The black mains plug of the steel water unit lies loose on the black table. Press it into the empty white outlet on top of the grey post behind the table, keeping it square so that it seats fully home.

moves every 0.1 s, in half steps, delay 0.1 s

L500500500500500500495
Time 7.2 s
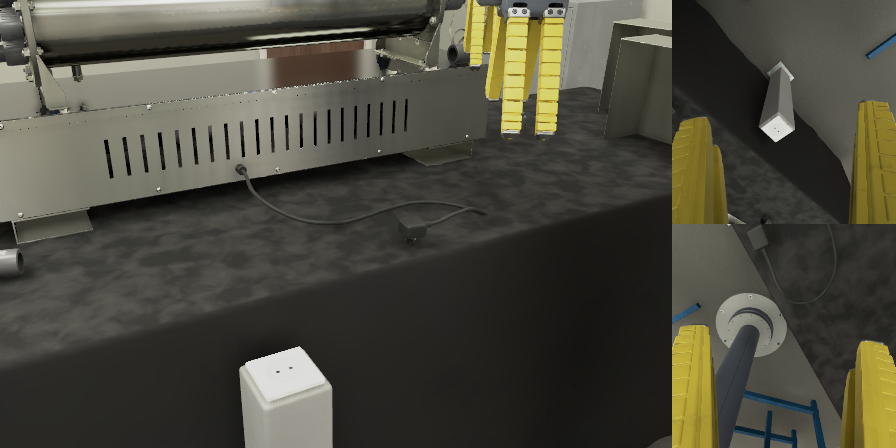C525 R555550505500600500511500599110e595482581 L544545408500600500490500401110e558497323

L497508508500498500500
L491520519500496500490
L481538539501494499500
L472554553500490497494
L467564565500488497500
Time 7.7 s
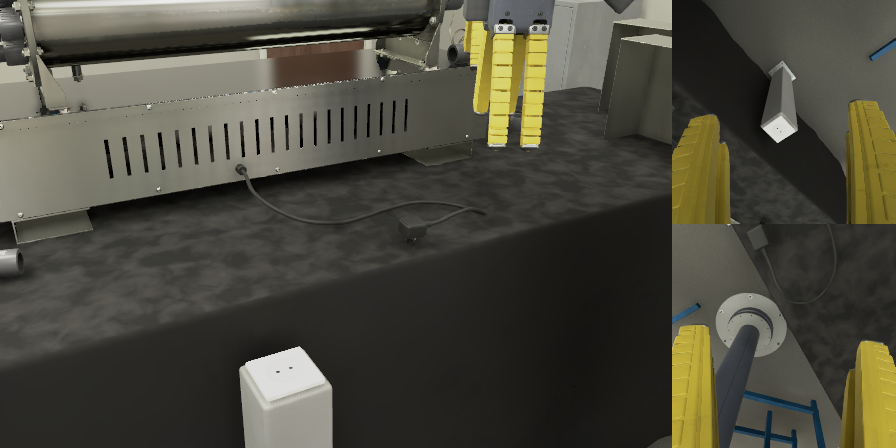C525 R555550505500600500511500599110e595482580 L541550413501600501493501400098e555500327

L464570571501486499495
L464572573503486497500
L464572573503484497494
L464572573501484499500e483560570
L466572575503486500494
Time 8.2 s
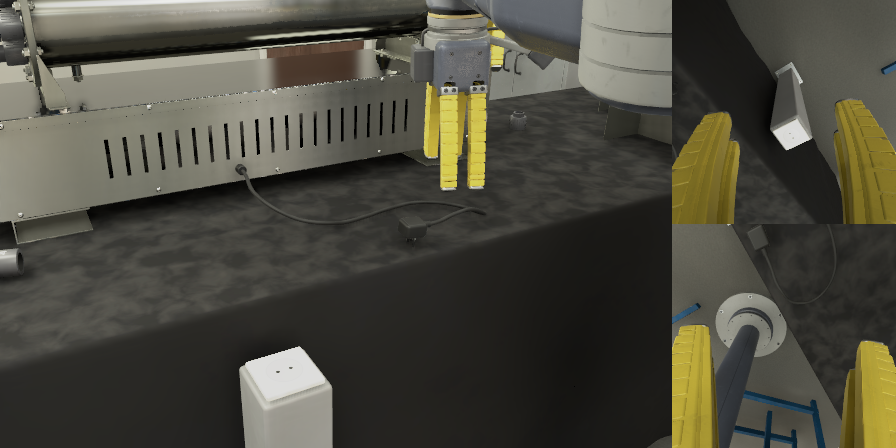C525 R554550505500600500511500599110e595482580 L532568432504600501506501400085e547511344

L467570576504486499500
L470568579504484499495
L474566581503484500500
L478566585503486500494
L485560590501486499500e502550588
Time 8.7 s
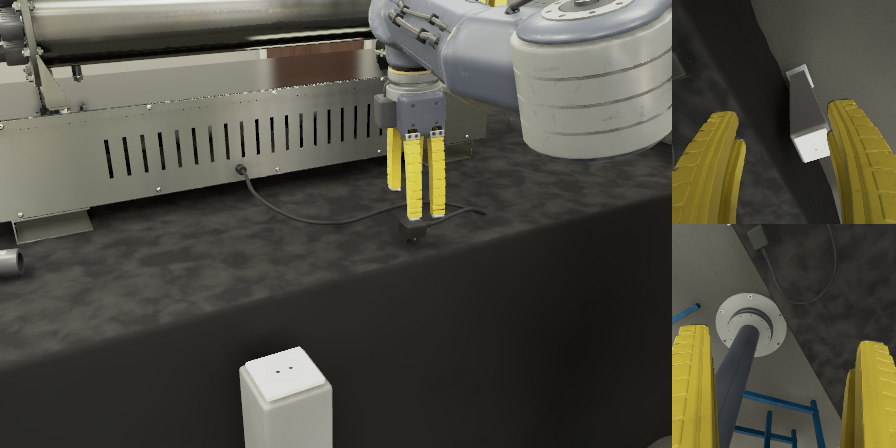C525 R554550505500600500511500599110e595482580 L524586452506600504519502402073e544525364

L492556594504484499500
L504548596504484499500
L514538598503486500500
L522530599503486500500
L524524595503486500500e518530581
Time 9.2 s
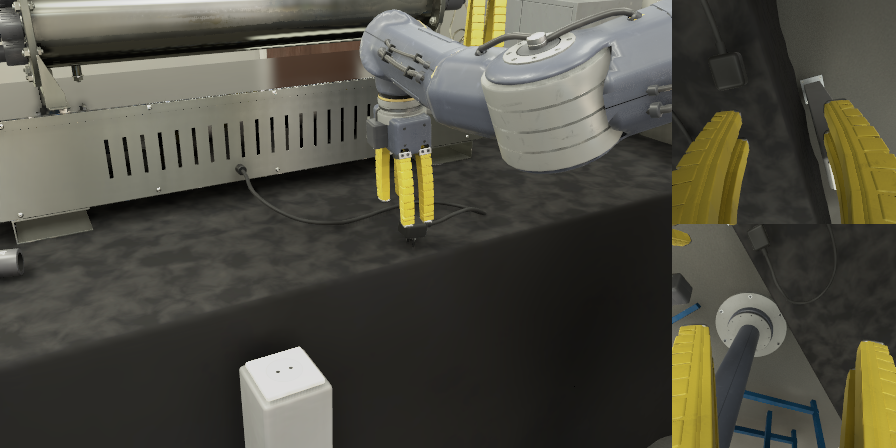C525 R554550505500600500511500599110e595482580 L525599476508599506532503405069e545536388

L521520576503488500500
L515514554503494500500
L507506529503496500500
L505502512
hold
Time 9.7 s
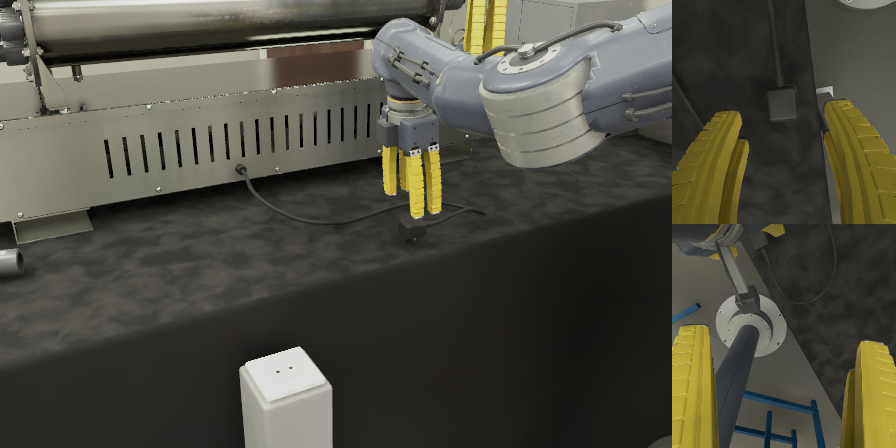C525 R554550505500600500511500599110e595482580 L529603491508599509539505408069e549540403

L500500500
hold
L500512500
L501530501500500500490
L503548503
L503554506500500500482
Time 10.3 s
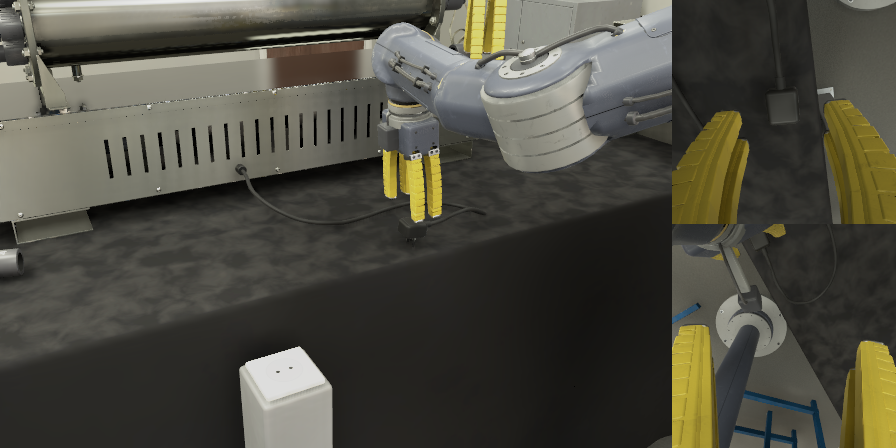C525 R555550505500600500511500599110e595482581 L529605491508599509539505408069e549542404

L504548504
L504538504
L501522501
L500510500
hold
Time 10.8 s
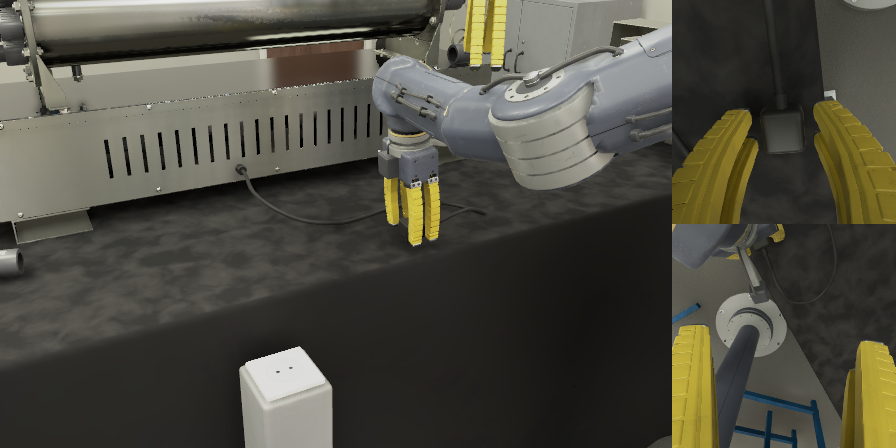C525 R554550505500600500511500599110e595482580 L530616492508599509539505408052e553547406

L500500500499500501460
L500500500499500501460
L500500500500500500460
hold
L500500500500500500460
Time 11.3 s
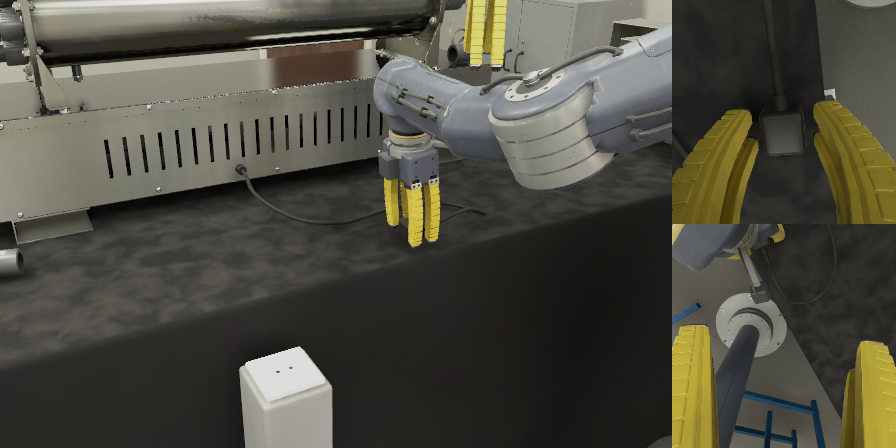C525 R555550505500600500511500599110e595482581 L529616492508599508539505408049e553547406

L500500500500500500461
hold
hold
hold
hold
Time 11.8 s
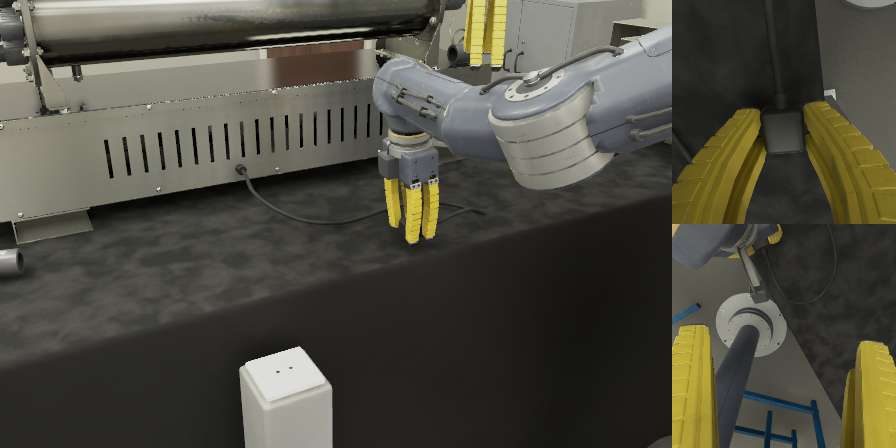C525 R555550505500600500511500599110e595482581 L529616492508599508539505408033e552547406

L496486493
L489466483500496500500
L477450469500484500500
L471448459500474497500
L464458449500466497500
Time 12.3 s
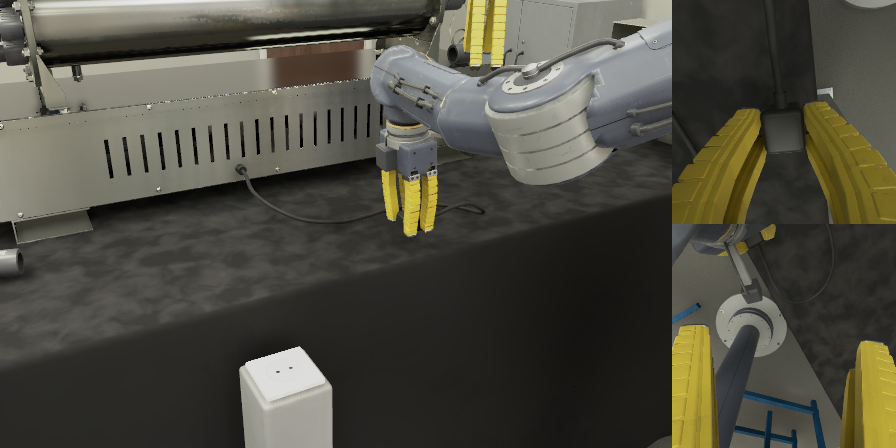C525 R555550505500600500511500599110e595482581 L527610489507599509543505410033e550544402

L460474444500462497500
L457486441500462497500
L456492440500462497500
L457498439499462499500e503510453
L457500439499462499500e505510455
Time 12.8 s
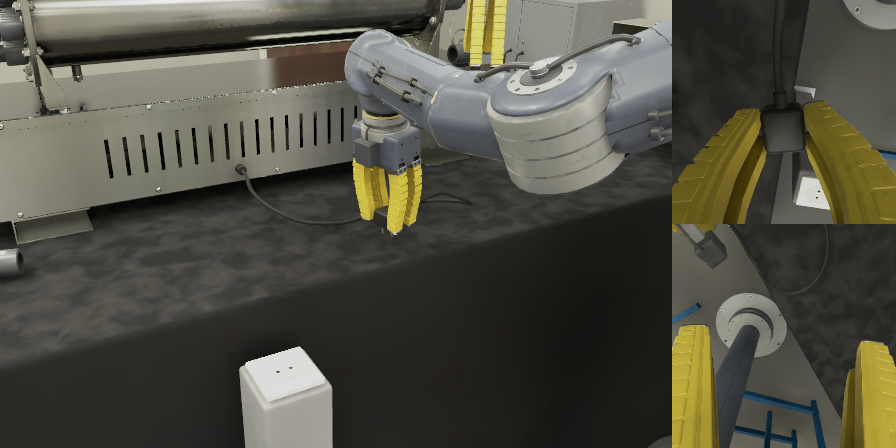C525 R554550505500600500511500599110e595482581 L517604474507599511570504428033e548541389

L457502439501462499500e499496452
L456500437501460499500e498488450
L457498439501460499500
L459500440501462499500
L457500439501462499500
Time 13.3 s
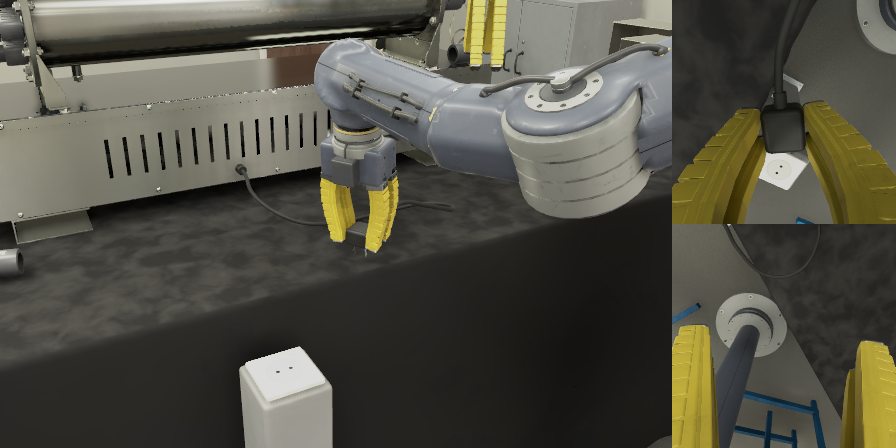C525 R555550505500600500511500599110e595482581 L506604458504599513590502457033e548541377

L456500437499460499500
L456500440500460500500
L456500440501462499500
L457504439501462499500e510510472
L457510439501462499500
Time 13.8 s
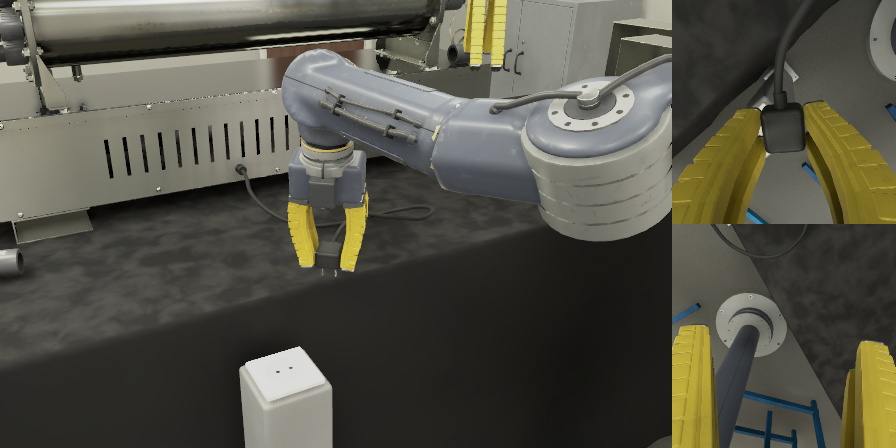C525 R555550505500600500511500599110e595482581 L495604443501599515599501489033e550542367

L461524443500460500500
L463534447501460501500
L471550459501462501500e512518492
L477560469503462500500e511522498
L485566481503462500500
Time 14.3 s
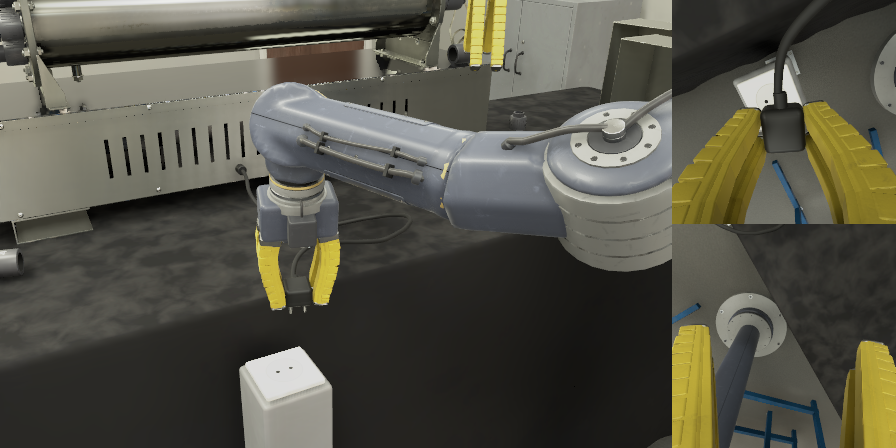C525 R555550505500600500511500599110e595482581 L485611429496599516597500523033e553546363

L491566487501466501500
L495556491501476501500
L496544496500486500500
L497524497
hold
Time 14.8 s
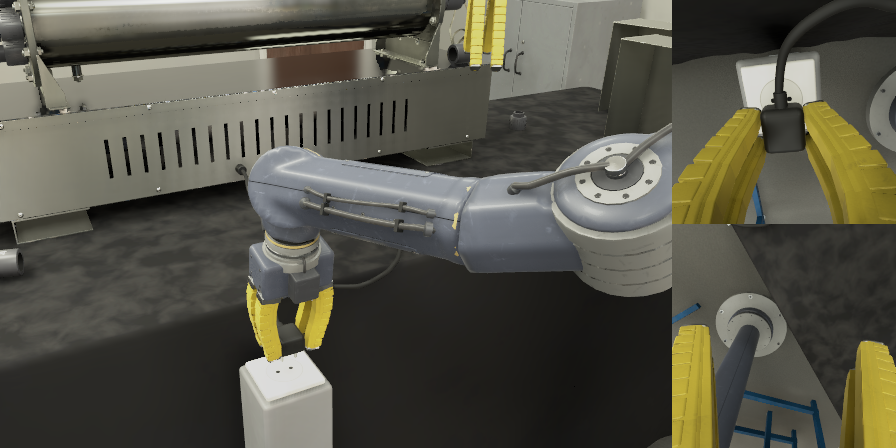C525 R554550505500600500511500599110e595482580 L483626425493598516589499546033e556553366

hold
hold
hold
L497502503
L495506507
L495508510e494494511
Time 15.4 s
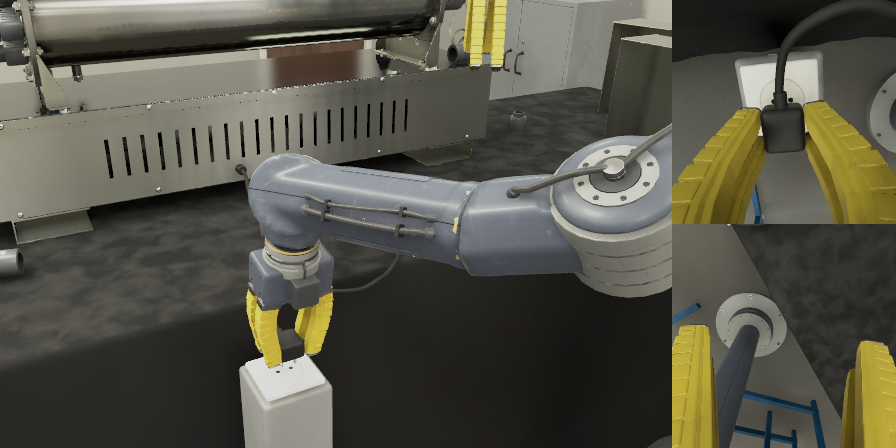C525 R555550505500600500511500599110e595482581 L483627425493599516588499547033e556553367

L495508510499498501500e492490510
L494506508
L494506508
L496508504
L499510501
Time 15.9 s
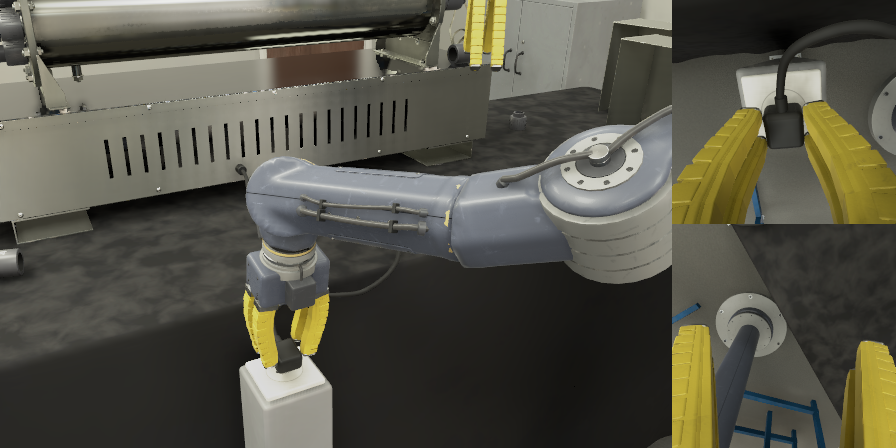C525 R555550505500600500511500599110e595482580 L481629428492599515588500547033e555552370

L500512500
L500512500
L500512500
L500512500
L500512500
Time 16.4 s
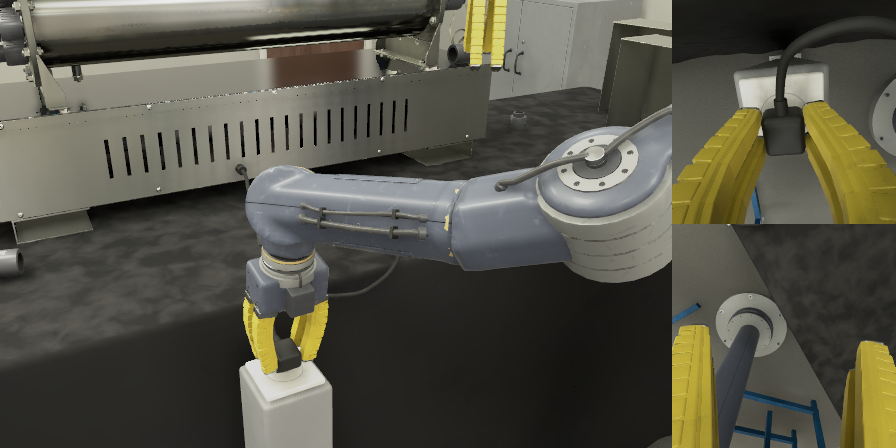C525 R555550505500600500511500599110e595482580 L481632428492599515588500547033e555553372

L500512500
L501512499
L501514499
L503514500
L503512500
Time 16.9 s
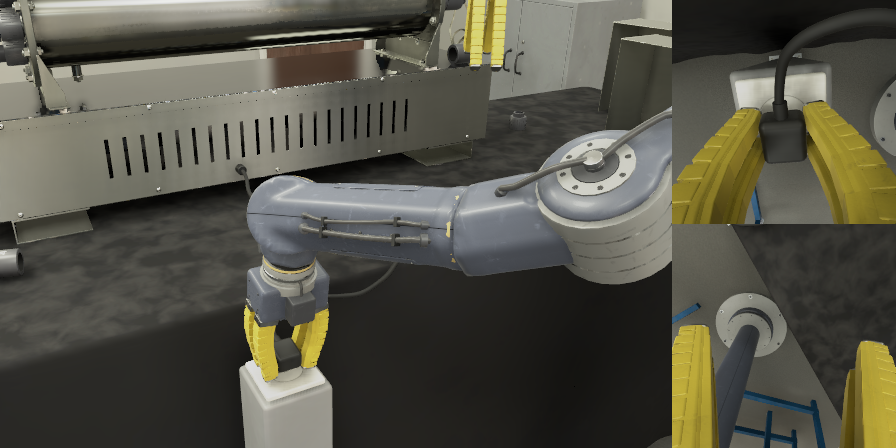C525 R555550505500600500511500599110e595482580 L481635427492599515588500547033e556554373

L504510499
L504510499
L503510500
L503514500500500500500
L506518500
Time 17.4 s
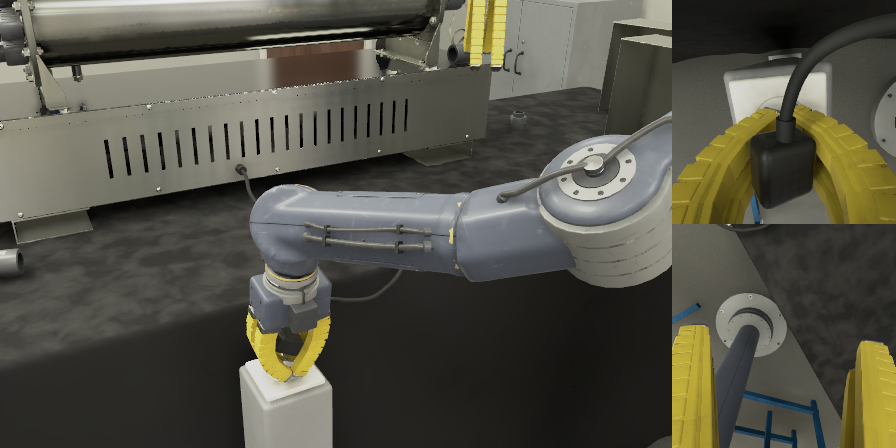C525 R555550505500600500511500599110e595482581 L482637427492599515588500547000e556555374

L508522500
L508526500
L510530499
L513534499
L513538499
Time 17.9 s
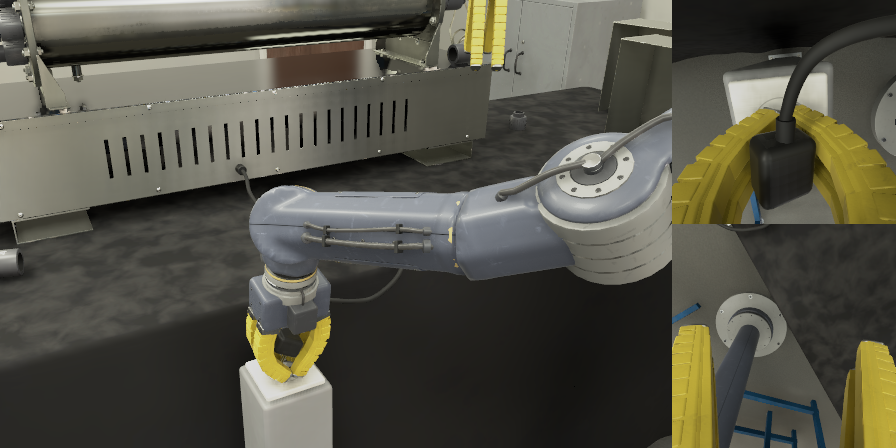C525 R555550505500600500511500599110e595482581 L482638428492599515588500547000e556555375

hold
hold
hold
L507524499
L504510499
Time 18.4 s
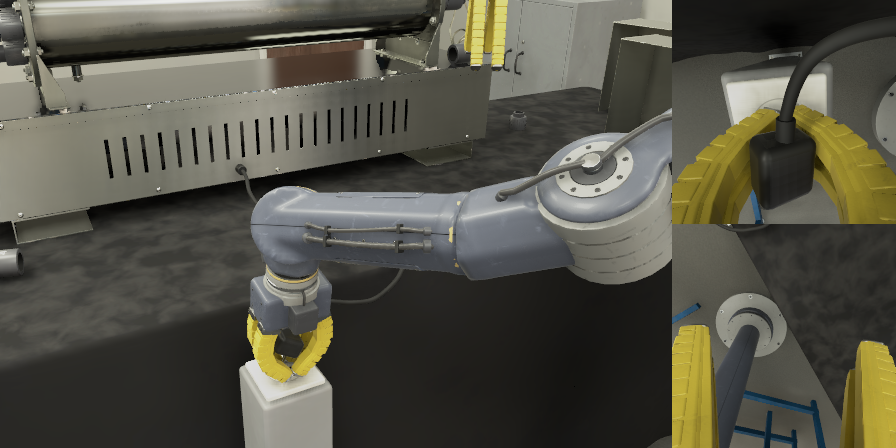C525 R555550505500600500511500599110e595482581 L482638428492599514588501547000e556555375

L500482500
L499454501503500500500
L498420504501508501500
L501406507500518500500
L502410511499528499500e480458478
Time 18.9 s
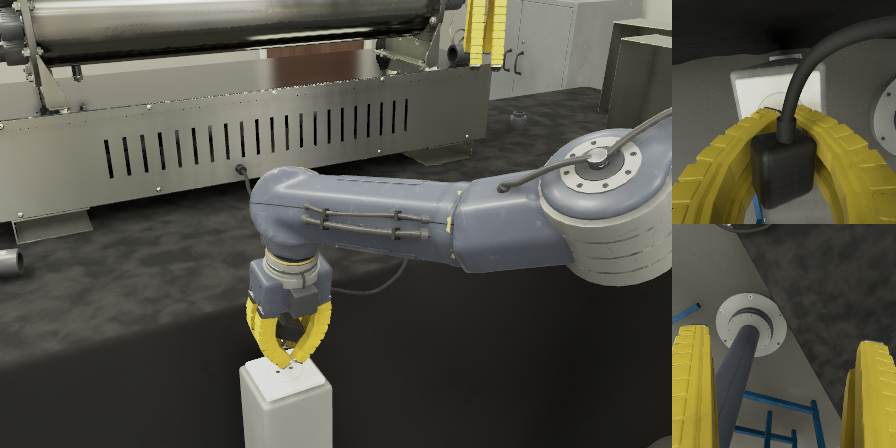C525 R555550505500600500511500599110e595482581 L482630428492598515589501545000e555552369

L506420522500534497500
L511432536501538499500
L515446552500540500500
L518464565500540500500
L522480572499538499500
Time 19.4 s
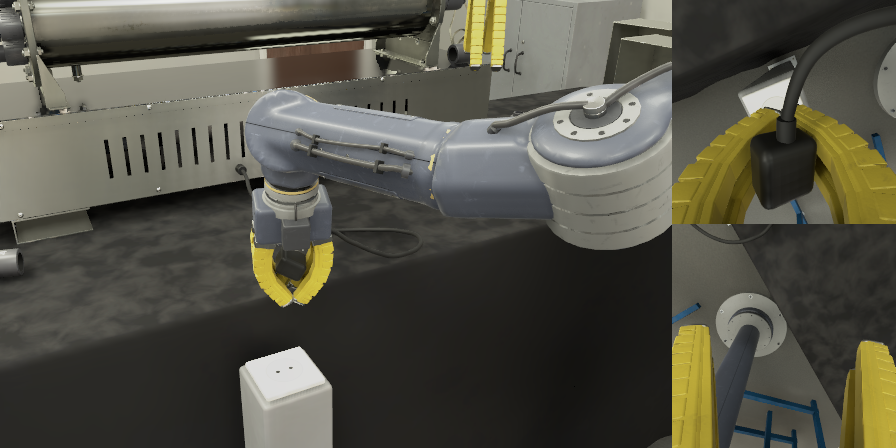C525 R555550505500600500511500599110e595482580 L484611435496598517599501517000e550542368

L522492575500538500500
L524496576500538500500
L522498575501538499500
L524498576500540500500
L522500575500538500500
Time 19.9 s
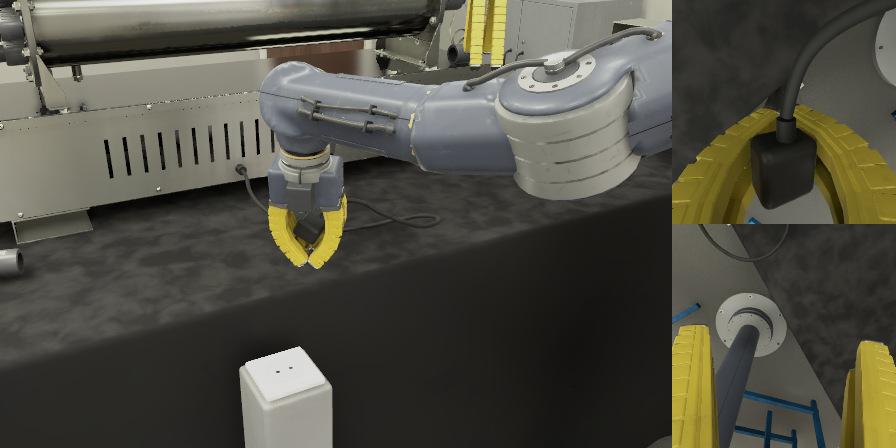C525 R554550505500600500511500599110e595482580 L490608454503599517598501482000e547538381

L522498575501538501500e500496571
L522498575501538501500
L525504575500538500500
L522510575500538500500
L521520570500536500500
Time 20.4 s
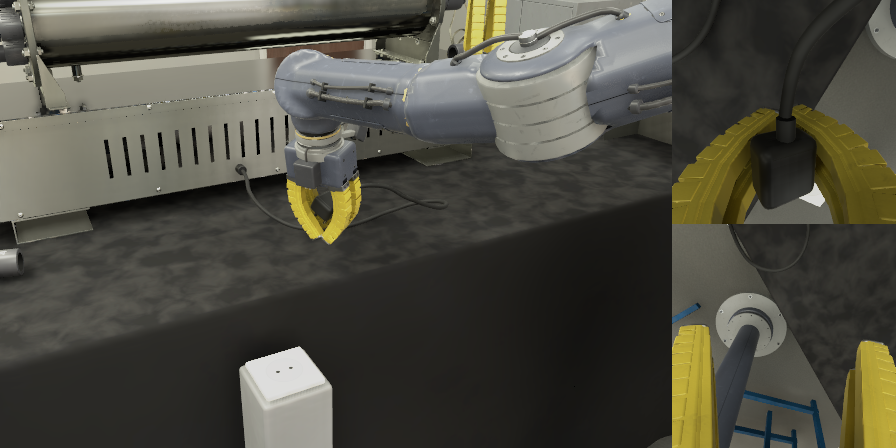C525 R554550505500600500511500599110e595482580 L496608473508599515586501449000e546536400

L517534557501530501500
L512546543501520501500
L509544527
L505532517499502501500
L501518507
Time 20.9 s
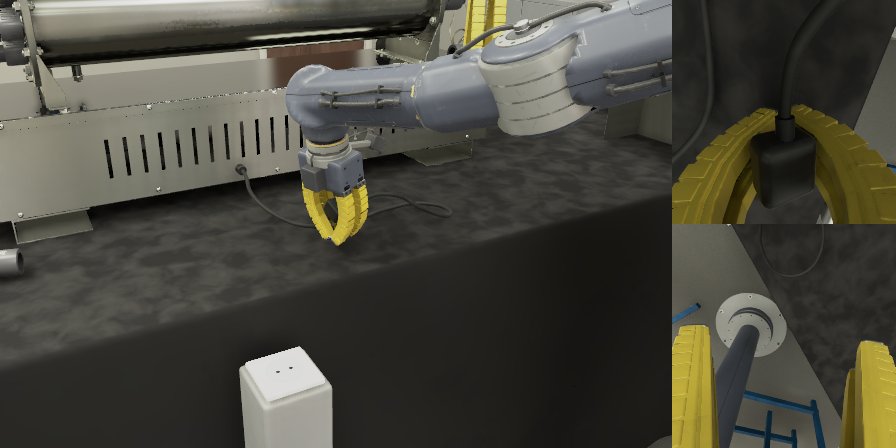C525 R554550505500600500511500599110e595482580 L500617487511598513573501431000e551537419

L500506503500500500500
L499500499
hold
hold
L500500500500500500519
hold
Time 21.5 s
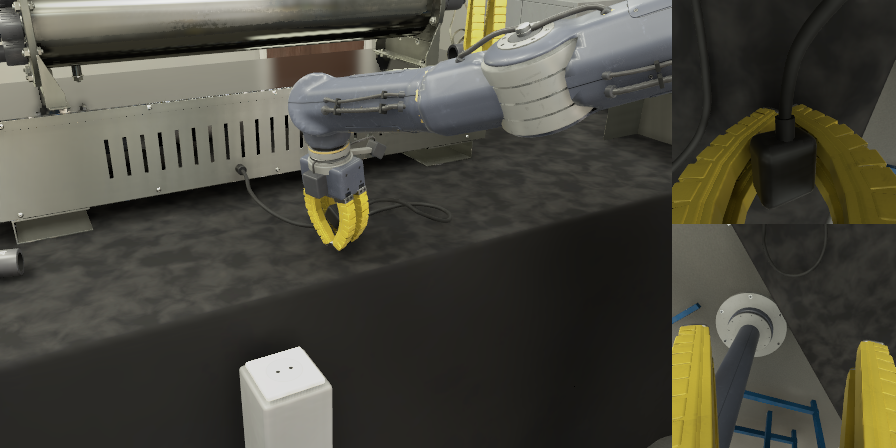C525 R555550505500600500511500599110e595482581 L500620488511599513572501431000e552538421

hold
hold
hold
hold
L500498500500500500507
hold
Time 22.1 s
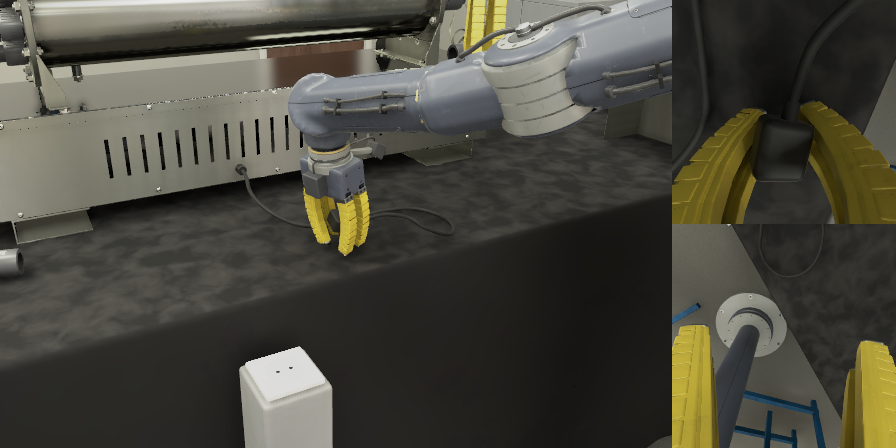C525 R554550505500600500511500599110e595482581 L500620488511599513572501431031e552538421

L500500500500500500506
hold
L500500500500500500521
hold
hold
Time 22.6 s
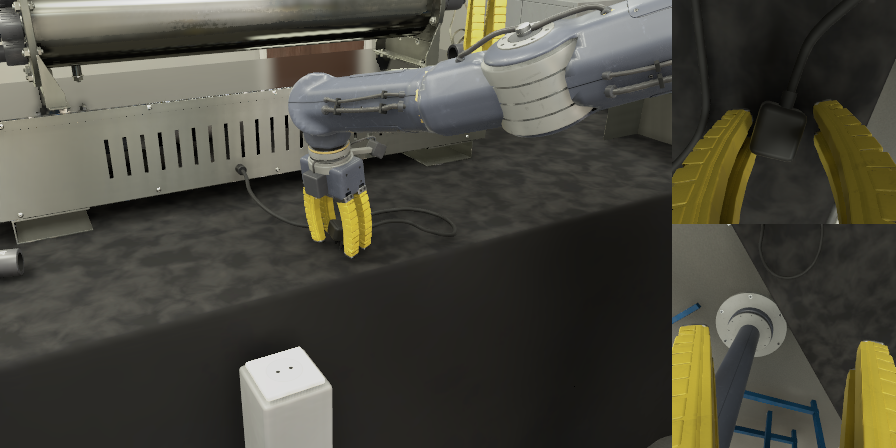C525 R554550505500600500511500599110e595482581 L500619488511599513572501431058e552538421

hold
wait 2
L500498500499504501500
L500498503497510506500
L501494504497518508500
L501494504494524511500
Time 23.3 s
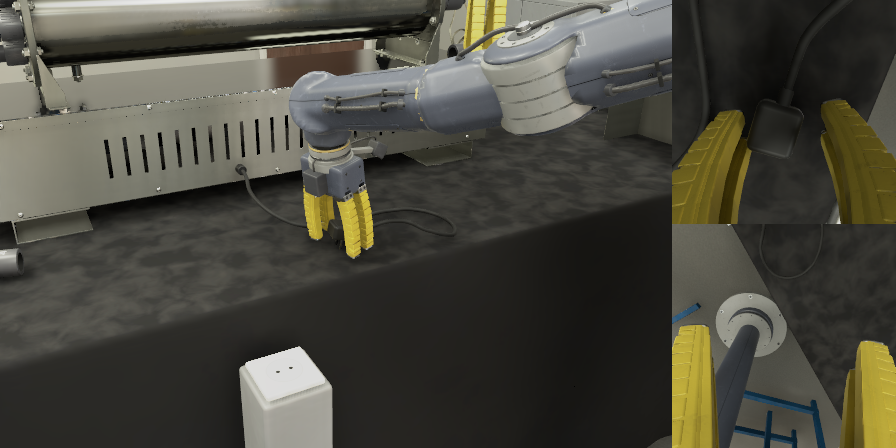C525 R554550505500600500511500599110e595482581 L500619488510599512570502429064e552538421

L500492503492528512500
L501490507492528512500
L500490506492528512500
L500490506492528512500
L501492504492526512500
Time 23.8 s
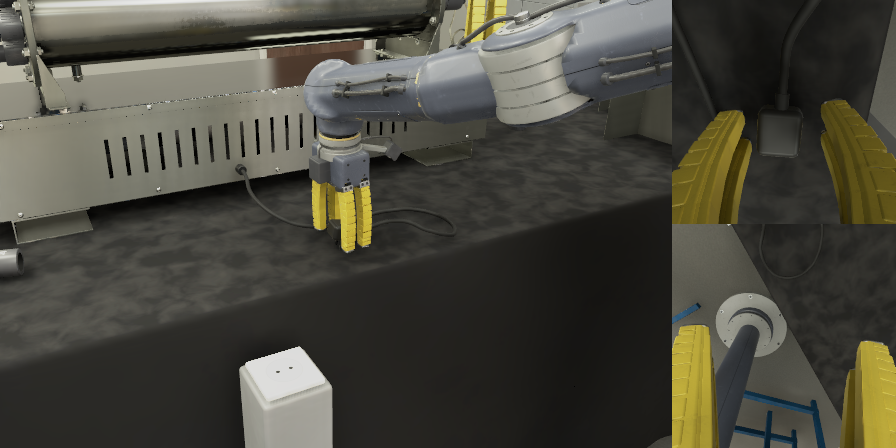C525 R554550505500600500511500599110e595482580 L500617489501600505551504414064e551535421

L501494504492520510489
L501496501495514507500
L501496501498508504500
L500498500499504501500
L499500501500502500500e503506503
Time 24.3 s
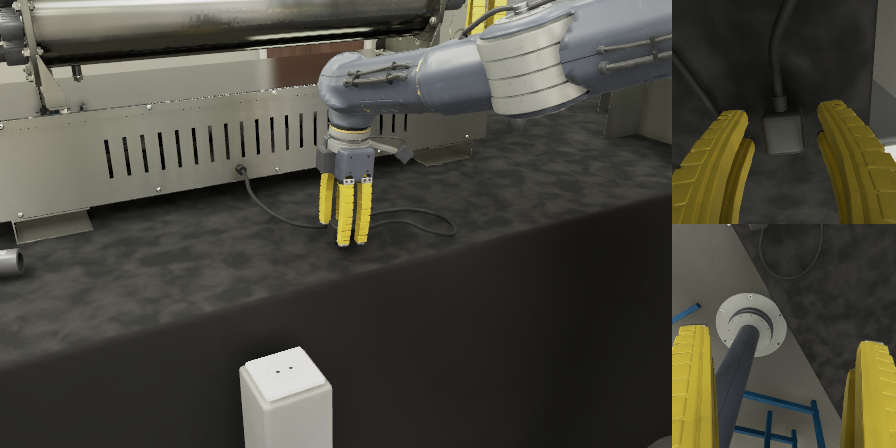C525 R555550505500600500511500599110e595482581 L501616490493600500536503407054e550534420

hold
L501500499500500500460
L500500500500500500460
L500500500500500500460
L500500500500500500464
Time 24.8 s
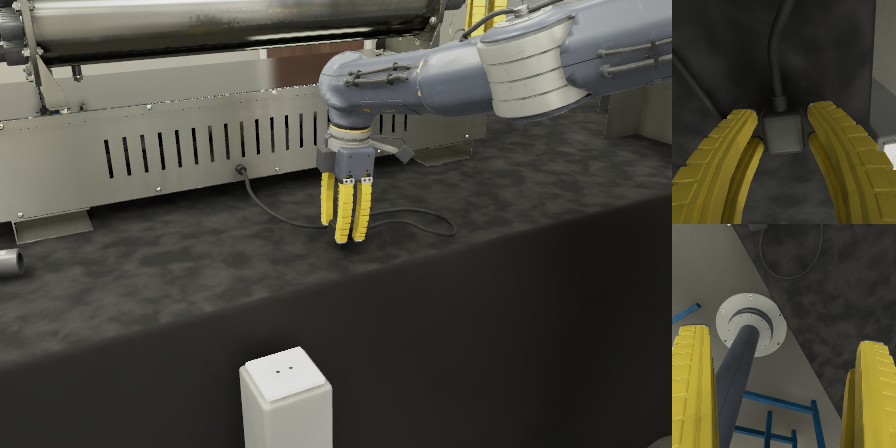C525 R555550505500600500511500599110e595482581 L501615490493600500535502406036e551534421

hold
hold
hold
hold
L498484491500498500500
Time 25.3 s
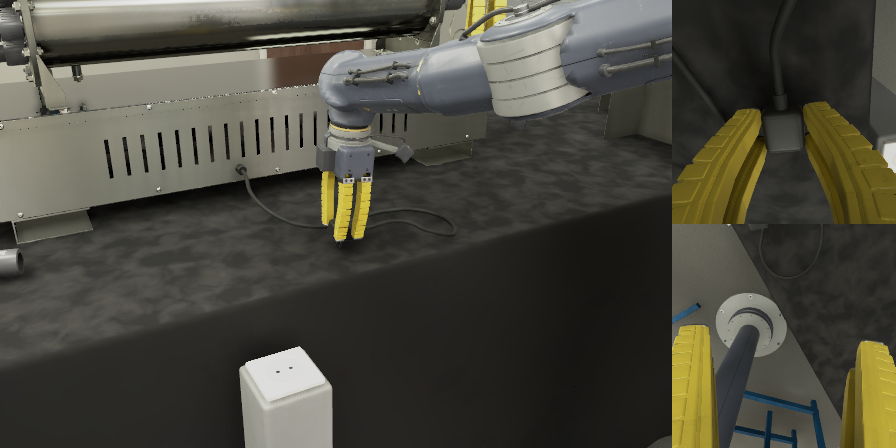C525 R555550505500600500511500599110e595482581 L501615490493600500535502406033e551534421

L495466483500494500500
L491452470501482499500
L490452463502472496500
L485462451502464496500
L484472444502462496500
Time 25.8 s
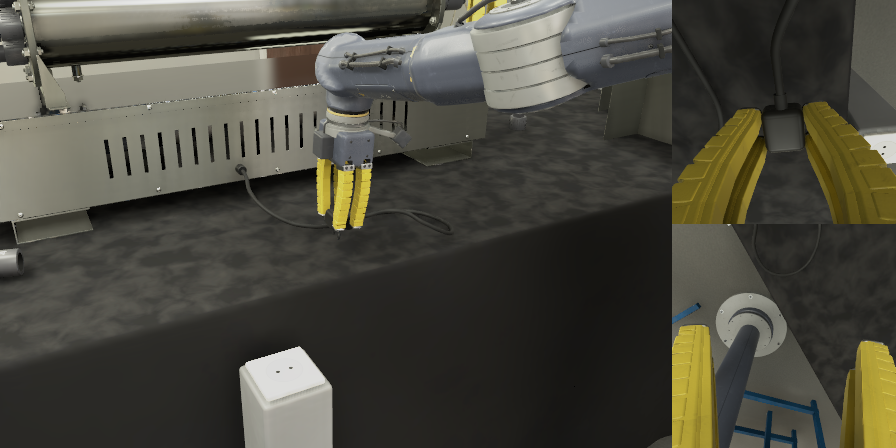C525 R554550505500600500511500599110e595482581 L499607485494600500546503411033e547530413

L484486438502462496500
L482492438502462496500e492508447
L483498437503460494500
L484498438504460496500
L482498438503462497500
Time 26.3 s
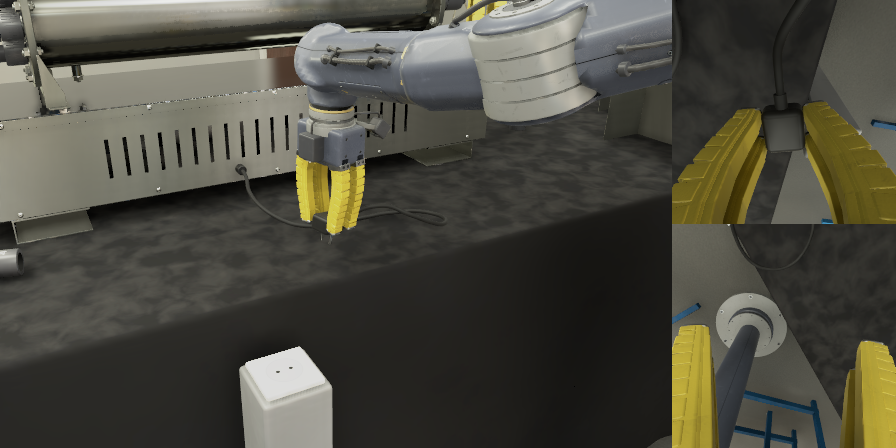C525 R555550505500600500511500599110e595482581 L495603470497600500573502432033e544530399

L482500438503462497500
L482500438503462497500
L483500437503462497500
L483500440503462497500
L483500440504460499500
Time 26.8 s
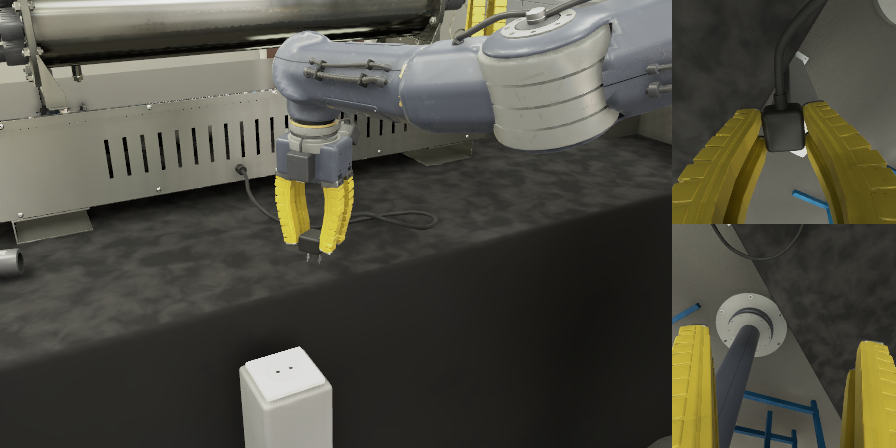C525 R555550505500600500511500599110e595482581 L490603454499600503592502461033e544531385

L482502438503460500500
L482504438503462500500e511516452
L483510440504462499500
L484518441504462499500
L484528447503462500500
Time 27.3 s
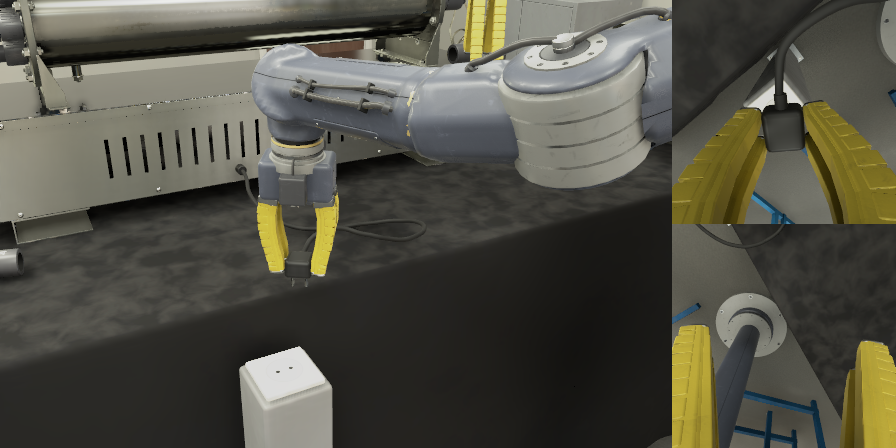C525 R554550505500600500511500599110e595482581 L486604438499600506600502494033e546534373

L486540456503462500500
L490548466504460502500
L494558476504460502500
L495560486504462502500
L496558493503466503500
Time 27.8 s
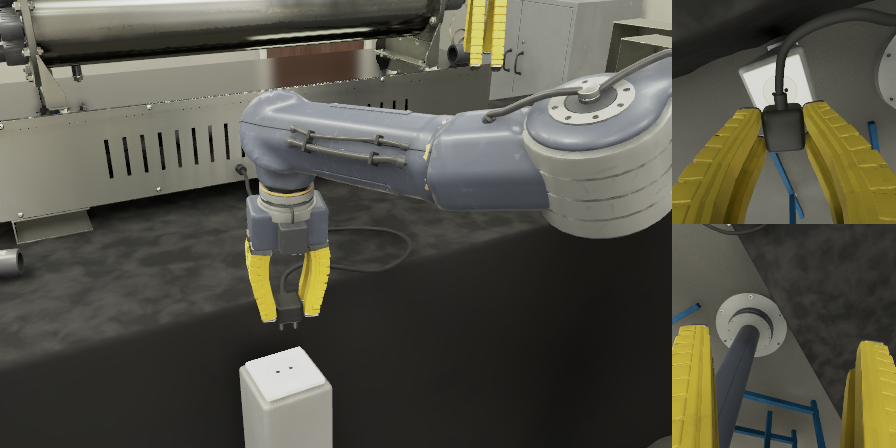C525 R555550505500600500511500599110e595482581 L483615427497600508596501529033e550542367

L499550493501476501500
L500540494501486501500
L497522497
hold
hold
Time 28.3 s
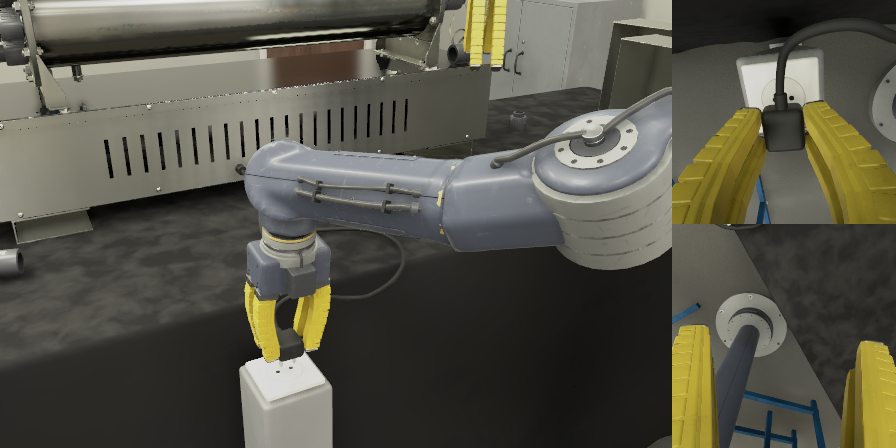C525 R554550505500600500511500599110e595482580 L482626425494599509589501546033e553549369

hold
L500500503500498500500
L498504504
L497506508503498500500
L497508508
L495508507503498500500
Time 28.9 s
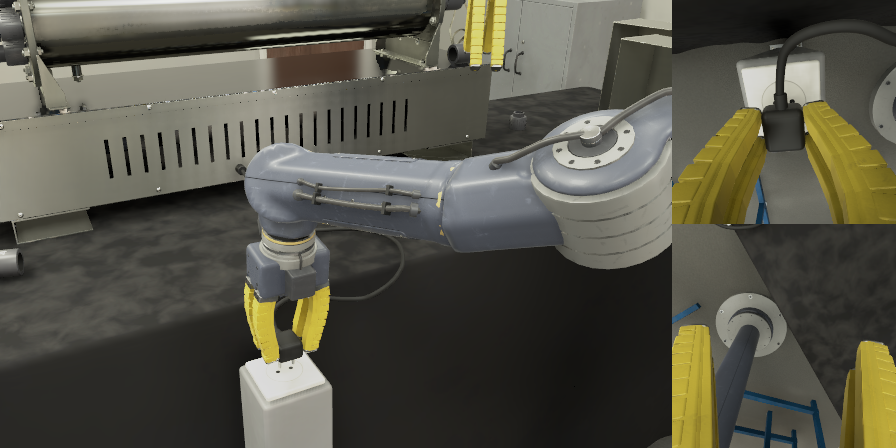C525 R554550505500600500511500599110e595482581 L482627426494599510589501546033e553549371

L494506508
L495506507
L498508504501498501500
L501512501
L500512500
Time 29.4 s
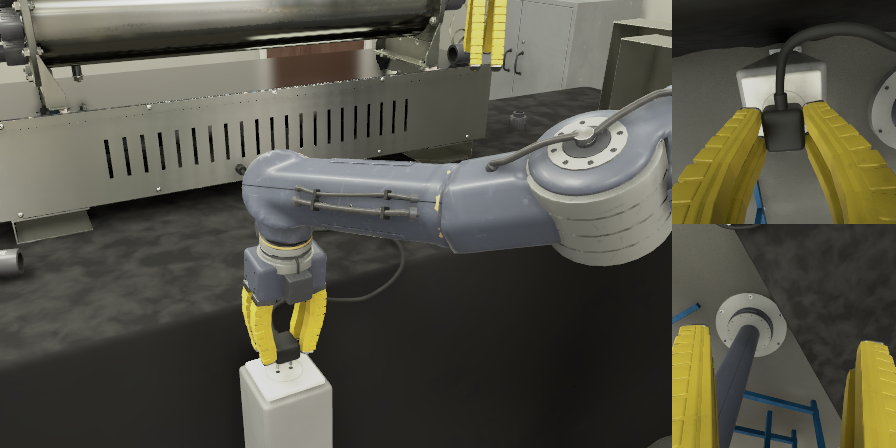C525 R555550505500600500511500599110e595482581 L481629428494599511588500547033e553550373

L499510501
L500510500
L500512500
L500514500
L500516500
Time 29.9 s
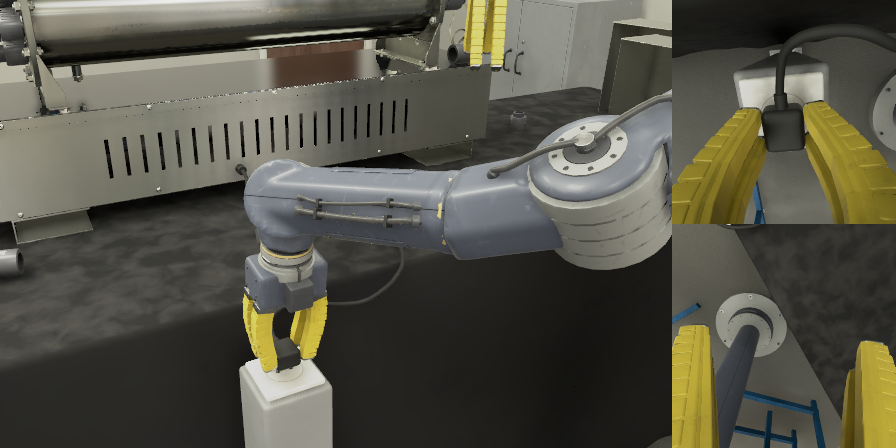C525 R555550505500600500511500599110e595482580 L481632428493599511588501547033e554551374

L500500500
hold
hold
L499496501
hold
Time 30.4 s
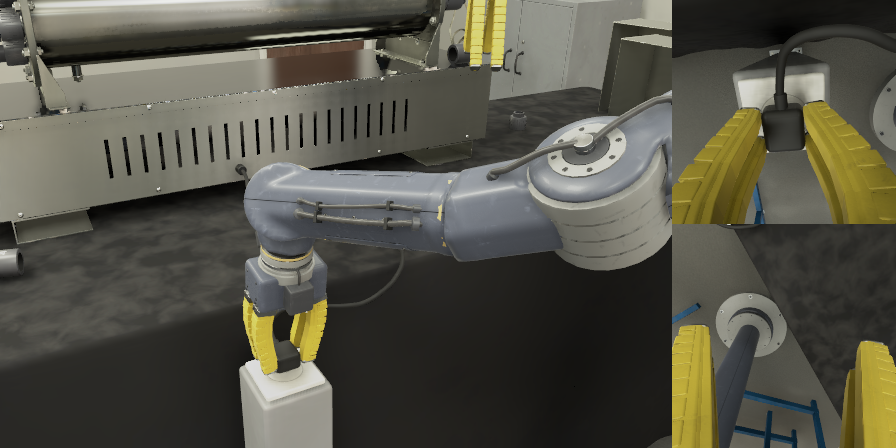C525 R554550505500600500511500599110e595482581 L481633428493599511588500547033e554551374

hold
L499500501
L500504500
L500510500500500500500
L503514500
L503516500
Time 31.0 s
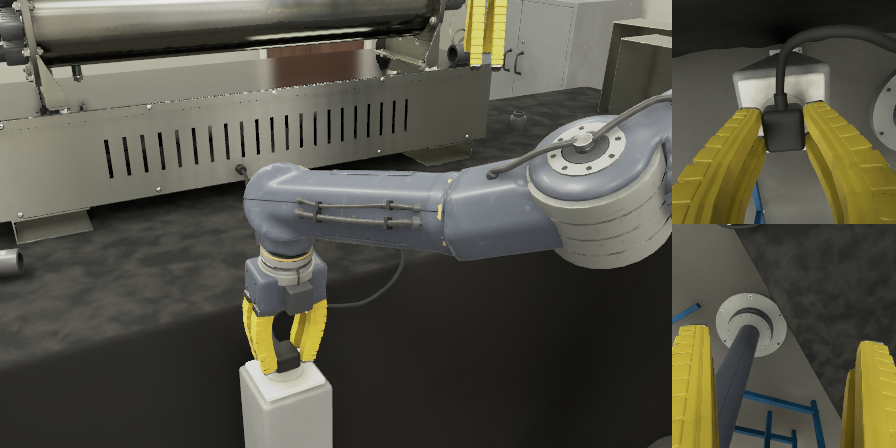C525 R555550505500600500511500599110e595482580 L481633428494599511588500547033e554551375

L506518500
L506520500
L507524499
L507526499
L509530498
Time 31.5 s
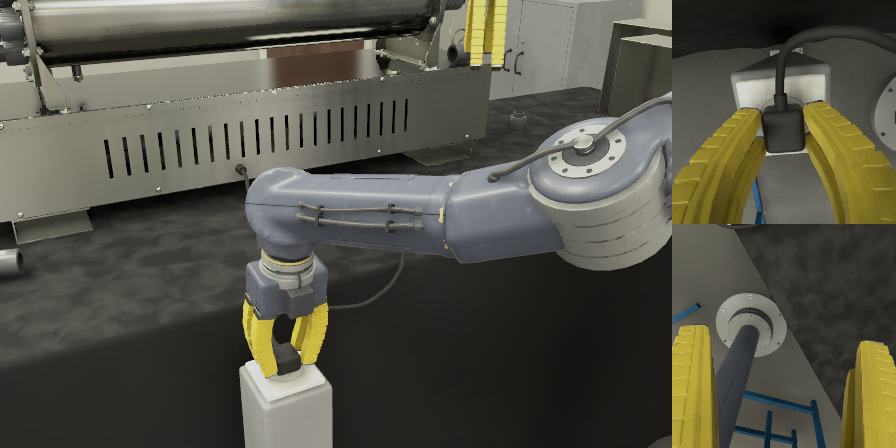C525 R555550505500600500511500599110e595482581 L481634428493599511588501547034e554552375

hold
hold
hold
L506516500
L503508500
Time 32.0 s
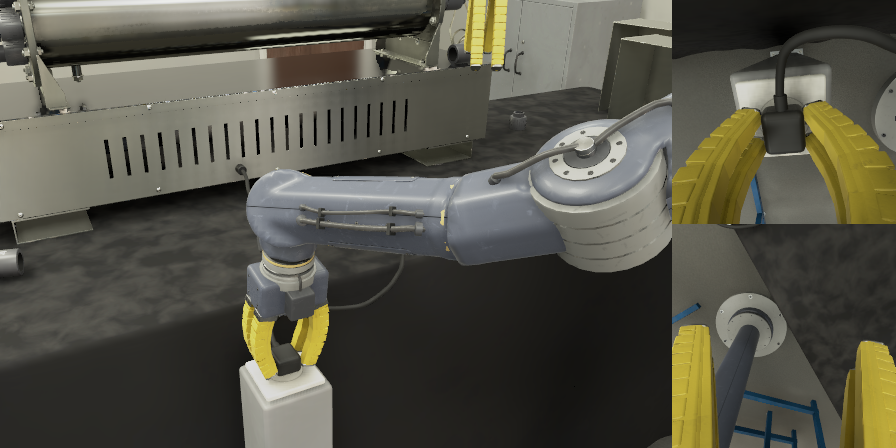C525 R555550505500600500511500599110e595482581 L481634428493599512588501547035e554552375

L500500500
L499496501499500499517
hold
L499498501
hold
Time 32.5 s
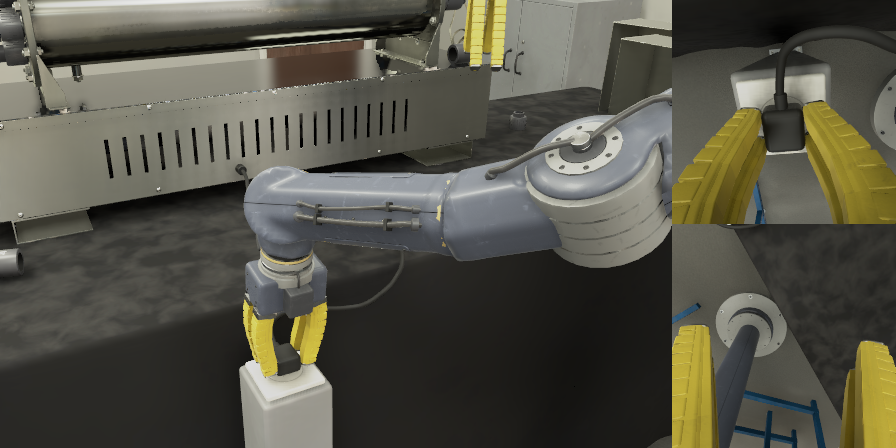C525 R554550505500600500511500599110e595482581 L481634428494599511588501547033e554551376

hold
hold
L500500500
L500492500497500497500
L500482500492500494500
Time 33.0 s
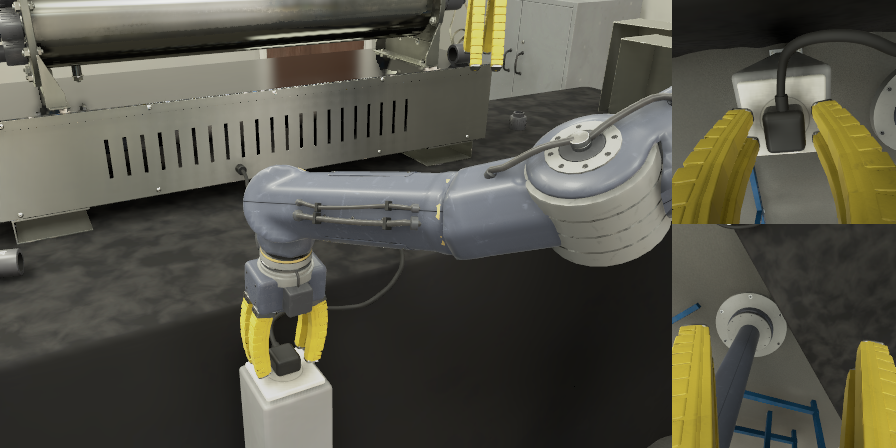C525 R554550505500600500511500599110e595482581 L481633428494599511588500547050e554551376

L499474501488500492500
L500474500486500491496
L499478499488500492500
L500484500492500494500
L500490500494500497500
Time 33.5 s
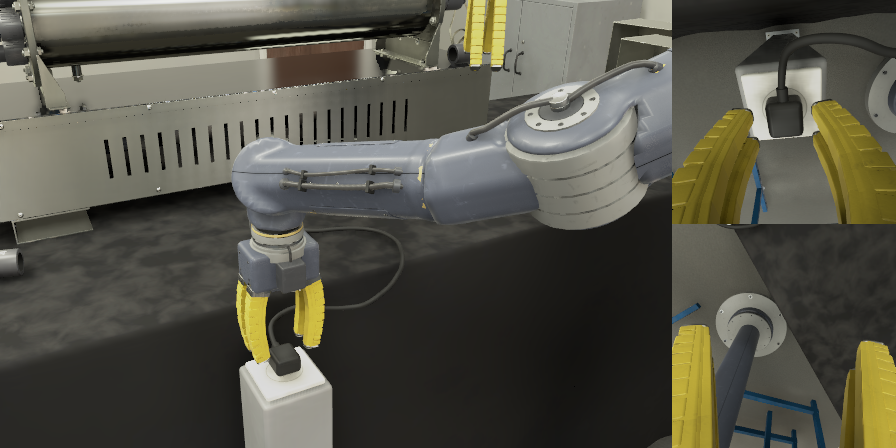C525 R555550505500600500511500599110e595482580 L481628428500600502588499547050e550545381

hold
hold
L500502500500500500460
L500502500500500500460
L500500500500500500460
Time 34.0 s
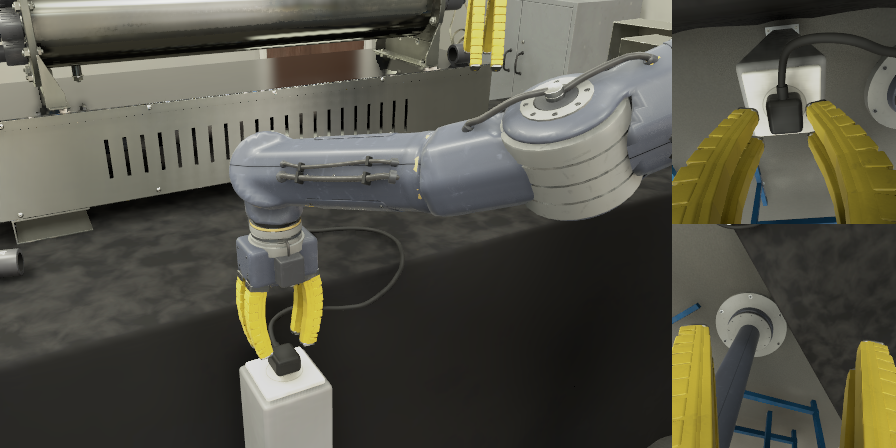C525 R554550505500600500511500599110e595482581 L481627428501600499588499547035e549544383

hold
hold
hold
hold
hold
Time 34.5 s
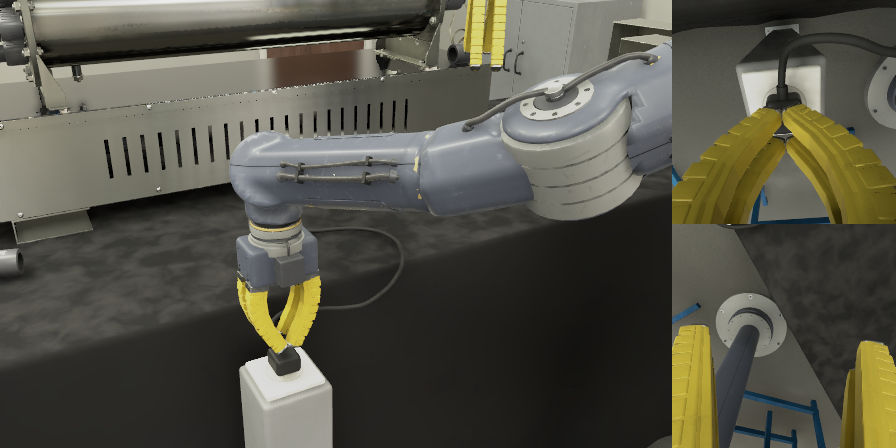C525 R555550505500600500511500599110e595482581 L481627428501600499588499547000e549544383

L500502500
L501506499
L501510499501500501500
L501512499
L501512499501502501500
L501510501
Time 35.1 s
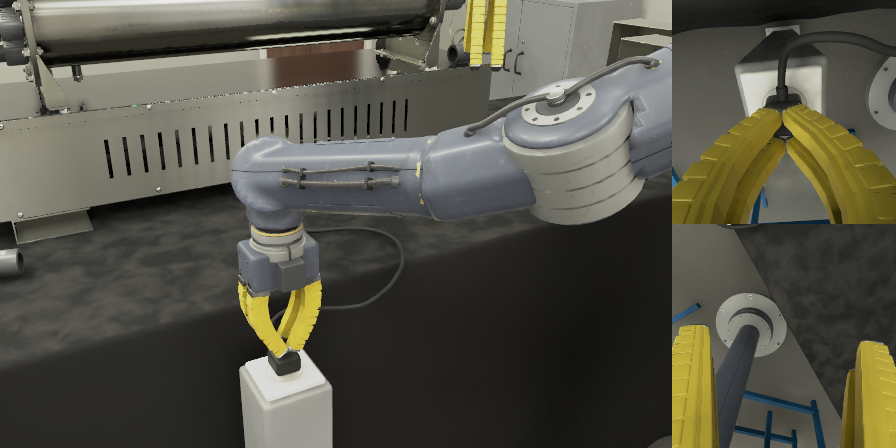C525 R555550505500600500511500599110e595482581 L481629428500600500588500547000e550545382

L500510500
L500510500
L503512500
L503512500
L506516500
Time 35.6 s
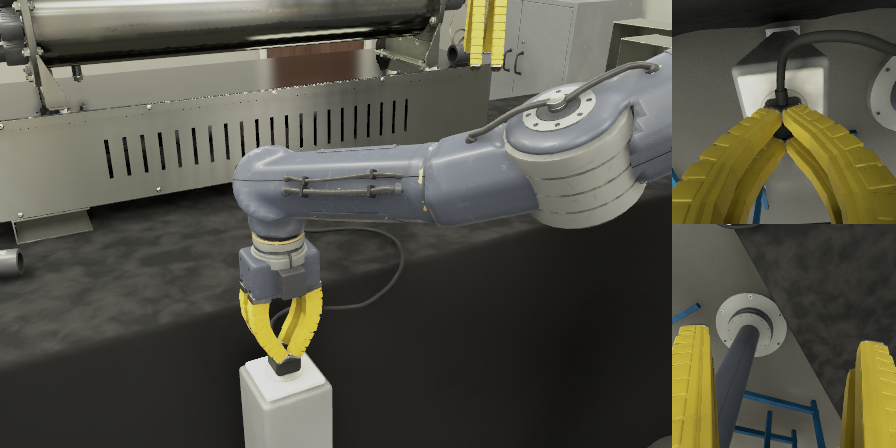C525 R555550505500600500511500599110e595482580 L481631428500600500589500546000e550546383

L506520500
L507524499
L507528499
L510532499
L510536499
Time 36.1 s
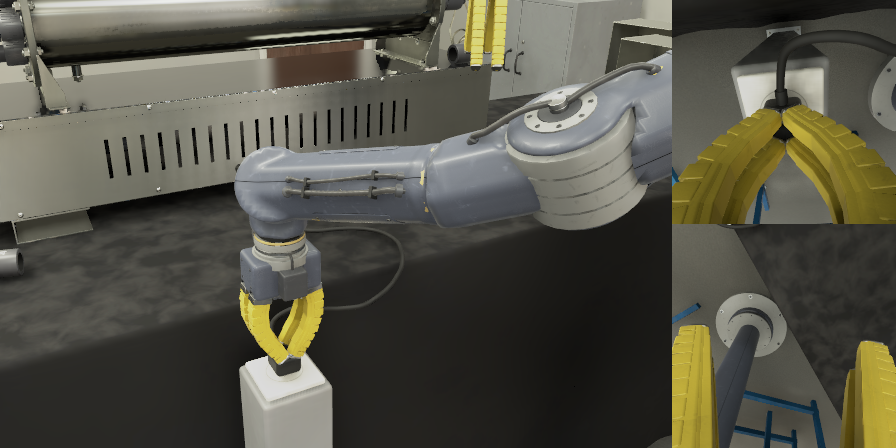C525 R555550505500600500511500599110e595482581 L481631428499600500589500546000e550547383

L511534498
L513538499
L514542498
L516546496
L517548498
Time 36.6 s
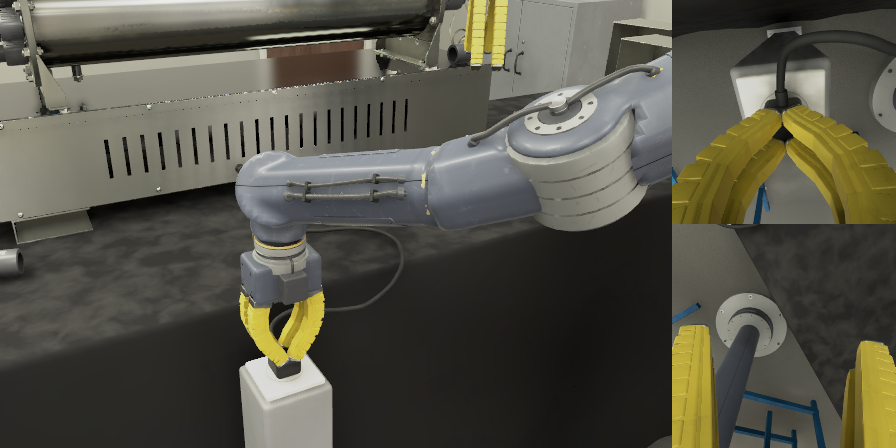C525 R555550505500600500511500599110e595482580 L481632428499600500589501546000e551547383

L501500501
hold
L501504501500500500500
hold
hold
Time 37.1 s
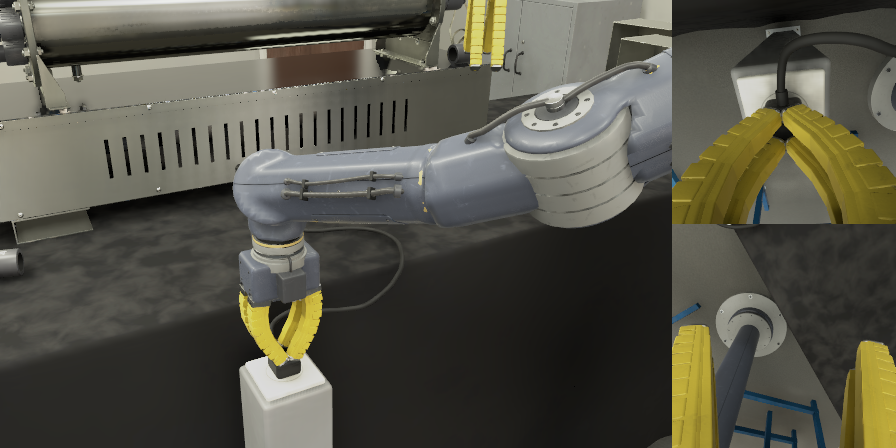C525 R555550505500600500511500599110e595482581 L481632428500600500589500546000e550546384

L501504499
L503498500
L503486500500498497500
L500480500500498497540
L497484500499500499540
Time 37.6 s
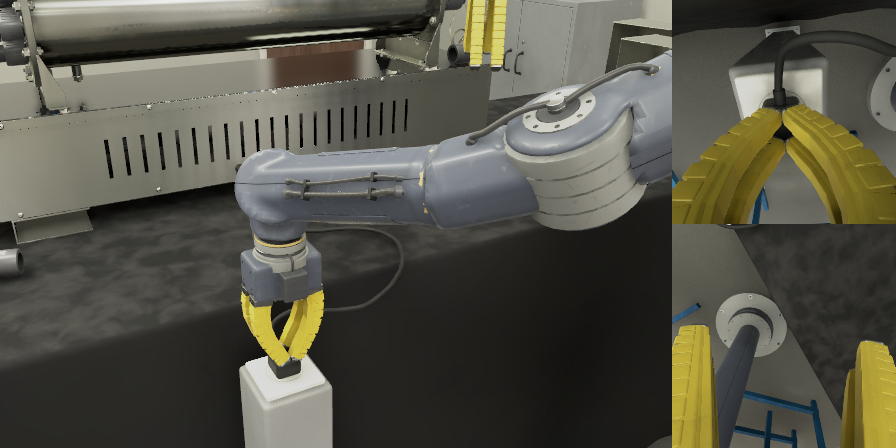C525 R554550505500600500511500599110e595482580 L482631428500600500588500547000e550546383

L500496500500500500540
L500500500500500500540
L501500499500500500540
L500500500500500500540
L500500500500500500531
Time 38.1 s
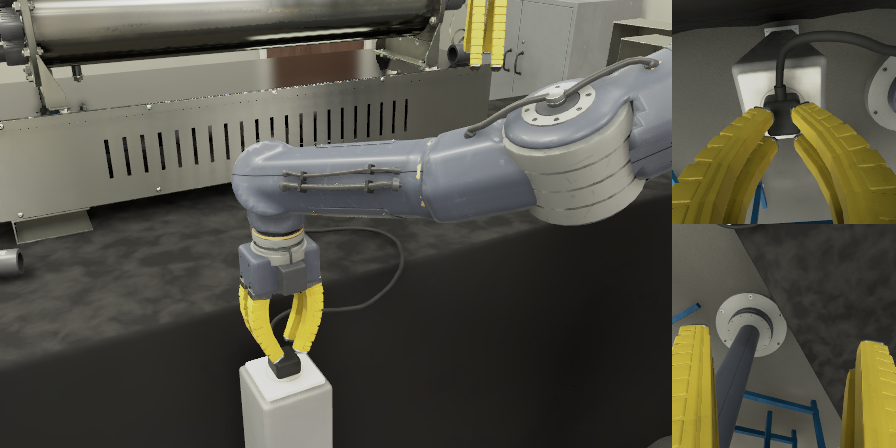C525 R554550505500600500511500599110e595482581 L481629428501600500588499547021e550545382

hold
hold
hold
L500504500
L500512500
L500520500
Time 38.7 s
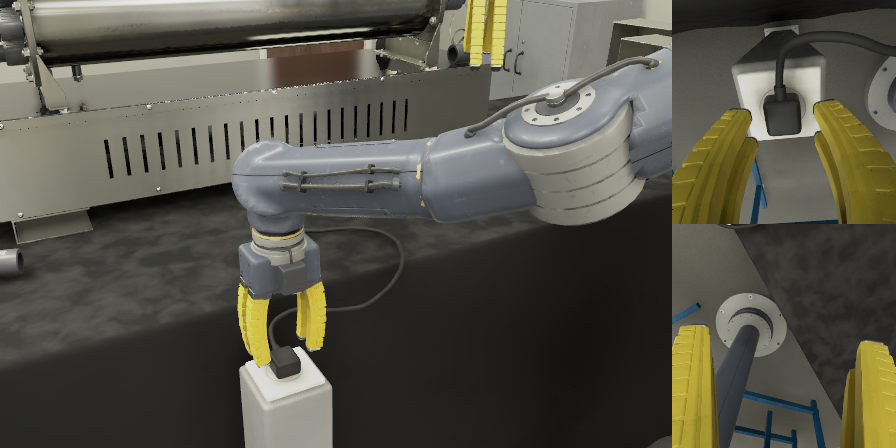C525 R555550505500600500511500599110e595482581 L481629428501600500588499547053e550545383

L500522500
L500518500500500500497
L500512500
L500508500
hold
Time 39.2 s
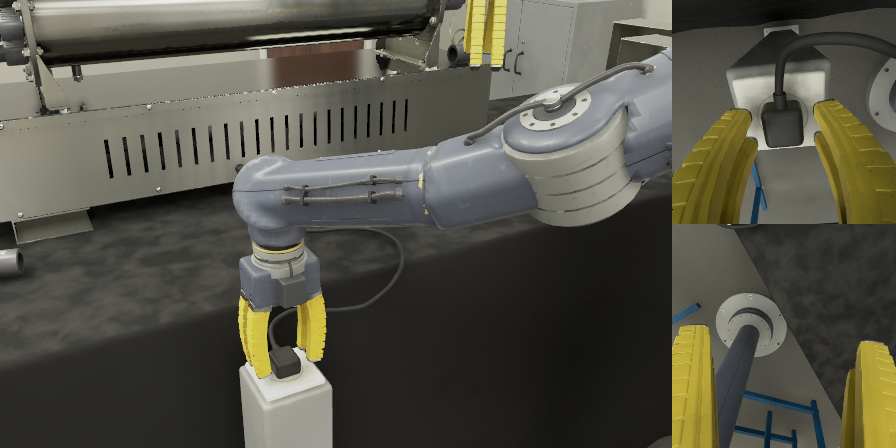C525 R555550505500600500511500599110e595482580 L481634428501600500588499547053e551547386

hold
L500500500500500500460
L500500500500500500460
L500500500500500500460
L501500501500500500490
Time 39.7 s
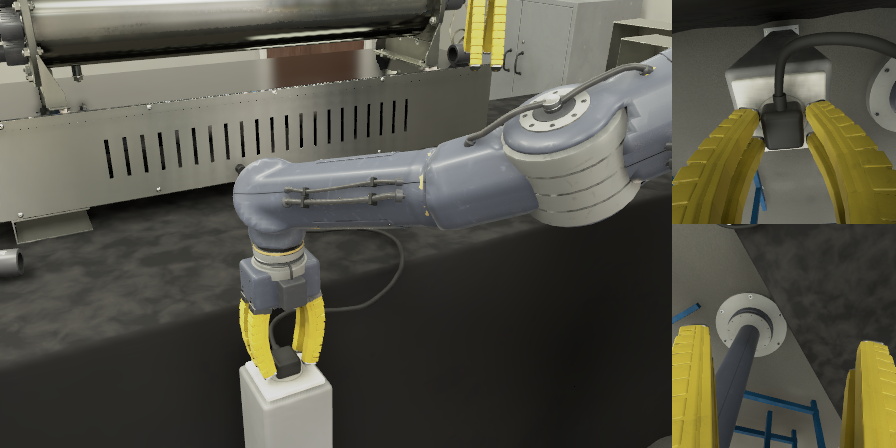C525 R554550505500600500511500599110e595482580 L481634428501600500588499547036e551547386

L501500501500500500490
L501502501500500500490
L501502501500500500490
L501502501500500500490
L501502501500500500490
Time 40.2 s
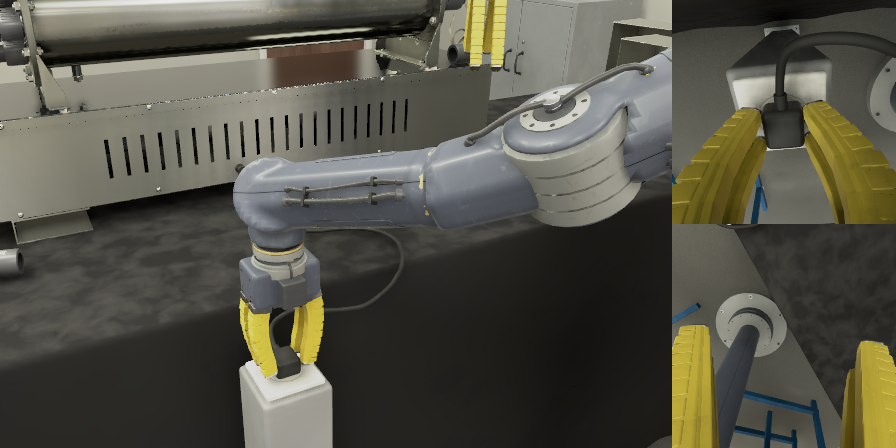C525 R555550505500600500511500599110e595482581 L481634428501600500588499547034e551547386

L501502501500500500490
L501502501500500500490
L501502501500500500490
hold
hold
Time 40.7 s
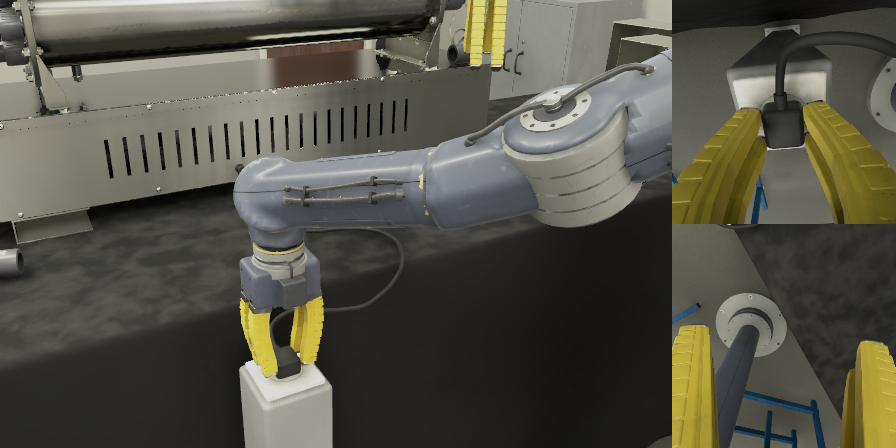C525 R555550505500600500511500599110e595482581 L481634428500600500588500547033e551547386

L501500501
L501496501
hold
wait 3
L501498501
L501500501500500500521
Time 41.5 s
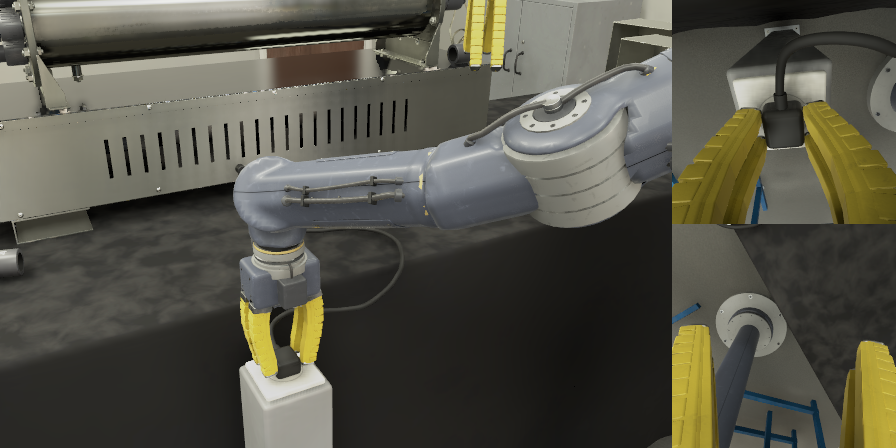C525 R554550505500600500511500599110e595482581 L481634428501600500588500547033e551547385

L501502501
hold
hold
hold
hold
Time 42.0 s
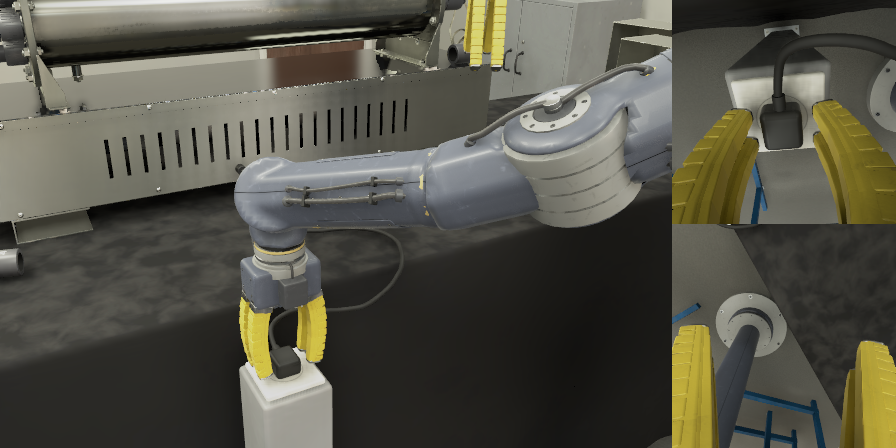C525 R555550505500600500511500599110e595482581 L481634428501600500588500547051e551547386

L499496499500500500515
L500484500
L500468500
L503446497
L507428496
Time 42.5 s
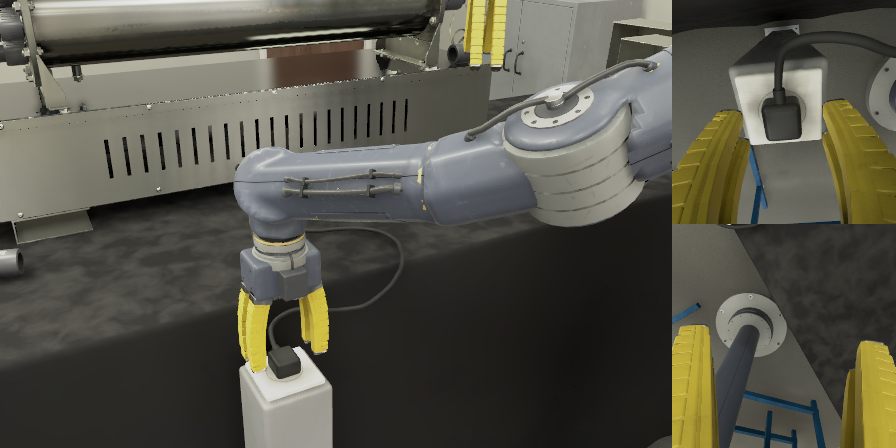C525 R554550505500600500511500599110e595482581 L481630428500600500588500547067e550546383

L522418494
L536414492e496472428
L546420488
L546430488
L536448492
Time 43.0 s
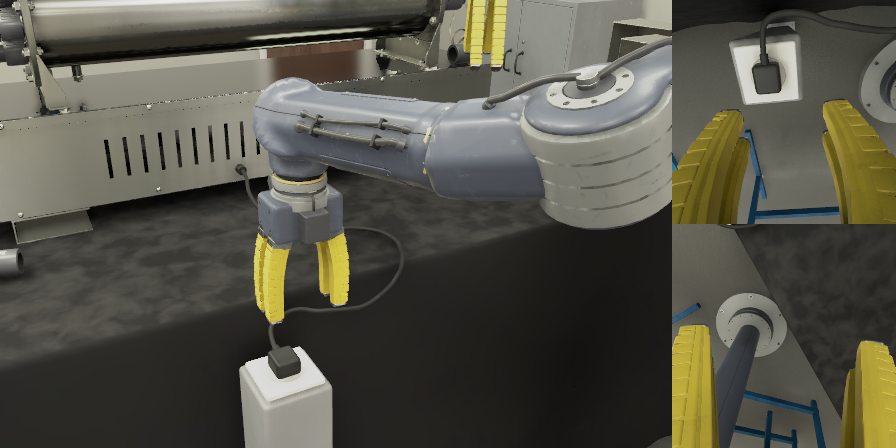C525 R555550505500600500511500599110e595482581 L489609426500600500588500547067e549538366

L523464495
L513484496
L504494499
hold
hold
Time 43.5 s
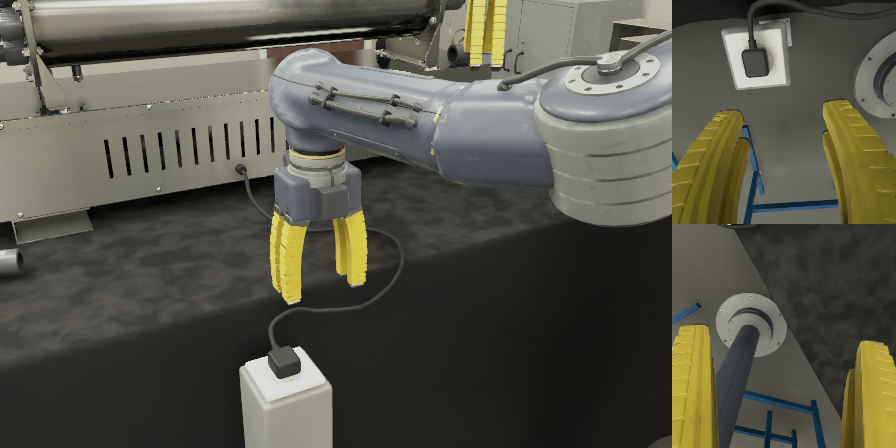C525 R555550505500600500511500599110e595482581 L493603425500600500588500547067e549535359

hold
hold
hold
hold
hold
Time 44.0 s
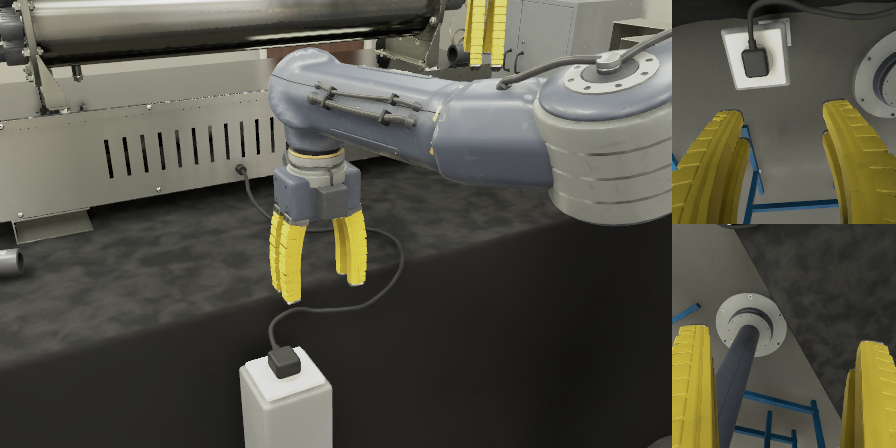C525 R555550505500600500511500599110e595482581 L493603425501600500588499547067e549535360

hold
hold
hold
hold
hold
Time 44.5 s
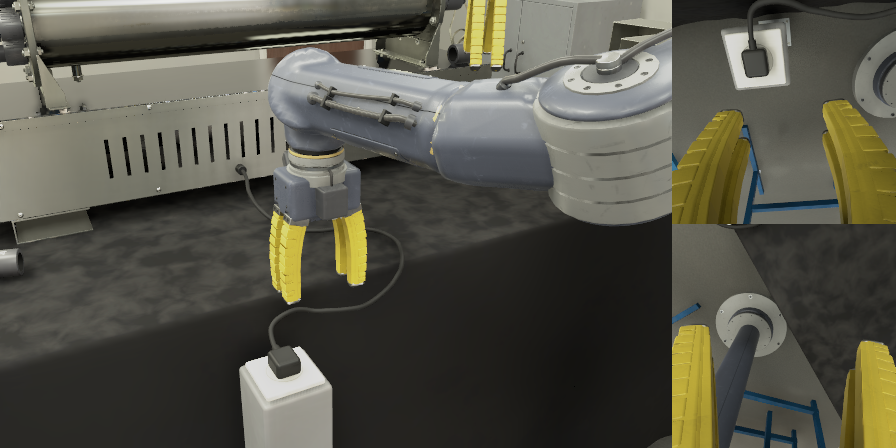C525 R554550505500600500511500599110e595482580 L493603425501600500588499547067e549535360

done
